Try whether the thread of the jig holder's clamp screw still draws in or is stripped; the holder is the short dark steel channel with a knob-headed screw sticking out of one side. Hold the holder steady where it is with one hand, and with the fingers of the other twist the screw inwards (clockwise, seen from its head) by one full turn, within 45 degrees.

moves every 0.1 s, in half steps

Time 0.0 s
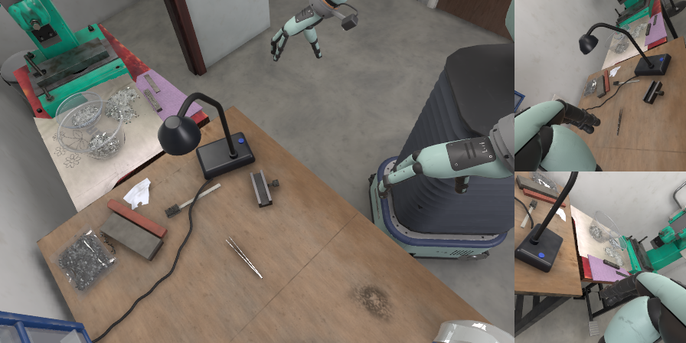C559 R509623400500600500400500506081t513490603i518589604m503590605e565556463 L544596299500600500600500493081t513510603i518411604m503410605e620582253

R503496502 L503496502
hold
L499502504503500500500
R502498501 L491508509508500499500
L483514513515500496500e487510501
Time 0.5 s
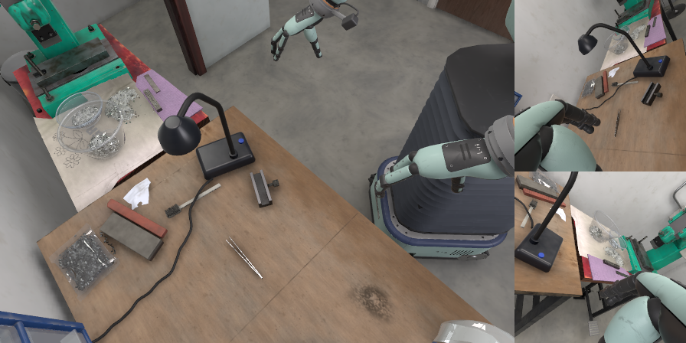C559 R509623400500600500400500506081t513490603i518589604m503590605e565556463 L543598299501600503600499493081t513510603i518411604m503410605e620582254

L476522517521498495500e480518500
Re500502497 L469530522526498494500e478518504
L465534529529498494500e474520506
L458540534532498493500
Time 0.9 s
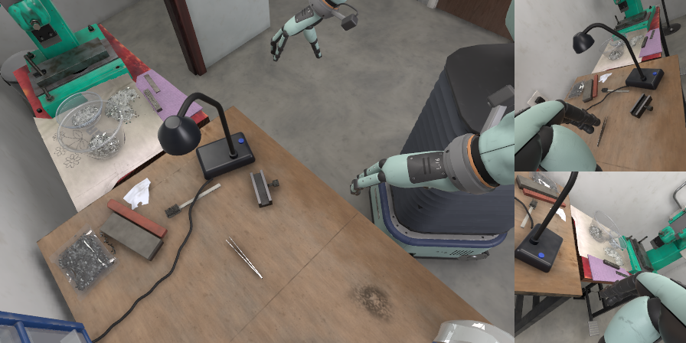C559 R509623400500600500400500506081t513490603i518589604m503590605e565556463 L536604304506597521600495494081t513510603i518411604m503410605e615585254

L450546538535496493500e460522511
L444550544535496493500e456524513
L442554547533494494500e452524515
L441558549531492495500e451518517
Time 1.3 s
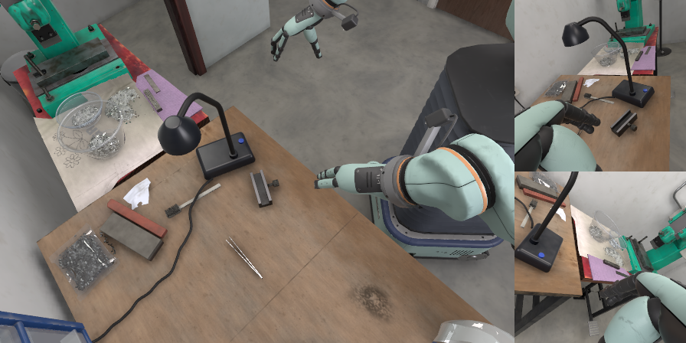C559 R509623400500600500400500506081t513490603i518589604m503590605e565556463 L524616314511588545599490495081t513510603i518411604m503410605e606590257

L439560547528492495500e449512520
L440560546524490497500e445510525
L444560541517490500500e447506526
L447560533512490501500e445502529
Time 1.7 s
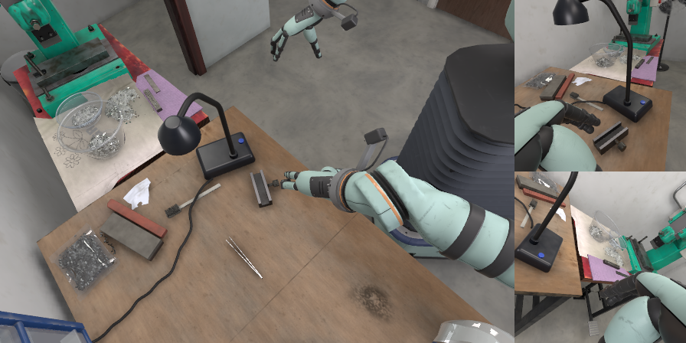C559 R509623400500600500400500506081t513490603i518589604m503590605e565556463 L512628323511579560599487499081t513510603i518411604m503410605e594591261

L447558526508488503500e447494529
L451552517503488507500e453486528
L454544506499490509500e457482529
L460534498496492509500e460482528
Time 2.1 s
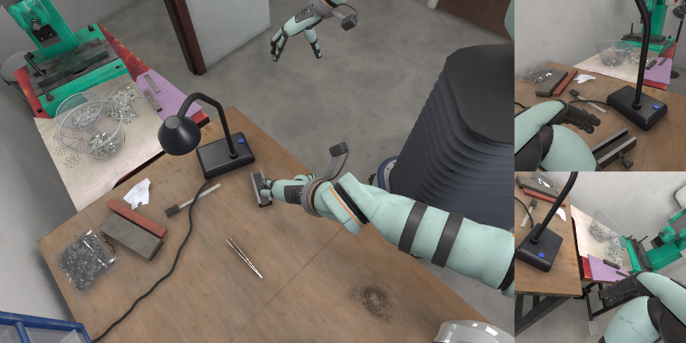C559 R509623400500600500400500506081t513490603i518589604m503590605e565556463 L498642327504577564599490506081t513510603i518411604m503410605e584588267

L464526492492492511500e464480526
L466520486490492510500e467482526
L470512483490494510500e474480523
L479504485493494510500e480484518
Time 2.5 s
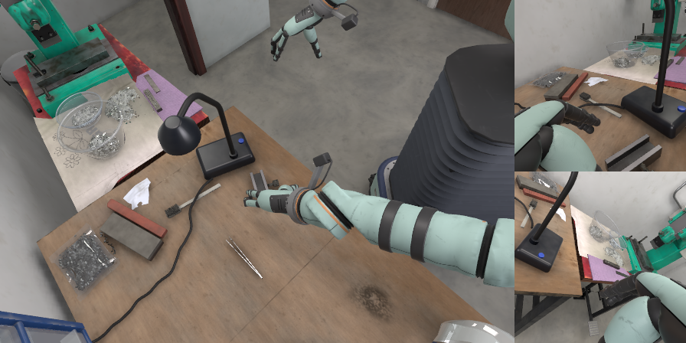C559 R509623400500600500400500506081t513490603i518589604m503590605e565556463 L490647324495580559599497511081t513510603i518411604m503410605e578584272

L484500488494496508500e485490514
L490498493
L497498498498498503500
hold
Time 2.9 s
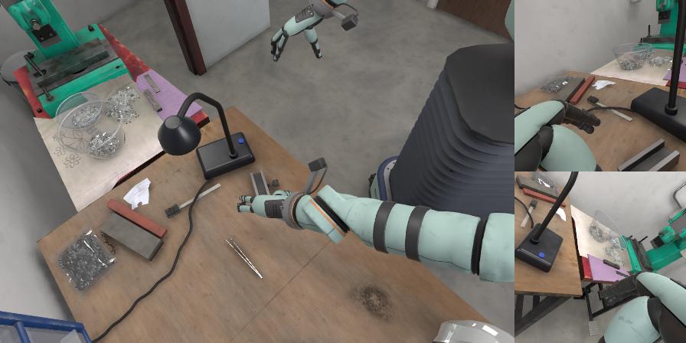C559 R509623400500600500400500506081t513490603i518589604m503590605e565556463 L487648322491582557599502514081t513510603i518411604m503410605e576582273

hold
hold
hold
hold
L507492505
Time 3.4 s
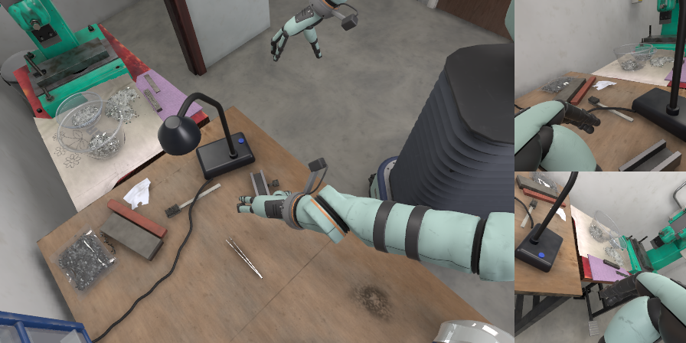C559 R509623400500600500400500506081t513490603i518589604m503590605e565556463 L487648322490582557599502514081t513510603i518411604m503410605e576582273

hold
hold
hold
R503496502 L504494505
hold
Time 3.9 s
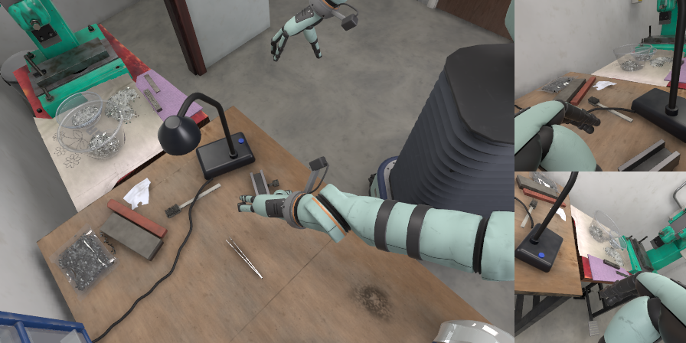C559 R509623400500600500400500506081t513490603i518589604m503590605e565556463 L488647322490582557599502514081t513510603i518411604m503410605e577581273

R503494502e497508500 L505494503e496504499
Re496512502 L503494502e498510496
Re495514504 Le499512494
Re496512502 L503490502e499510494
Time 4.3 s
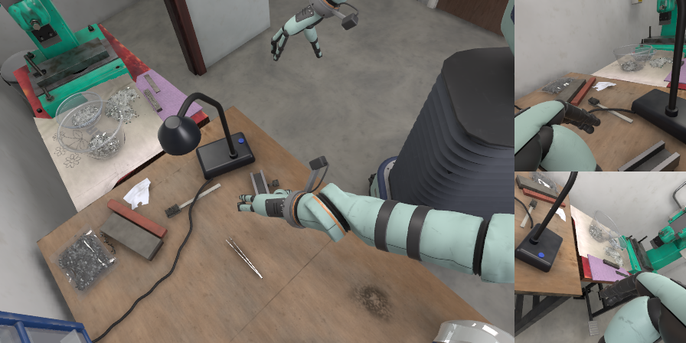C559 R509623400500600500400500506081t513490603i518589604m503590605e565558464 L487647322490582557599502514081t513510603i518411604m503410605e577582272

R503494502e494518505 Le500516493
Re494518505 Le497518493
Re494522505 Le499524492
R502496501e494526505 L502494504e500530490
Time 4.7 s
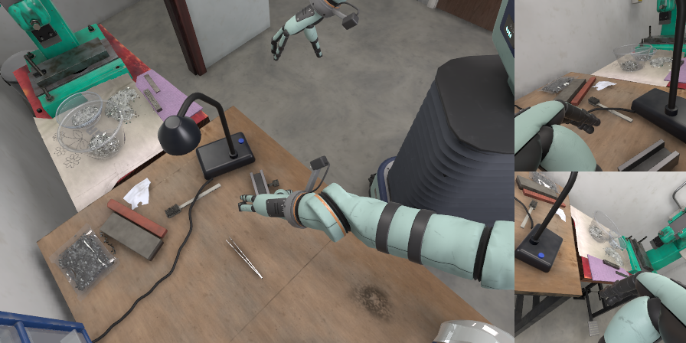C559 R509623401500600500400500506081t513490603i518589604m503590605e564561466 L488647322490582557599502514081t513510603i518411604m503410605e578585270

Re494526505 Le503530490
Re494528505 Le503534490
Re494530505 Le503536490
Re492532504 Le501538491
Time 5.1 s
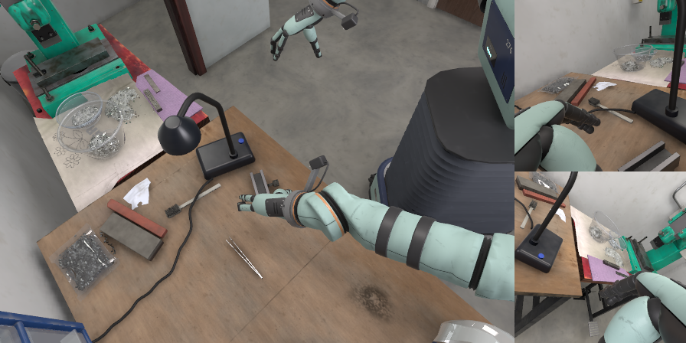C559 R509623400500600500400500506081t513490603i518589604m503590605e563567468 L488647322490582557599502514081t513510603i518411604m503410605e579592267

Re492532504 Le500540493
Re492532504 L503496502e499542494
Re492534501 Le497542493
Re492534501 Le496544495
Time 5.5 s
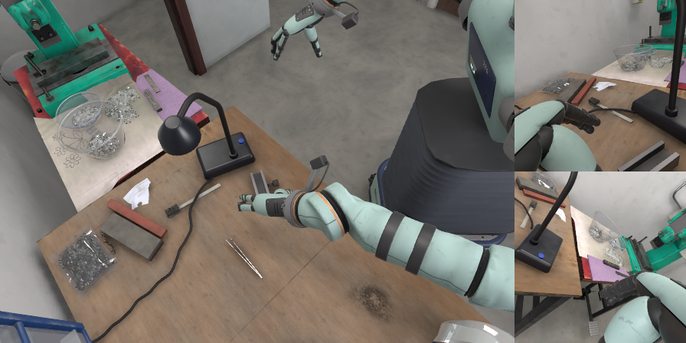C559 R509623400500600500400500506081t513490603i518589604m503590605e562574469 L488647322490582557599502514081t513510603i518411604m503410605e580601265

R503498502e492532501 Le495542497
Re493528500 L502496504e494538498
R502498501e491526499 L503496502e493534500
Re491526499 L503498502e491532499
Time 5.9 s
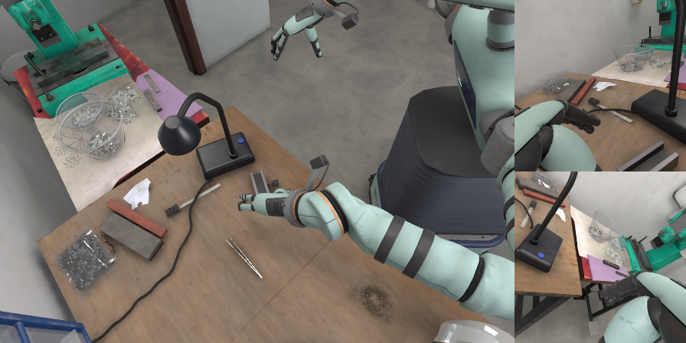C559 R509623400500600500400500506081t513490603i518589604m503590605e561579469 L488647322490582557599502514081t513510603i518411604m503410605e581609264

R502500501e492522497 Le490526500
Re494518498 L500500503
L502500501
hold
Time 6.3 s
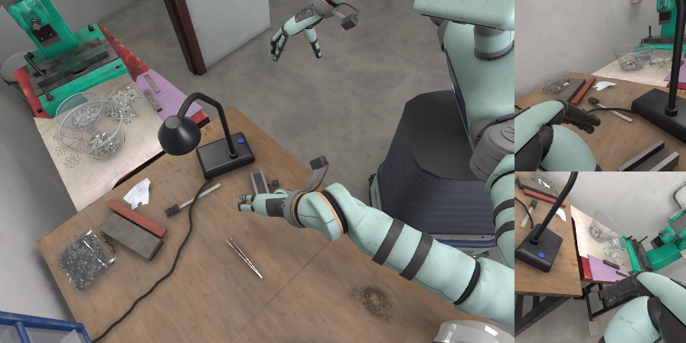C559 R509623400500600500400500506081t513490603i518589604m503590605e560582469 L488647322490582557599502514081t513510603i518411604m503410605e581613263

hold
hold
hold
hold
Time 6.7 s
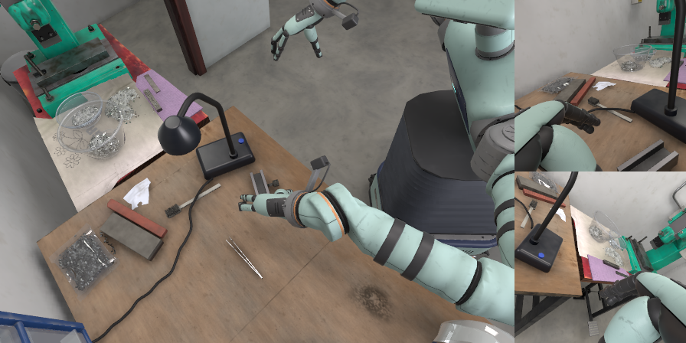C559 R509623400500600500400500506081t513490603i518589604m503590605e560582469 L488647322490582557599502514081t513510603i518411604m503410605e581613263

hold
Rm500498500
Ri498500500m500484499
Ri496500500m500463488
Ri496500500m501454468
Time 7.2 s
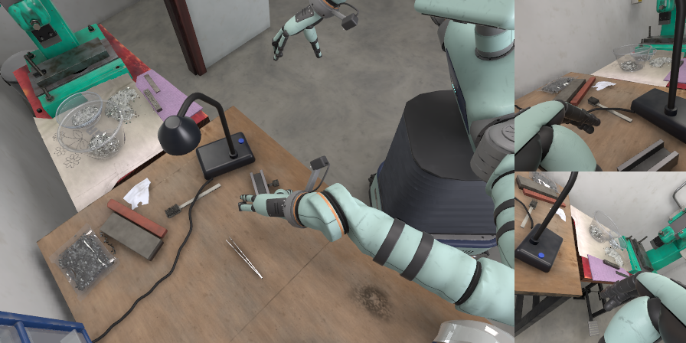C559 R509623400500600500400500506077t513490603i516589604m503570603e560582469 L488647322490582557599502514081t513510603i518411604m503410605e581613263

Ri497500500m502466463
hold
hold
Rm500499494
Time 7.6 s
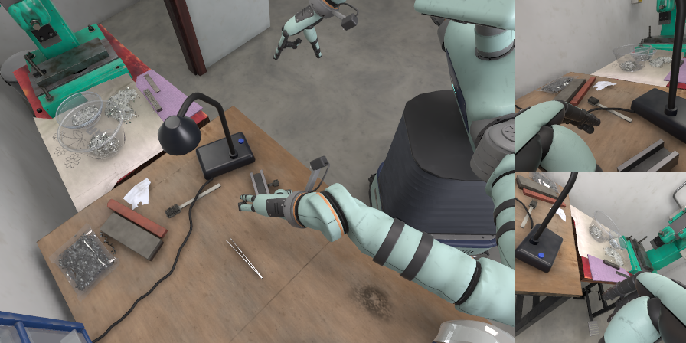C559 R509623400500600500400500506061t513489603i513589604m505537567e560582469 L488647322490582557599502514081t513510603i518411604m503410605e581613263

Lm500501500
R501500498492508497500t500506501i500495501 Lt500494501i500506501m500506500
R499504494481518489500t500511501i500489501 Lt500489501i500511501m500512500
R497506490471530482500t500513501i500488501 L500498503t500488501i500512501m500512500
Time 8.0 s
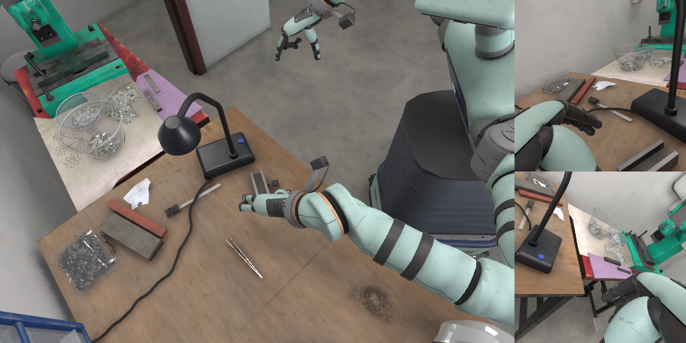C559 R509623400502600496401502511055t513493604i513585605m505536563e559583469 L488647322490582557599502514079t513507604i518415605m503414605e581613263

R497508488463540476500t500512500i500487500 L500500503t500497500i500501500m500499500
R497510483457550471500t500512500i500487500 Lt500486500i500508500m500503500
R500512480453560466500t500513500i500488500 L503498502t500498500i500502500m500504500
R500512476455568460500t500512500i500488500 L502498504t500498500i500503500m500505500
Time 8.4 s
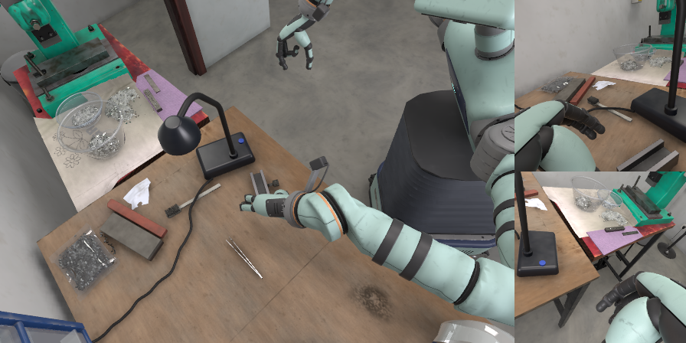C559 R508625395513592464412528538031t513509605i513568605m505536563e555589470 L488648322490582557599502514058t513494605i518425606m503421605e580613263

R500514473457572457500t500509500i500495500 L500500503t500497500i500501500m500501500
R500514468461574458500t500501500i500496500 Lt501480498i500512500m500505500
R501514464466576458500t500502500 L500500503t500501500i500501500m500502500
R502512462470576459500t500504499i500494499m500500499 L502500504
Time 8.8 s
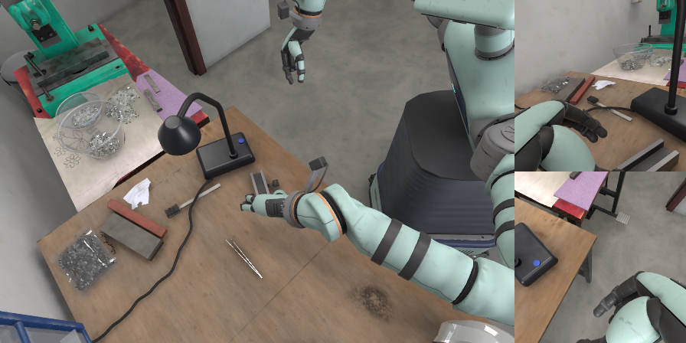C559 R507628386506568427463569562018t513517605i513560605m505536563e549597467 L487648322490582557599502514042t513484605i518432606m504427605e580613263

R504512461473576459500t501519495i502481494m500500498 L503502502498500499500
R505512459476576458500t500505499i500495499m500501500 L502500501
R505512459479576460500t500496501i499506502m500500501 L500500503
R504510456481576462500m500500501 L500500503
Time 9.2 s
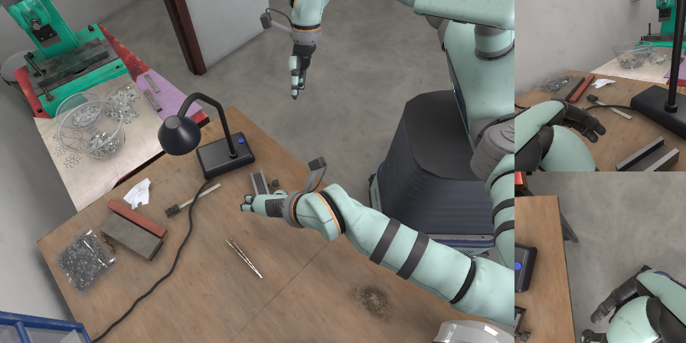C559 R506631376479556420521583552007t513525603i513552604m505537562e545604461 L487649323491582556599501514055t513495605i518427606m504427605e580613264

R504508456484576461500 L500500503
R504508456485574462500i500502500 L502500504
R505510455486572465500 L502500504
R504510456484572467500 L502500501
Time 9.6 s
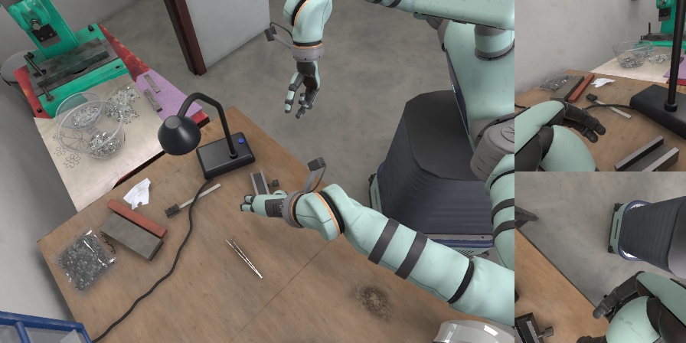C559 R505634366452556433564575516015t513520604i513558605m505536562e542609453 L487650323491582556599501514055t513495605i518427606m504427605e579613264

R503510455483572468500 L502500501
R503510455482572470500 L502500504
R503512455482570470500 L502500504
R500514456481566472500e494534467 L500500503
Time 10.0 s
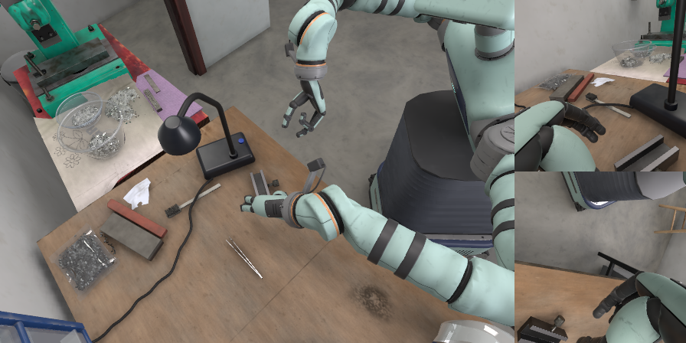C559 R504637356435562456576557468015t513520604i513558605m505536562e540614446 L487651323491582556599501514055t513495605i518427606m504427605e579613264

R497516459477564474500e492542467 L500500503
R496518460476562475500e494540474 L500500503
R497518463476558475500 L502498504
R496522468475552477500 L503498502
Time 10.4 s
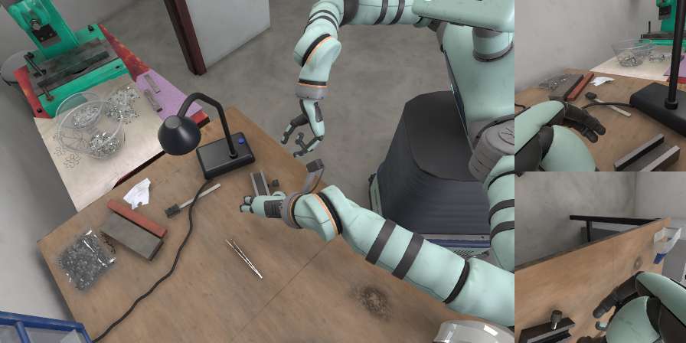C559 R503642348432570477560534427015t513520604i513558605m505536562e539621439 L487652323491582556599501514055t513495605i518427606m504427605e579614264

R494524471474546479500 L502500504
R492526477475540480500
R492524484476534483500 L500500503
R495522489477530484500
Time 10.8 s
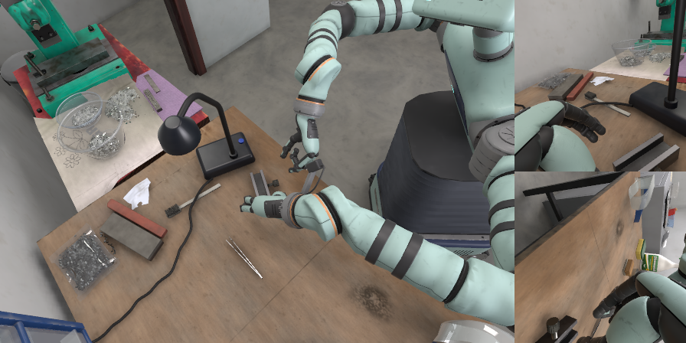C559 R500648342437576483537510408015t513520604i513558605m505536562e538629437 L487653323491582556599501514055t513495605i518427606m504427605e578614264

R496522495480524486500 L503498502
R495518497487516491500 L503498502
R497514498493506495500
R498510499 L500498503
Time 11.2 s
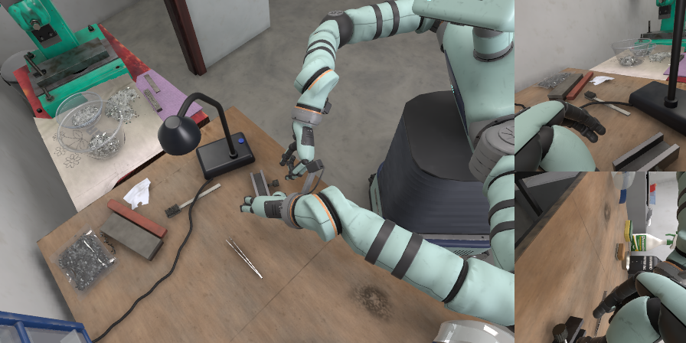C559 R499653341441579483526498403015t513520604i513558605m505536562e538636438 L487653323491582556599501514055t513495605i518427606m504427605e579614264

hold
hold
hold
hold
R502496504
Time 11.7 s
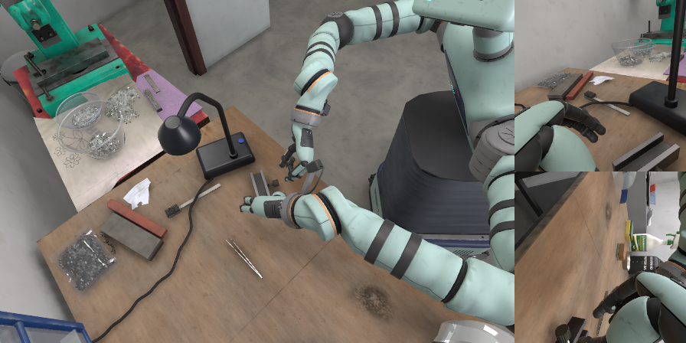C559 R499654341441579483526498403015t513520604i513558605m505536562e538636438 L486653324491582556599501514055t513495605i518427606m504427605e578615264

R504492505
hold
hold
hold
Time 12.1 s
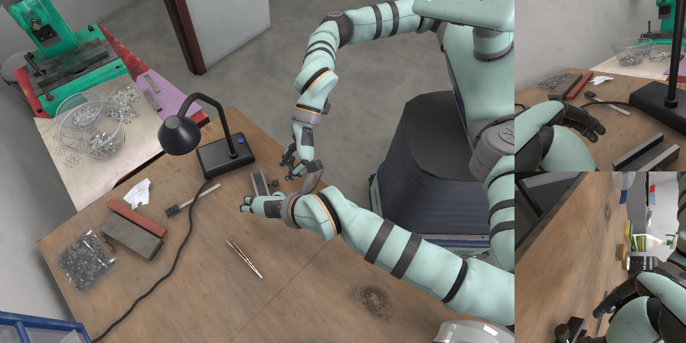C559 R499653341441579483526498403015t513520604i513558605m505536562e538636438 L486653324491582556599501514055t513495605i518427606m504427605e578615264

R501502498504500501500 L501506506
R499506494509500504500 L500516510
R499510494514500505500 L501524513
R499514494517500504500 L500530514500502500500
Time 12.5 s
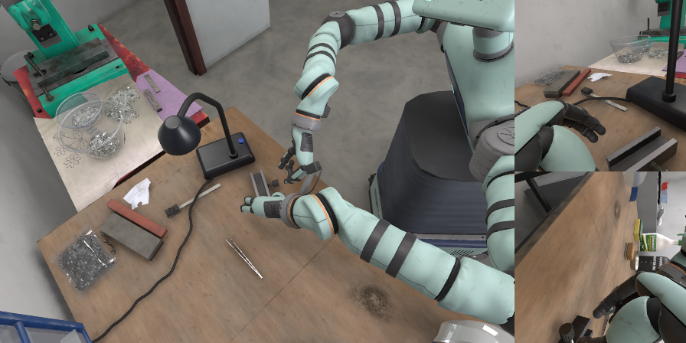C559 R498656340439579489526506404015t513520604i513558605m505536562e538634435 L486658325491582556599501514055t513495605i518427606m504427605e577615264

R499514494515500506500 L500530514
R498514496515500506500 L499526512
R498510499514502505500 L500522510
R500508500512502504500 L501516508
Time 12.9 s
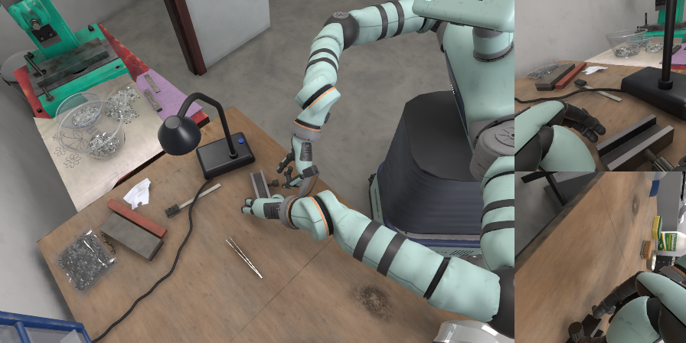C559 R497659339437578497525517405015t513520604i513558605m505536562e539631430 L486664327492582557599501513055t513495605i518427606m504427605e575617265

R502502501506500502500
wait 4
L502496501
hold
hold
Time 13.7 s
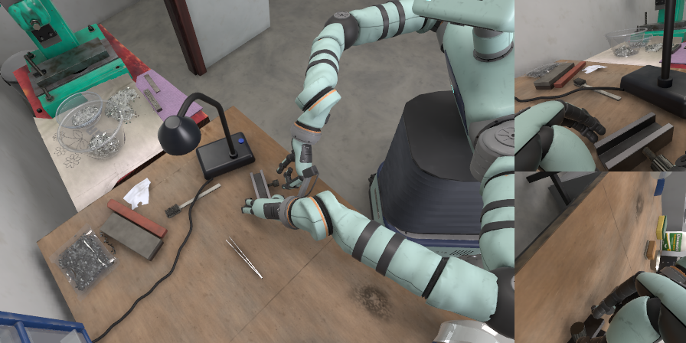C559 R497660339437577499525520405015t513520604i513558605m505536562e540631429 L486665328492582557599501513055t513495605i518427606m504427605e574617265

R500500500503500502500 L500498503t500499500i500501500m500503500
R498504499508500503500 Lt500497500i500503500m500505500
R497506498512500504500 Lm500505500
R497506498514500505500 Lt500497500i500503500m500505500
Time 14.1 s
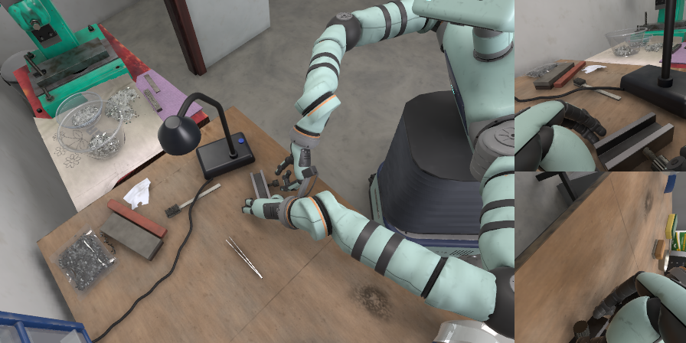C559 R496661339435576505525527407015t513520604i513558605m505536562e541629426 L485665328492582557599501513049t513493605i518430606m504431605e574617265

R497506500514500505500 Lt500497500i500503500m500505500
R497506500515500503500 Lt500497500i500504500m500505500
R497506500514500505500 Lt500496500i500504500m500505500
R497504500511500505500 Lt500496500i500505500m500505500
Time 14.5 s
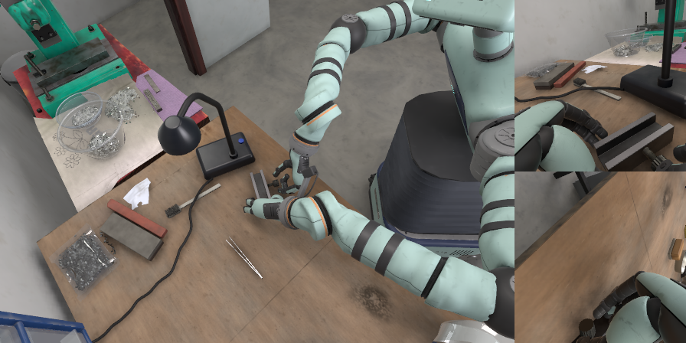C559 R495663339433573512524537410015t513520604i513558605m505536562e542627421 L485665328492582557599501513040t513489605i518434606m504438605e574617265

R499502502508500503500 Lt500496500i500506500m500505500
R500502503506500502500 Lt500495500i500506500m500505500
R500500503 Lt500495500i500507500m500505500
Lt500495500i500507500m500500499
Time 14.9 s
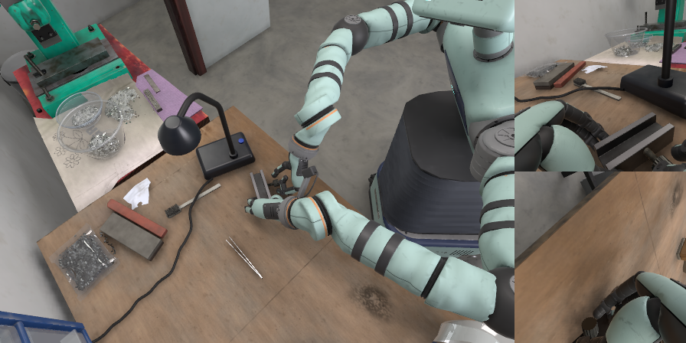C559 R494664339432572515523541412015t513520604i513558605m505536562e543627419 L485665328491582557599501513031t513485605i518441606m504442606e574617265

Lt500494499i500505499m500503499
Lt501480495i500513496m500507498
Rt500503500i500497500 Lt503469489i499520492m500512496
Rt500505500i500495500 Lt503466486i499523491m500512495
Rt500505500i500495500 Lt503465486i499524491m500513495
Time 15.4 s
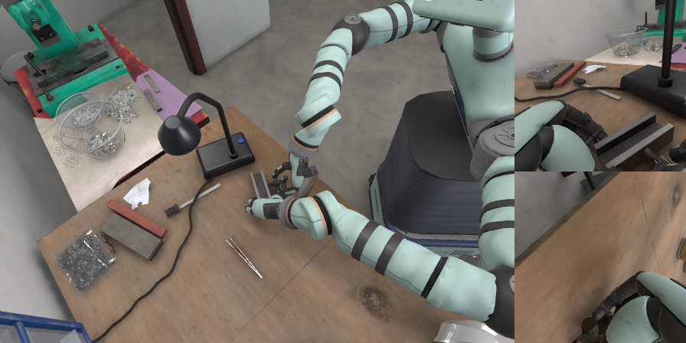C559 R494664339432572515523541412010t513523604i513555605m505536562e543627419 L485665328491582556599501513027t513482604i517442605m503443605e574617265

Rt500505500i500495500
Rt500504500i500495500
Rt499500500i500495500
Rt500503499i500496499
Rt501509497i502491496m500500498
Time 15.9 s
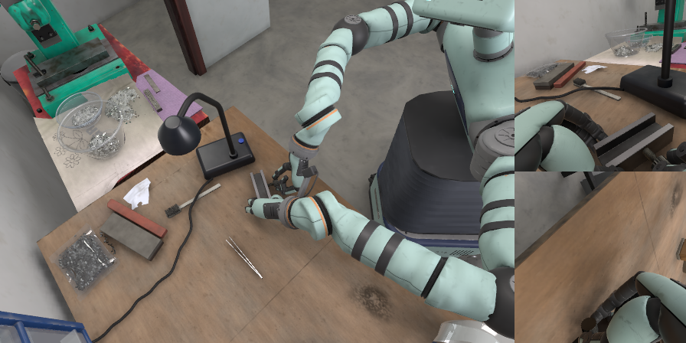C559 R494664339432572515523541412005t513526604i513551605m505536562e543627419 L485665328491582557599501513027t513482605i517442605m503443605e574617265

Rt502516495i503486494m500500497
Rt502516495i503485494
R503496502497500498500m500500497
R504498505482498494500t501515495
R504498508464498489500m500500497
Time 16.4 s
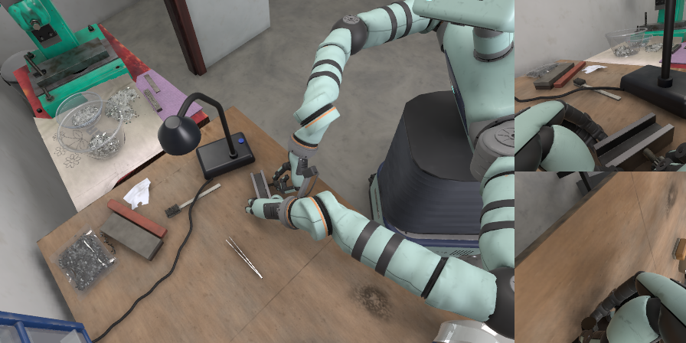C559 R494664339433574511524535410004t513527604i514550605m505537558e542628422 L485665328491582557599501513027t513482605i517442605m503443605e574617265

R502498511448498483500
R501498513438498480500
R499498512432500478500t503515495m500500498
R499500512432500478500
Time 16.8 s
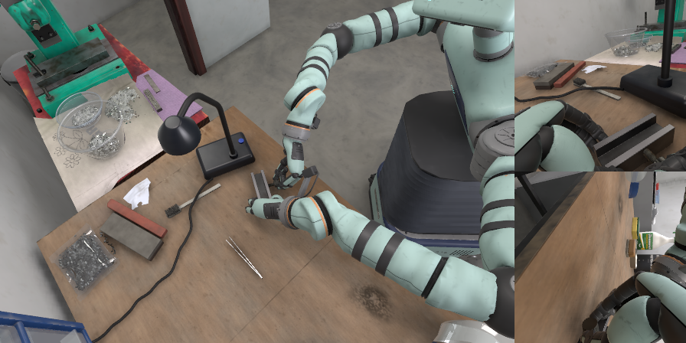C559 R494664339443579476527490404004t512527604i514551605m505537556e539646437 L486665328492582556599501513027t513482605i517443605m503444605e574617265

R499502512432500478500
R499502512434500479500t503514495m500501498
R500502510443500484500
R500502507457500489500
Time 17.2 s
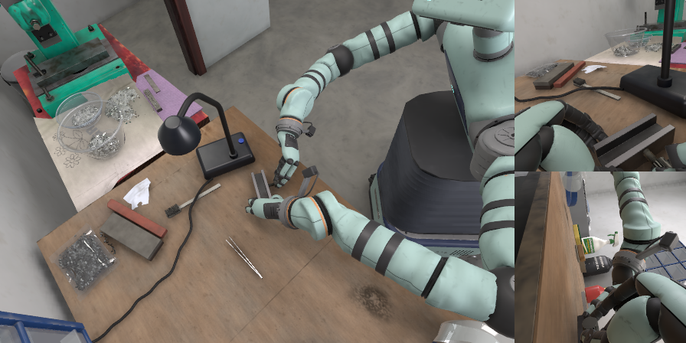C559 R494664340453566441522444420004t513528604i515551605m505537554e546668443 L486665328492582557599501513027t512483605i517443605m503444605e574617265

R501500506475500494500
hold
hold
hold
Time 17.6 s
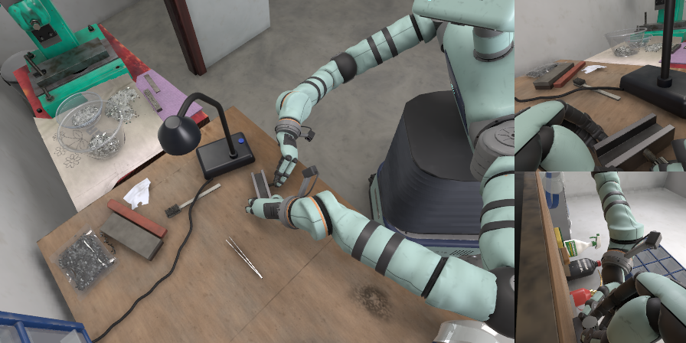C559 R494664340454560434521435427004t513528604i515551605m505538553e548673443 L486665328492582557599501513027t512482605i517443605m503444605e574617265

R504496501500502500500t502506498i500492497 Lt503465486
R507496500503504500500t500499500i500499500
R507494500504504501500i500501500
R506494499508502503500t501499500i501502500
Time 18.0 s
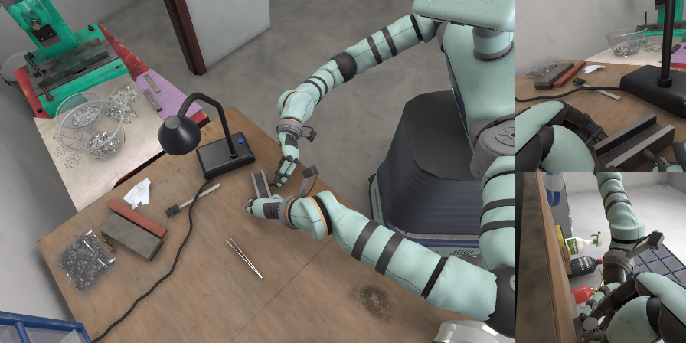C559 R494665340453561436519436426006t512527604i514552606m505538553e548673443 L485665328492582557599501513027t512482605i517443605m503444605e574617265

R504494498520500507500t500499500i500502500
R505492496535498510500t500498500i500503500
R505490496548500515500t500495500i499505500m500499503
R506492495560500519500t500494500m500499506
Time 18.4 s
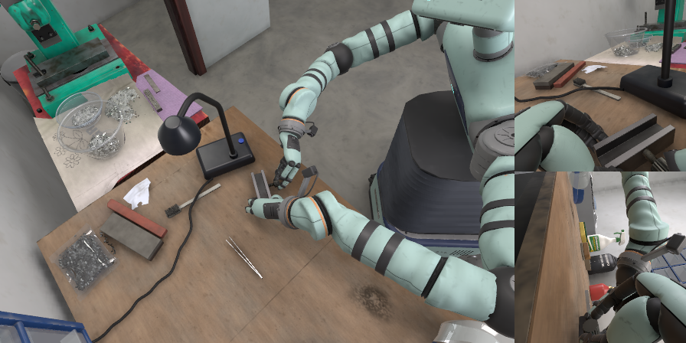C559 R494664339450569448523453415010t512524604i514555606m505538553e543662442 L485665328492582557599501513027t512482605i517443605m503444605e574617265

R505492493566500518500i499502500m500499506
R505492493566500518500t500499501m500500505
R506494495566500521500i499500500m500500503
R506496495565502519500t500501500
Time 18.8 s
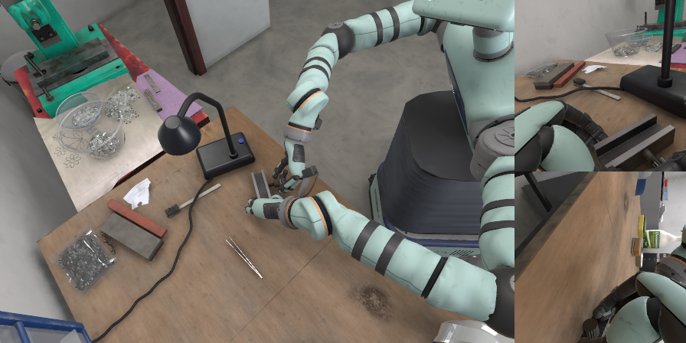C559 R494664339439578491525509404015t512520605i513558606m505536561e539638432 L485665328492582557599501513027t512482605i517443605m503443605e574617265

R505496496554502517500m500500502
R505496496541500512500
R506496499523500506500
hold
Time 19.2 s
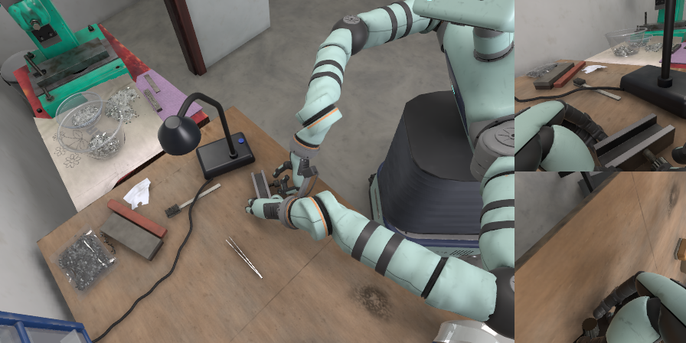C559 R495664339432572515523540411015t513520604i513559606m505536562e543627420 L485665328492582557599501513027t512482605i517443605m503443605e574617265

hold
R502496501500500500500
hold
hold
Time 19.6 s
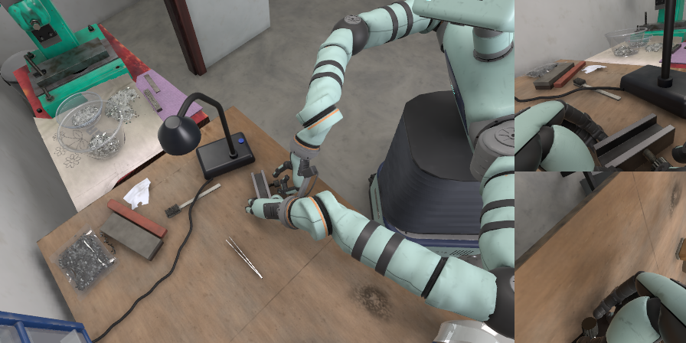C559 R495664339432572516523541411015t513520604i513559606m505536562e543627419 L485665328492582557599501513027t512482605i517443605m503443605e574617265

Rt500502500i500496500
Rt500504500i500494500
Rt500504500i500494499
Rt500504500i500493499
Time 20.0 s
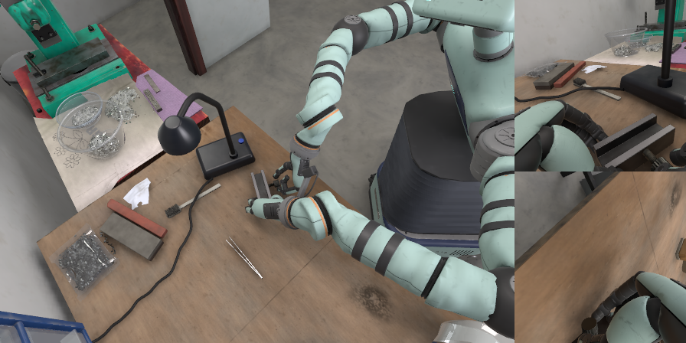C559 R495664339432572516523541411008t513524604i513553605m505536562e543627419 L485665328492582557599501513027t512482605i517443605m503443605e574617265

Rt500504500
Ri500501500
Rt500504500i500501500
Rt500504499i501493498m500500499
Rt501509497i502486496m500500497
Rt501514495i503482494
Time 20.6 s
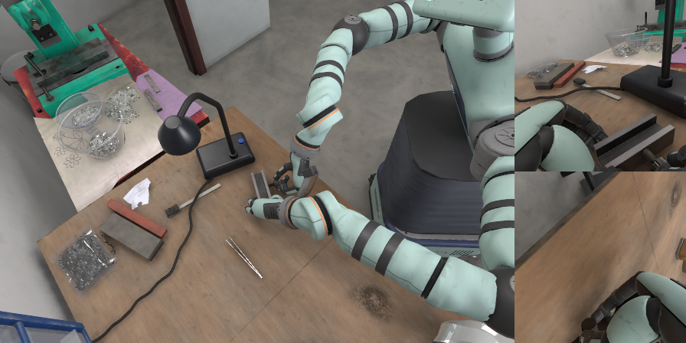C559 R495664339432572516523540411004t513527604i513551605m505536561e543627419 L485665328492582557599501513027t512482605i517443605m503443605e574617265

R502498504497500500500m500500497
R501500506482500494500t502514495m500500497
R500500507464500489500
R500500510447500484500t503515495m500500497
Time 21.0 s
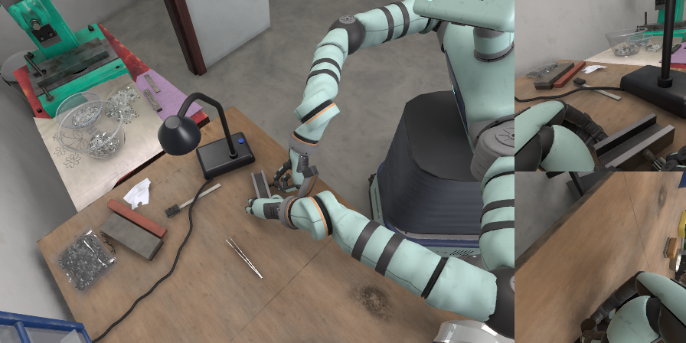C559 R495664339435576505524527407003t512527604i513550605m505537558e541631425 L485665328491582557599501513027t512482605i517443605m503443605e574617265

R499500512437500482500 Lt502465486
R499500512434500479500
R500502510432500478500m500500498
R500504510431500480500
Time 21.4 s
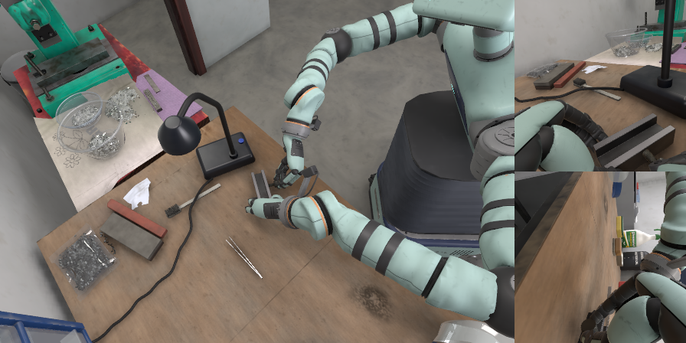C559 R495664339445577467524477406003t512527604i513550605m505537555e540652440 L485665328491582556599501513027t511482605i517443605m503443605e574617265

R499504509432500481500
R499504509443500484500m500501498
R500504507457500489500
R500502503475500494500
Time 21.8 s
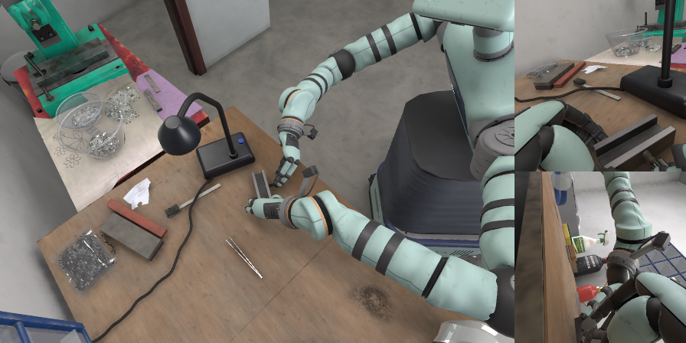C559 R494664340453562438519438424003t512528604i513550605m505538553e547672443 L485665328491582557599501513027t511482605i517443605m503443605e574617265

hold
R502500501
hold
hold
hold
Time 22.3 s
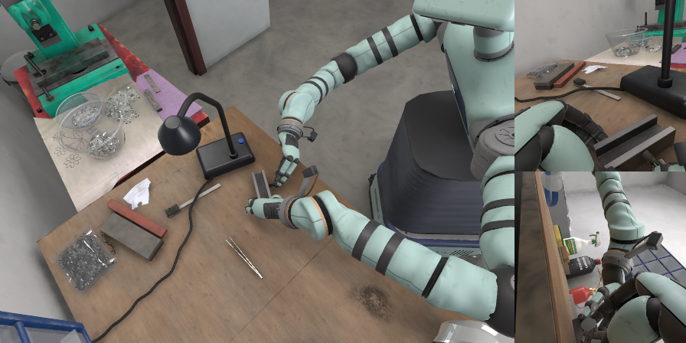C559 R494664340453560435519435426003t512528604i513551605m505538553e548673443 L485665328491582557599501513027t511482605i517443605m503443605e574617265

Re512516484
R503500500500502500500t502508498i501490497
R503500500500504500500t500501500i500498500
R504498498502504501500t500499500i500501500
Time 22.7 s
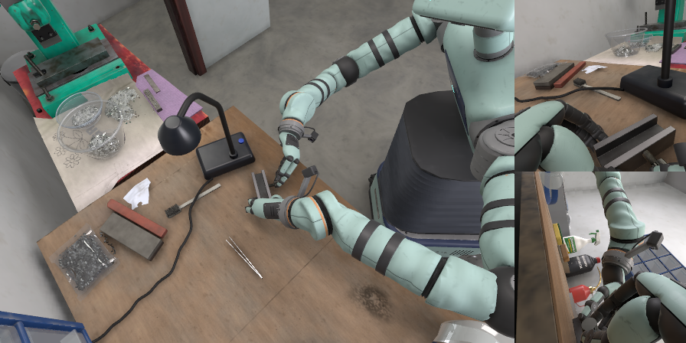C559 R494664340452560436518435426005t512527604i513552606m505538553e550676441 L485665328491582556599501513027t511482605i517443605m503443605e574617265

R504498498506502502500t500498500 Lt504465486
R504498498512502504500t500498500i500501500
R504494498524500507500t501498500i500502500
R505492496539500511500t501494500i500506499m500499502
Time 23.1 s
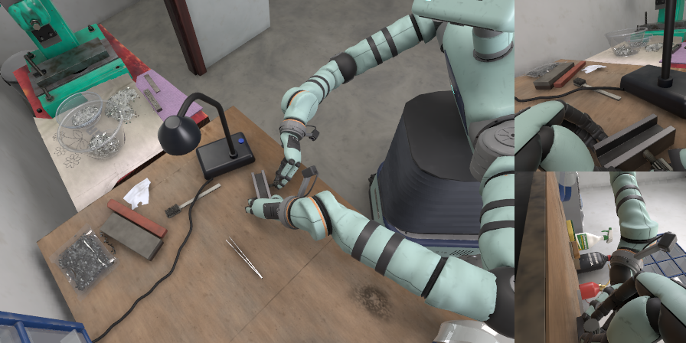C559 R495665339449567446519447417009t512524604i513554606m505538553e548672441 L485665328492582557599501513027t511482605i517443605m503443605e574617265

R506492495554500514500t501494500m500500504
R505490493563500515500t501497500m500498504
R503492495567500516500i500501500m500500505
R505494493567500516500m500500505
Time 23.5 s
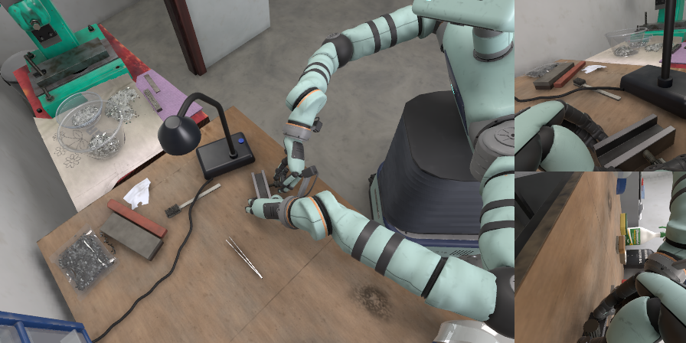C559 R495665339441579481523493403015t513520604i513559605m505536558e540651436 L485665328492582557599501513027t511482605i517443605m503443605e574617265

R506494495566500518500m500500505
R506494495562502517500m500500502
R505496496551502514500m500500501
R504496498536500508500
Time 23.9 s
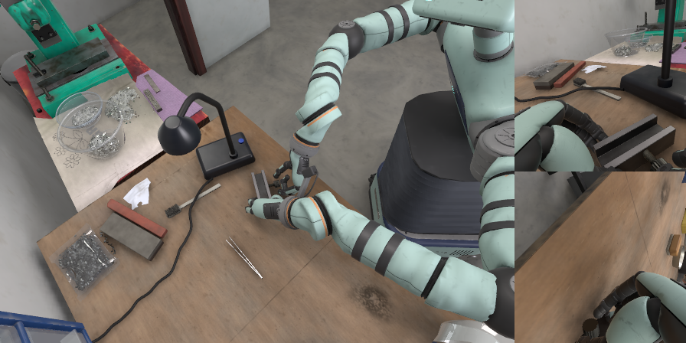C559 R495664338434574512521533408015t513520604i513559605m506536562e542632422 L485665328492582557599501513027t511482605i517443605m503443605e574617265

R504496501518500503500
Rm500500501
hold
hold
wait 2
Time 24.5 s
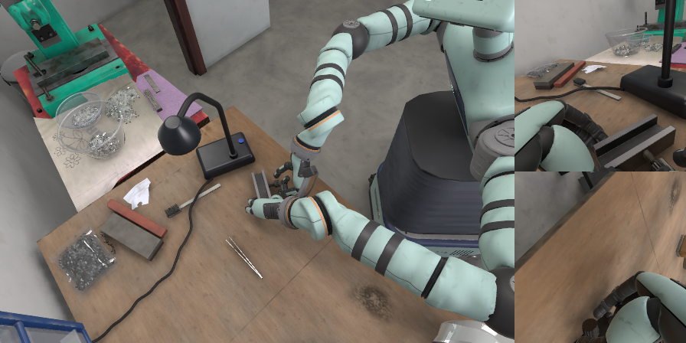C559 R495664338433572517520540411014t513520604i513559605m506536562e543629418 L485665328492582557599501513027t511482605i517443605m503443605e574617265

R502500501
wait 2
Lt505465486m501512496
hold
Ri500499500
R503496502t500504500i500496500
hold
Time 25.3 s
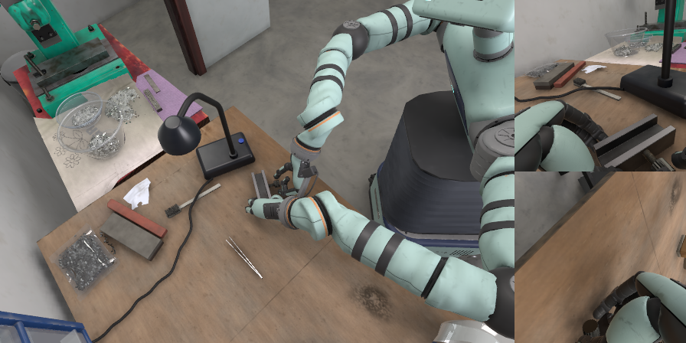C559 R495665338433572517520540411012t513522604i513557605m506536562e543629418 L485665328492582557599501513027t512482605i517443605m503443605e574617265

Ri500496500
Rt500503500i500496500
Rt500503500i500496500
Rt499498500i500495500
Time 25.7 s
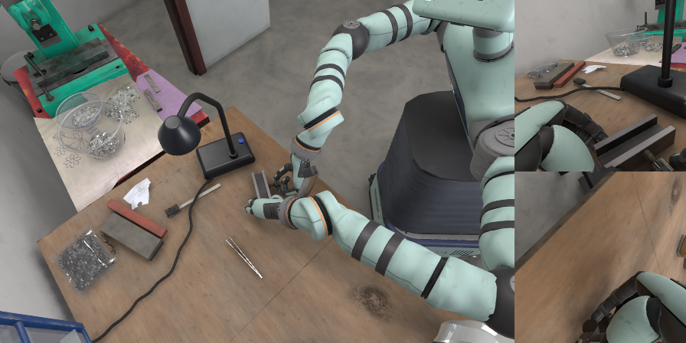C559 R495665338433572517520540411007t513524604i513553605m506536562e543629418 L485665328492582557599501513027t512482605i517443605m503443605e574617265

Rt500498500i501495500
Rt500502500i500498500
Rt501509498i501493497m500500498
Rt501515496i502487495m500500497
Rt501516495i503485494
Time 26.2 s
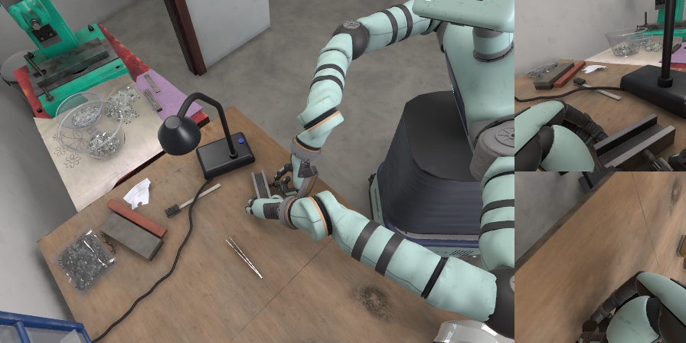C559 R495665338433572517520540411005t513525604i513550605m506536561e543629418 L485665328492582557599501513027t512482605i517443605m503443605e574617265

Rt501516495m500500497
R502496504485500497500m500500497
R501496506466498493500i502485494
R500496510450498487500m500500497
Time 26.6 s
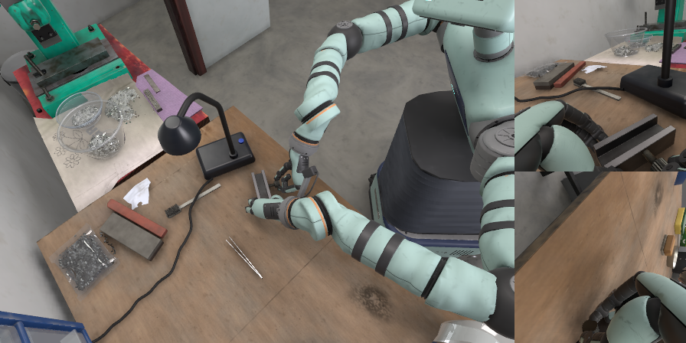C559 R495664338436576504522524405005t513526604i514549605m506536557e541633423 L485665328492582557599501513027t512482605i517443605m503443605e574617265

R499496512438500483500
R499498512432500481500
R499498512431498483500t502515495m500500498
R499500512431500483500
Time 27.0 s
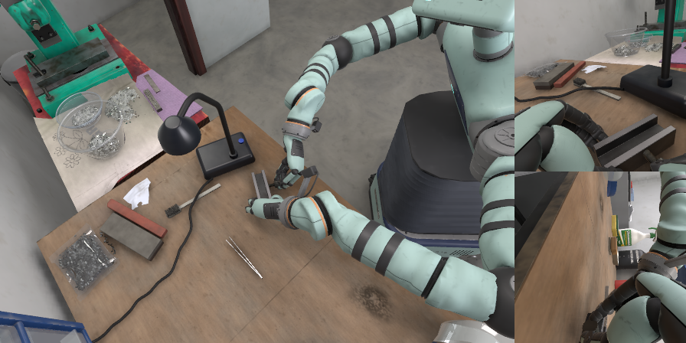C559 R495664339445576465522473406004t513526604i514550605m506537555e541654438 L485665328492582557599501513027t512482605i517443605m503443605e574617265

R500502510432500481500
R499502509440500484500m500501499
R500502507452500488500
R501502506470500493500
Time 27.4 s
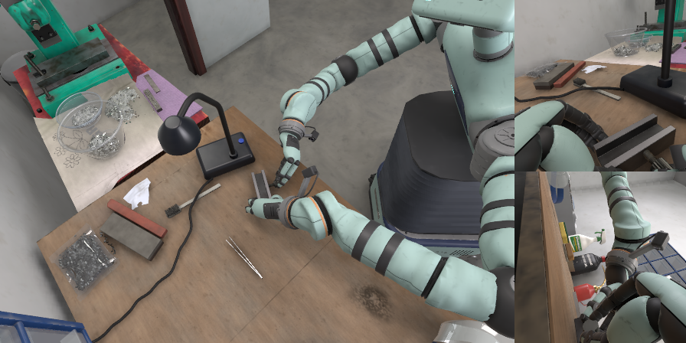C559 R495664340452561437518437425004t512527604i514550605m506537553e549674441 L485665328492582557599501513027t512482605i517443605m503443605e574617265

hold
hold
Rt502512497i501487495
R502496501503500500500t501505499i500494498
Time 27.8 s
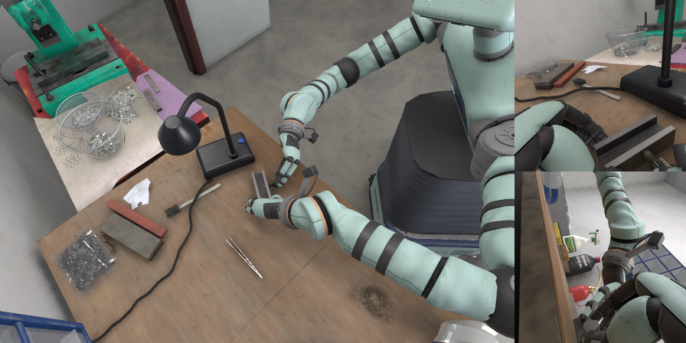C559 R495665340452560436518435426004t512527604i513551605m506538553e550676441 L485665328492582557599501513027t512482605i517443605m503443605e574617265

R502496501504500501500t500499500i501500500
R502496501508500503500t500499500i501501500
R504494498520498507500t500498500i501501500
R505492496535498510500t500498500i500502500e470440501
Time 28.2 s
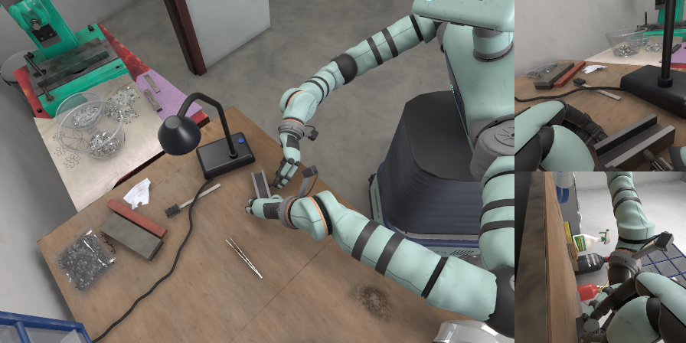C559 R494665339450565443520445419008t512524604i514553606m506538553e548673441 L485665328492582557599501513027t512482605i517443605m503443605e574617265

R505492496550500513500t500496500i500504500
R506490495562500517500t500494500i499505500m500499504
R505492493566500518500i499504500m500499506
R505494493566502518500t500499501m500499506
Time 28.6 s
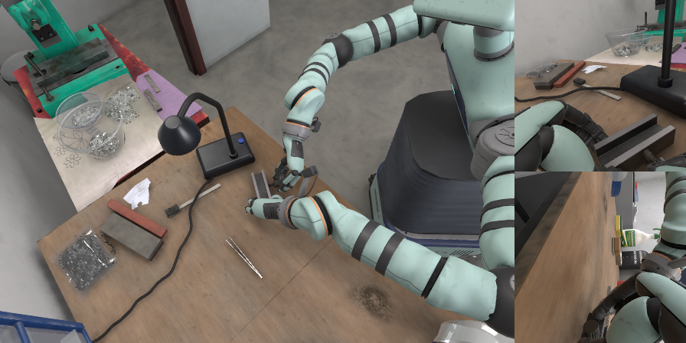C559 R495665339442578477524489403015t512519604i513558606m506536558e541652437 L485665328492582557599501513027t512482605i517443605m503443605e574617265

R506494495566502518500m500500505
R506494495566500518500
R505496496556500515500
R505496496541502512500
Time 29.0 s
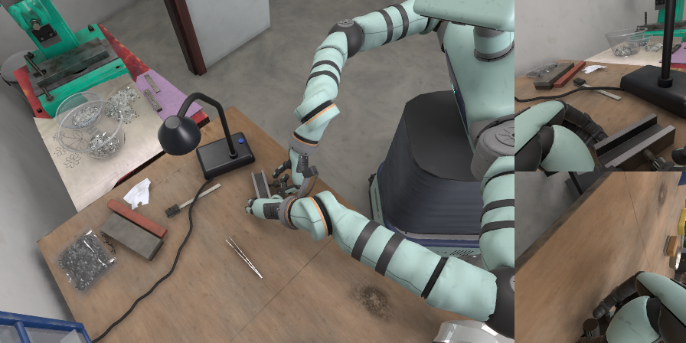C559 R495664339434575509522531407015t512520605i513558606m506536561e542632423 L485665328492582557599501513027t512482605i517442605m503443606e574617265

R504496498523500506500m499500501
hold
hold
hold
Rt501507500i500494500
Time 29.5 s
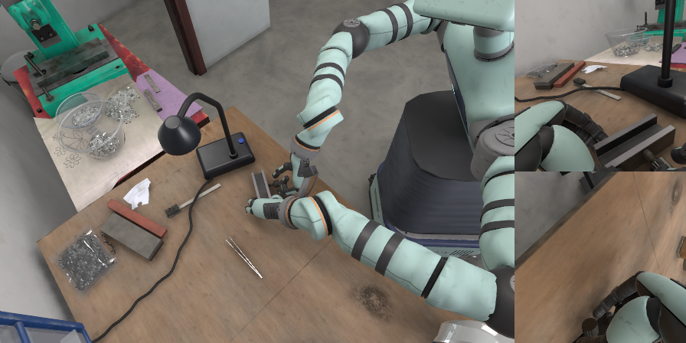C559 R495664338432572517521541411015t512520605i513558606m505536562e543629418 L485665328492582556599501513027t512482605i517443605m503443606e574617265

hold
Rt500507500i500494500
R503496502t500507499i500493499
Rt500501499i500493500
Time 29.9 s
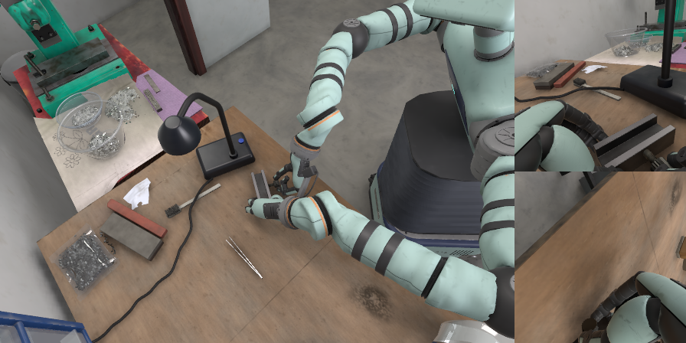C559 R495664338433572517521540411006t513526605i513552606m505536562e543629419 L485665328492582556599501513027t512482605i517443605m503443606e574617265

Rt500506498i500495498
Rt501512496i502490496m500500498
Rt502519494i503485494m501500497
R502496504490500497500t502519494i503484494
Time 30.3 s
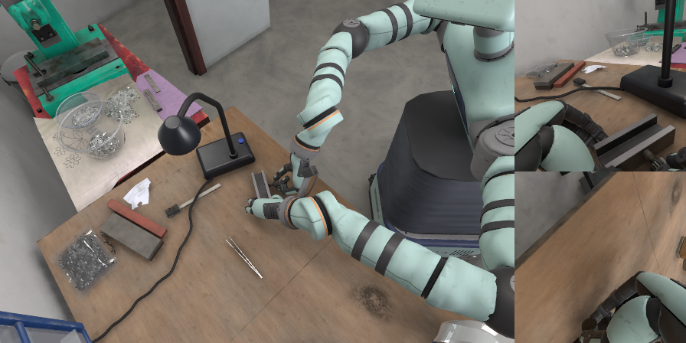C559 R495664338433572516521540411004t513527605i514551606m505537560e543629419 L485665328492582557599501513027t512482605i517443605m503443606e574617265

R504498505473500493500m500500497
R501498508455500487500m500500497
R500498510441498483500
R499498512434498479500m500500497
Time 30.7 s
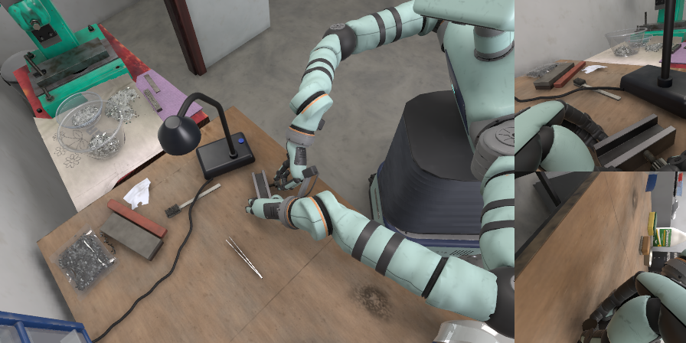C559 R495664339440579488524503403003t512528605i514551606m505537557e540640431 L486665328492582556599501513027t512482605i517443605m503443606e574617265

R499500512431500480500
R500500510432500481500
R500502510432500481500m500500498
R499502509436500483500
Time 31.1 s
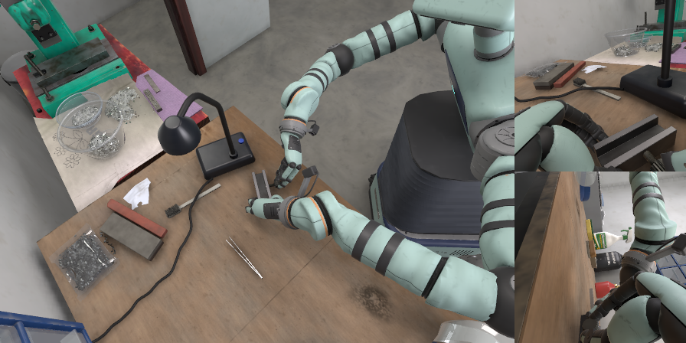C559 R495664339449572453522458412003t512528605i514551606m505537555e544664441 L486665328492582557599501513027t512482605i517443605m503443606e574617265

R500502507448500487500
R501502506466500493500i502483493m500501499
R500500503483500496500
hold
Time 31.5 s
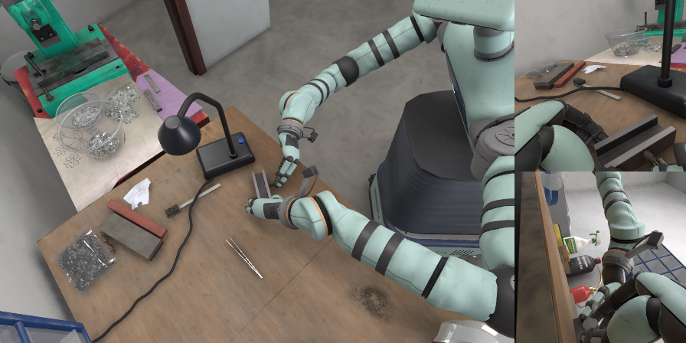C559 R494665340453560435518435426004t513528605i513551606m505538553e550675441 L485665328492582557599501513027t512482605i517443605m503443606e574617265

hold
R504498501502504501500t502513496i502487496
R506496499t501504499i501495499 Lm501513495
R504496498503502502500t500499500i500501500
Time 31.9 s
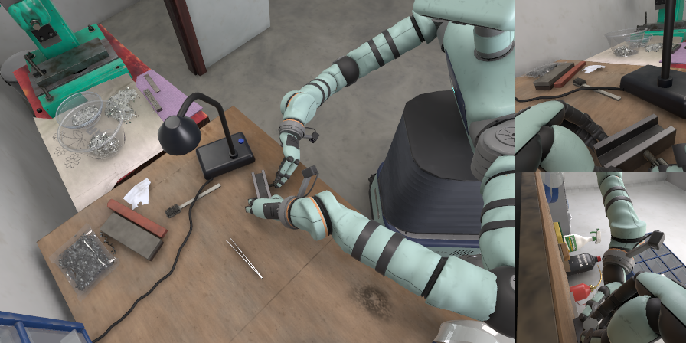C559 R495665340451560437517436425005t512527605i513552606m505538553e550676441 L485665328492582556599501513027t512482605i517443605m503443606e574617265

R504496498508500503500t500499500
R504494498521500505500t501499500i500502500
R504492498533500509500t501498500i500502500
R505490496550500513500t501495500i500505500m500500501
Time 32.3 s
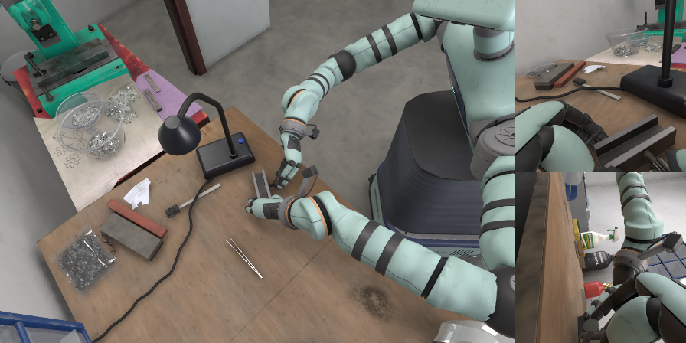C559 R495665339448569450520452414009t513524605i513554606m505538553e547669441 L485665328492582557599501513027t512482605i517443605m503443606e574617265

R506492495563500515500t500494499i500505499m500501503
R505492493566500518500m500500504
R505492493566500518500t500498500i500502500m500500505
R505494493567502516500m500500505
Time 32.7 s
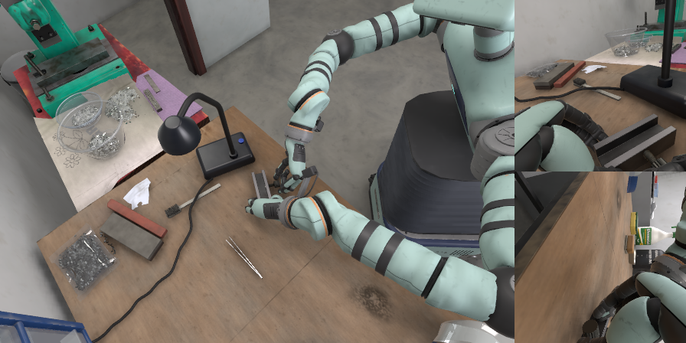C559 R495664338439578488522502403016t513519604i513559605m506538558e540647434 L485665328492582557599501513027t512482605i517443605m503443606e574617265

R505496493564502517500t500501500m500499504
R505496496554500514500m500499503
R506496499542500510500
R506496499523500506500
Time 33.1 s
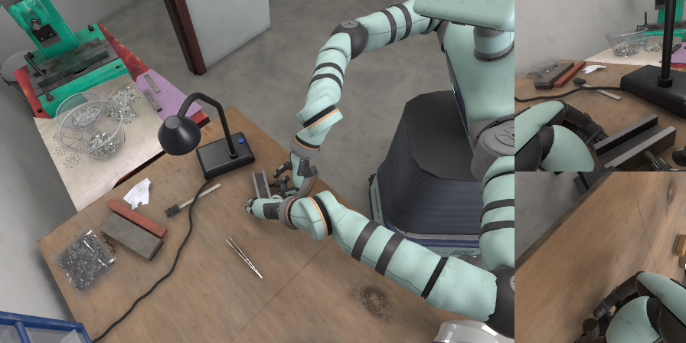C559 R495664338433572516520539410015t513520604i513559606m506537562e543630420 L485665328492582557599501513027t512482605i517443605m503443606e574617265

R504496501508500503500
hold
hold
Rt500502500i500497500
Rt500505500i500494500
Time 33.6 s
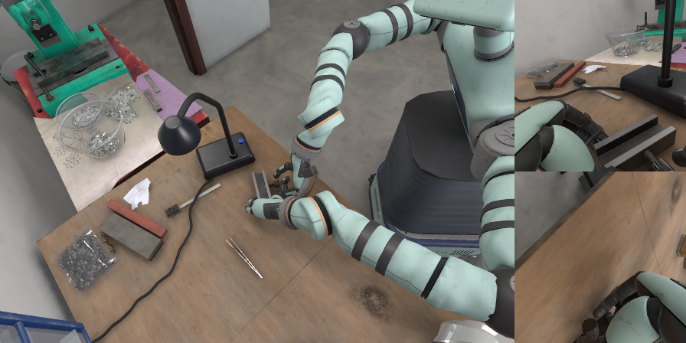C559 R495664338433572518520541411013t513521604i513558606m506537562e544629418 L485665328492582557599501513027t512482605i517443605m503443606e574617265

hold
Rt500504500i500494500
Rt500504500i500494500
Rt500504500i501494500
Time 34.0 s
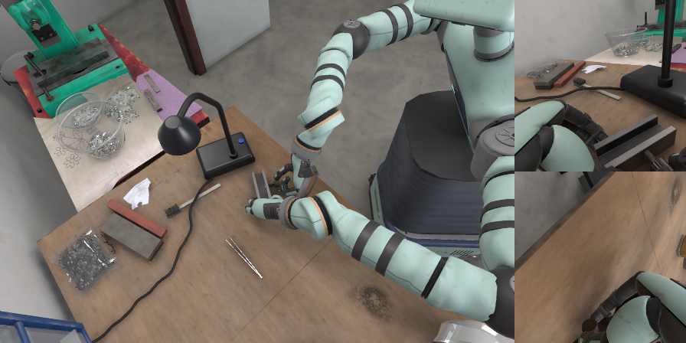C559 R495664338433572518520541411006t513525605i513552606m506537562e544629418 L485665328492582557599501513027t512482605i517443605m503443606e574617265

Rt500502499i501496498
Rt501508497i502490496m500500499
Rt501514495i502485494m500500497
Rt501515495i502483494 Lt506465485i500523491
R503496502497500498500m500500497
R502496504482500494500i503484494m500500497
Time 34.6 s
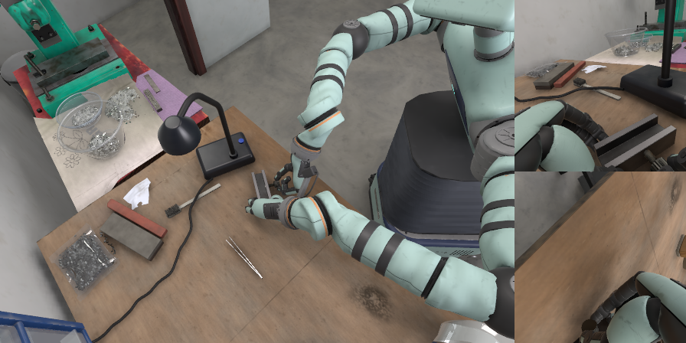C559 R495664338433572517520540411004t513527604i513550605m506537559e543629418 L485665328492582556599501513027t512482604i517443605m503443606e574617265

R501496506464500492500t502515495
R500498510448500487500t502514496i502487495m500500497
R499498512436500483500t502516495i502486494
R499500512432500481500m500500498
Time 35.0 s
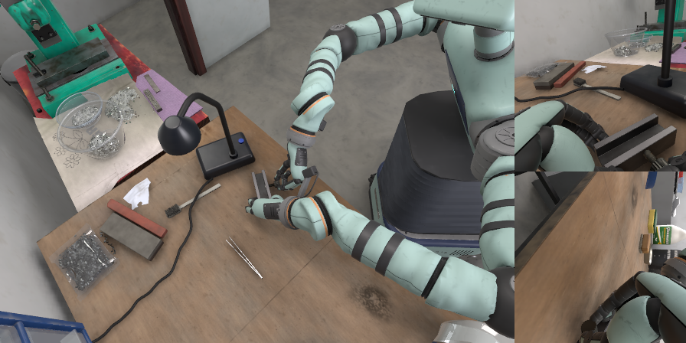C559 R495664338438578494522510403005t512526604i513549605m506537556e540643432 L485665328492582556599501513027t512482604i517443605m503443606e574617265

R499502512430500482500m500500498
R499502512430498482500e527614541
R500504510434498482500e536606526
R500504507443500486500e540590509
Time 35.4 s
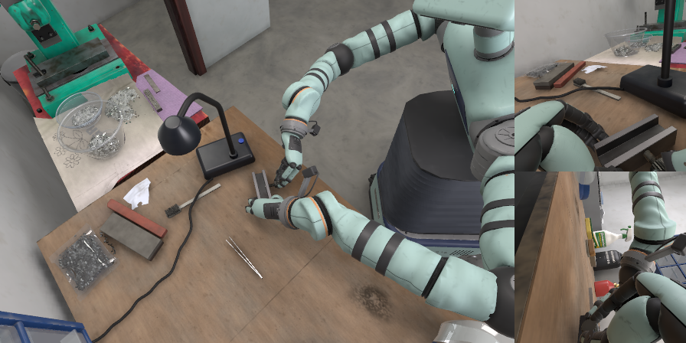C559 R495664339448572454520458412004t512527604i513550605m506537554e545666441 L485665328492582556599501513027t512482604i517443605m503443606e574617265

R501504506455502490500
R500502503475502494500
Rt503515495m500501499
R502500501
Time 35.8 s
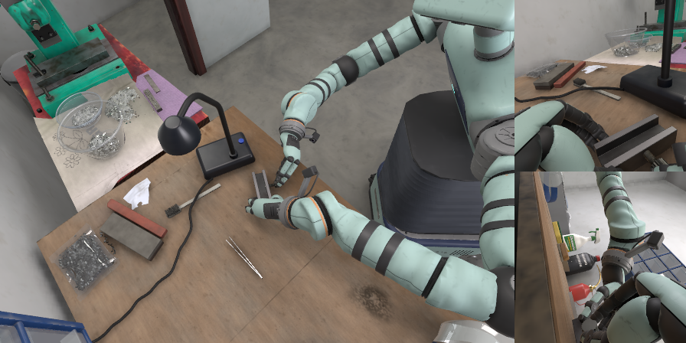C559 R495664340451560437517435426004t512527604i513550605m506537553e550675441 L485665328492582556599501513027t512482604i517443605m503443606e574617265

hold
Rt502511496i502488496
Rt501504499i501496499
R503498500502502501500t500499500i500501500
R503498500504502501500t500498500
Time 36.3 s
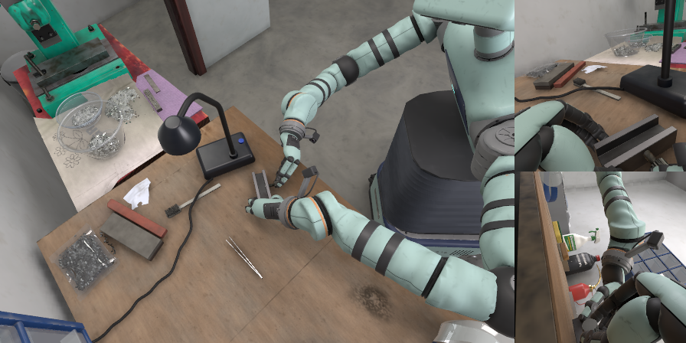C559 R495664340450560437516435425006t512526604i513552606m506538553e550675442 L485665328492582556599501513027t512482604i517443605m503443606e574617265

R503498500509502501500t500498500i500501500
R504496498521500505500t500498500i500502500
R505492496535500510500t501495500i500506499m500500501
R505490496550500513500m500498503
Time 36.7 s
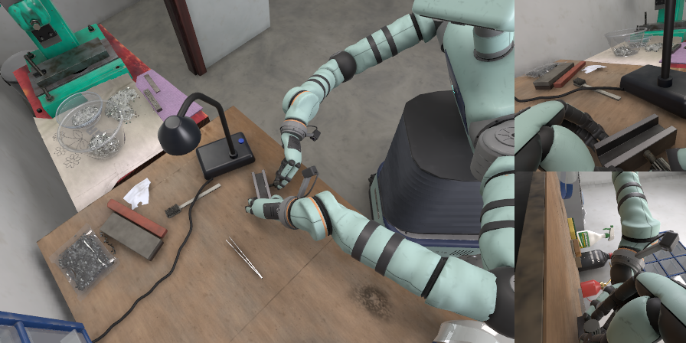C559 R495664339448567448518449416011t512523604i513555605m506538553e546669441 L485665328492582557599501513027t512482604i517443605m503443606e574617265

R506492495561500514500i500504500m500498506
R505492493566500515500m500499506
R505492493567500516500m499500505
R506494495567500516500m499501504
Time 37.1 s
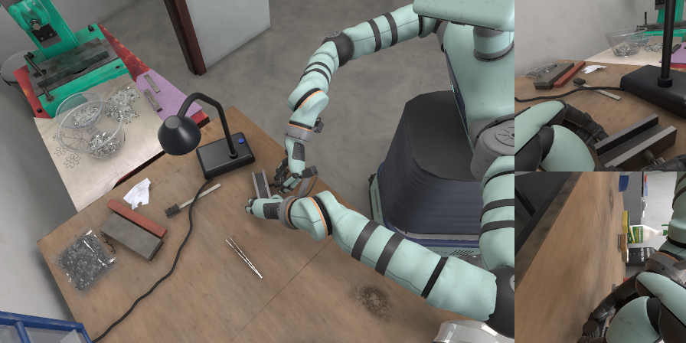C559 R495664338440579483521495402015t513520604i513559605m506536560e540646434 L485665328492582557599501513027t512482604i517443605m503443606e574617265

R506496495566502515500m500500502
R505496496557502514500m500500502
R505494496542500510500m500500501
R506496499523500506500
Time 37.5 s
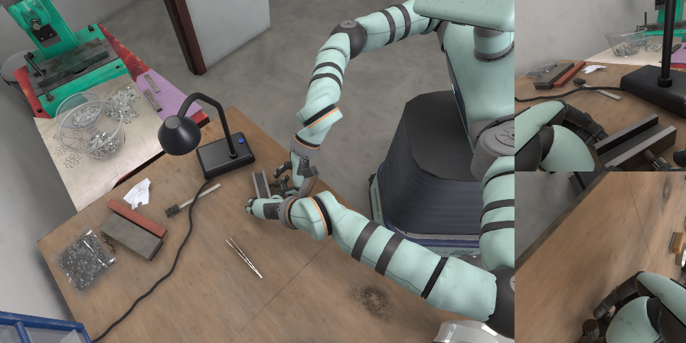C559 R495664338434573516519538409015t513520604i513559605m505536562e543630419 L485665328492582557599501513027t513482604i518443605m503443606e574617265

hold
hold
hold
R502496501t500504500i500495500
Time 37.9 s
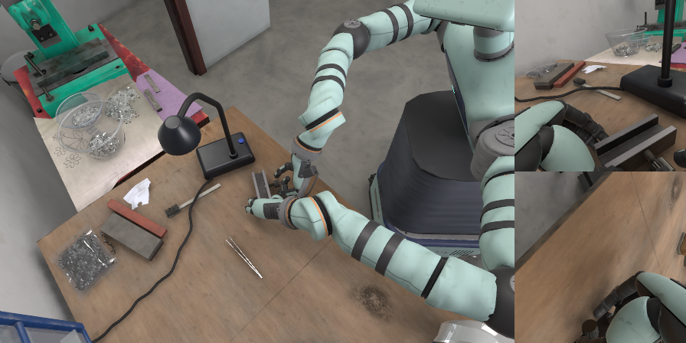C559 R495664338433572519518541411015t513520604i513559605m505536562e544629418 L485665328492582556599501513027t513482604i518443605m503443606e574617265

hold
Ri500495500
Rt500503501i500495500
Ri500495500
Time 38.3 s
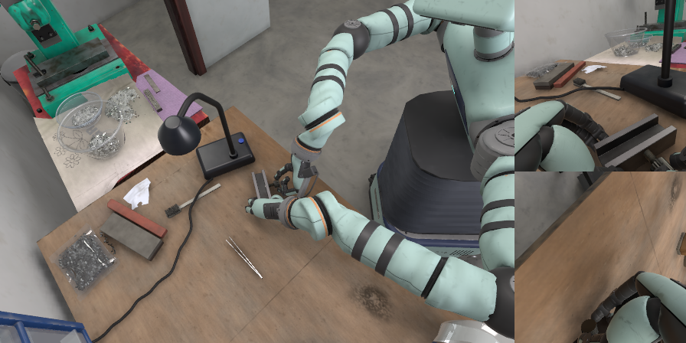C559 R495664338433572519518541410008t513524605i513552606m505536562e544629418 L485665328492582556599501513027t513482604i518443605m503443606e574617265

Rt499504500i500495500
Rt500501500i500497500
Rt500507498i501493498m500500499
Rt501513496i502488495m500500497
Rt502518494i503484493 Lt505465486m501514494
R502498504490498497500m500500497
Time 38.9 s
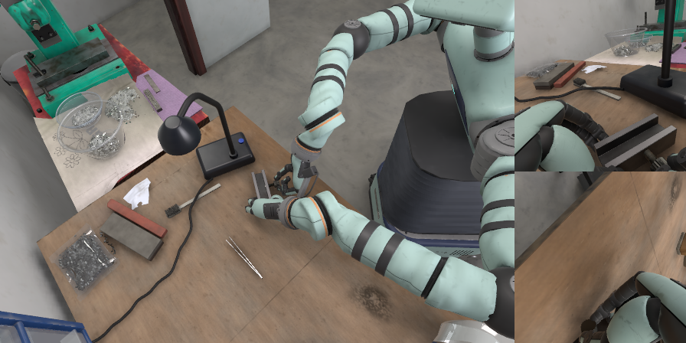C559 R495664338433572519518541410004t513526604i513549605m505536560e544629418 L485665328492582557599501513027t513482604i518443605m504443606e574617265

R501498506473498493500i503484494m500500497
R500498510455498487500
R499498512440498484500m500500497
R499500512434498482500
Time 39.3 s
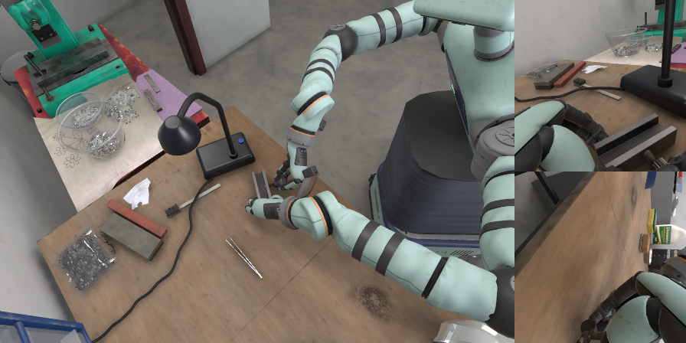C559 R495664339439579489522503402004t513526604i514549605m505537556e540640430 L485665328491582556599501513027t513482604i518443605m504443605e574617265

R499502512431500483500
R499502512430500482500m500500498
R499504509430500482500
R499504509437500485500
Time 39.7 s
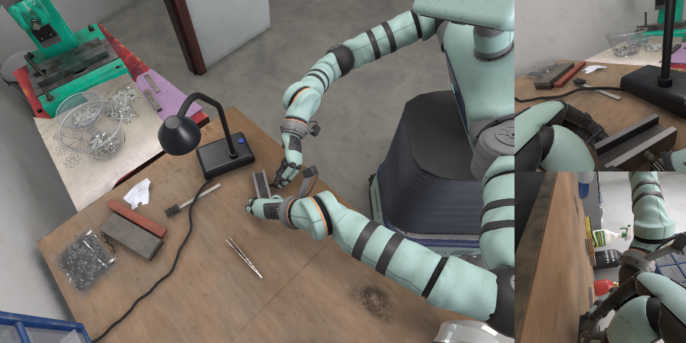C559 R495664339448572454520458411004t512526604i514549606m505537554e544664441 L485665328491582556599501513027t512482604i518443605m504443605e574617265

R500504507449500488500t503517494m500501498
R499504504464500492500
hold
hold
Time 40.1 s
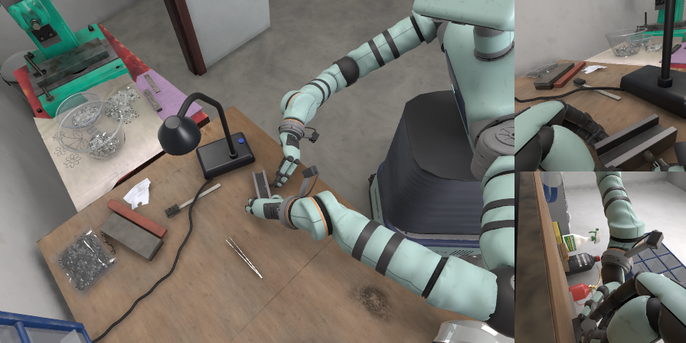C559 R494664340451560437517435426004t513527604i514550606m505538553e550676441 L485665328491582556599502513027t512482604i518443605m504443605e574617265

R503500500
hold
R503500500500502500500t502508498i501491497 Lt503481496i499512497m500507498
Rt501500500i500499500 Lt500499500i500501500m500501500
R504496498503502500500t500499500i500501500 Lt500501500i500499500m500499500
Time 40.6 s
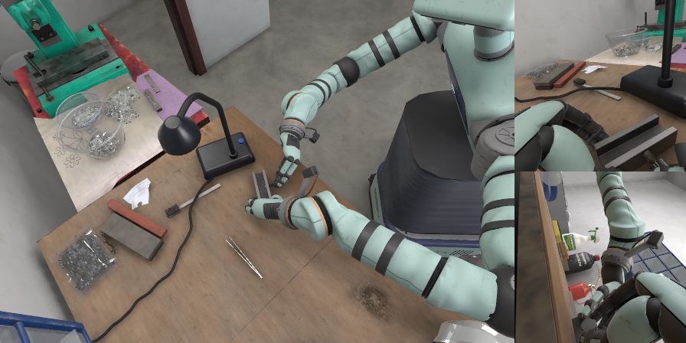C559 R494664340450560437516435426005t513527604i514551606m505538553e550676441 L485665328491582557599501513029t512484605i517442606m504443606e574617265

R504494501504502501500t500499500i500501500 L500494503t500501500i500498500m500498500
R507486505506500502500t500498500i500502500 L503488500t500501500i500498500m500498500
R511474508509500504500t500498500i500502500 L505476496t501502500i500498500m500498500
R515460513517500504500t500491500i500509500m500499504 L506458492t501506499i500493499m500493499
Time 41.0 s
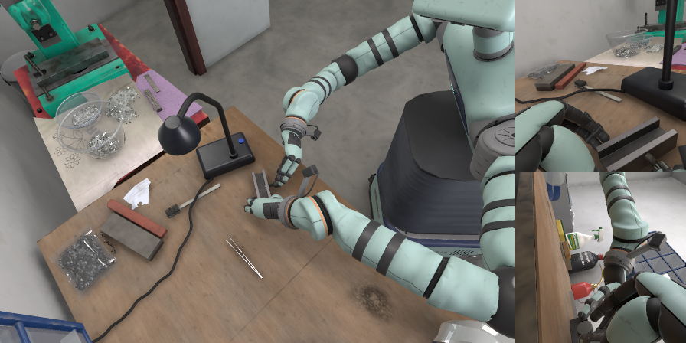C559 R495662340449562441516439422009t513524604i514553606m505538553e549674442 L485663327492582557599501513033t512486605i518439606m504440606e575617265

R516448519525500506500t500492500i499508499m500500505 L505438486t501510499i500488499m500488499
R518440523531500508500t500495500m500500505 L504428483t500507500i500491500m499490500
R519438521534500507500t500499500m500500505 L506426482t500503500i500495500
R518440520534500507500m500500504 L506426482
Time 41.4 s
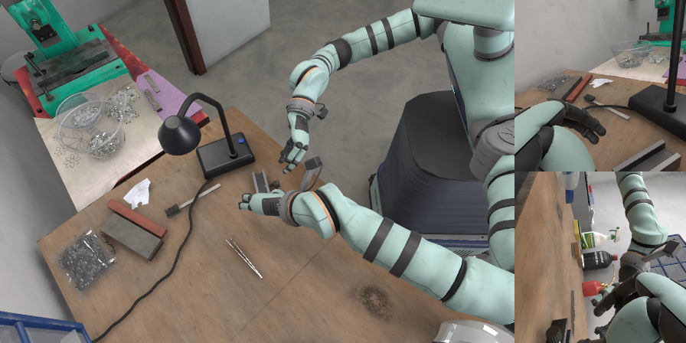C559 R499651345446572456518459411019t512517604i513561605m505537559e542659445 L486649323491582556599501513053t512494604i518429605m504429605e578614264

R518442520533500509500m500500504 L506426485
R515446520527500507500 L505434486
R513456517518500503500 L504448488
R507472510 L502468494
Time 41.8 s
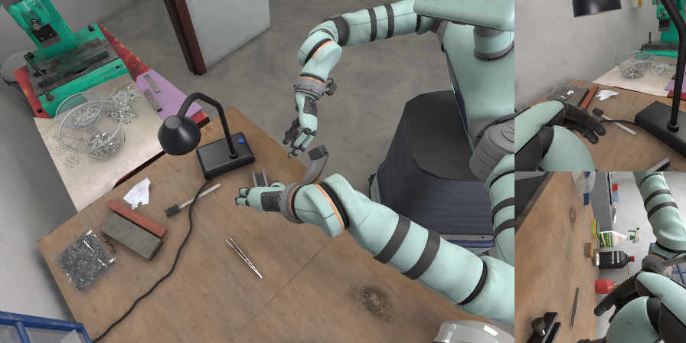C559 R502640349443577470520478404019t513517604i513561605m505537562e538643446 L487636320492582556599501513052t513493604i518429605m503429606e579612264

R504486505 L503484500
hold
hold
L502496501
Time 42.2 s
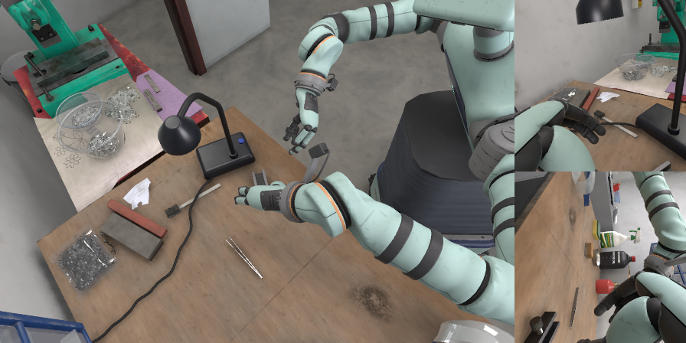C559 R502639349443577471520478404019t513517604i513561605m505537562e538642446 L487634319492582557599501513052t513493604i518429605m503429606e579612264

hold
hold
hold
hold
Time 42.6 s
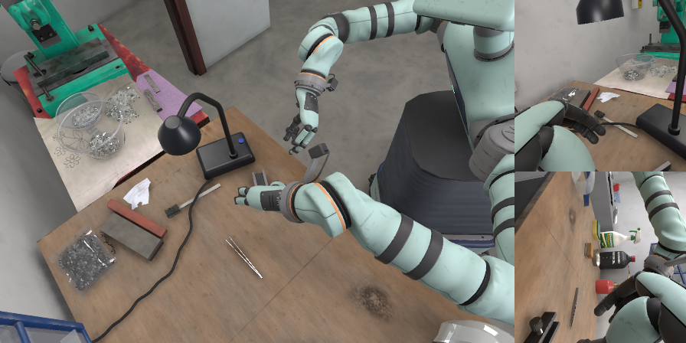C559 R502639349443577471520478404019t513517604i513561605m505537562e538642446 L487634319492582557599501513052t513493604i518429605m503429606e579612264

hold
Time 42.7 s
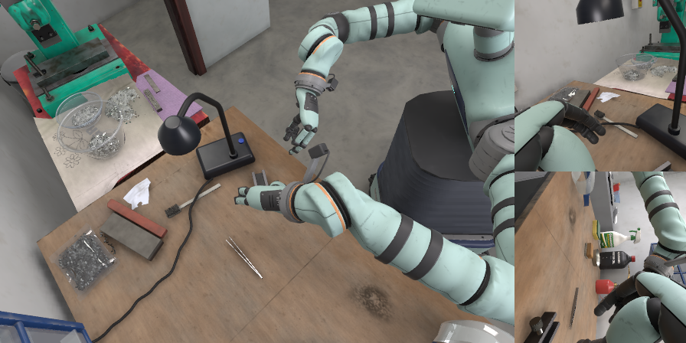C559 R502639349443577471520478404019t513517604i513561605m505537562e538642446 L487634319492582557599501513052t513493604i518429605m503429606e579612264

hold
hold
hold
hold
hold
hold
hold
R503498502502500501500
hold
R502496501
done
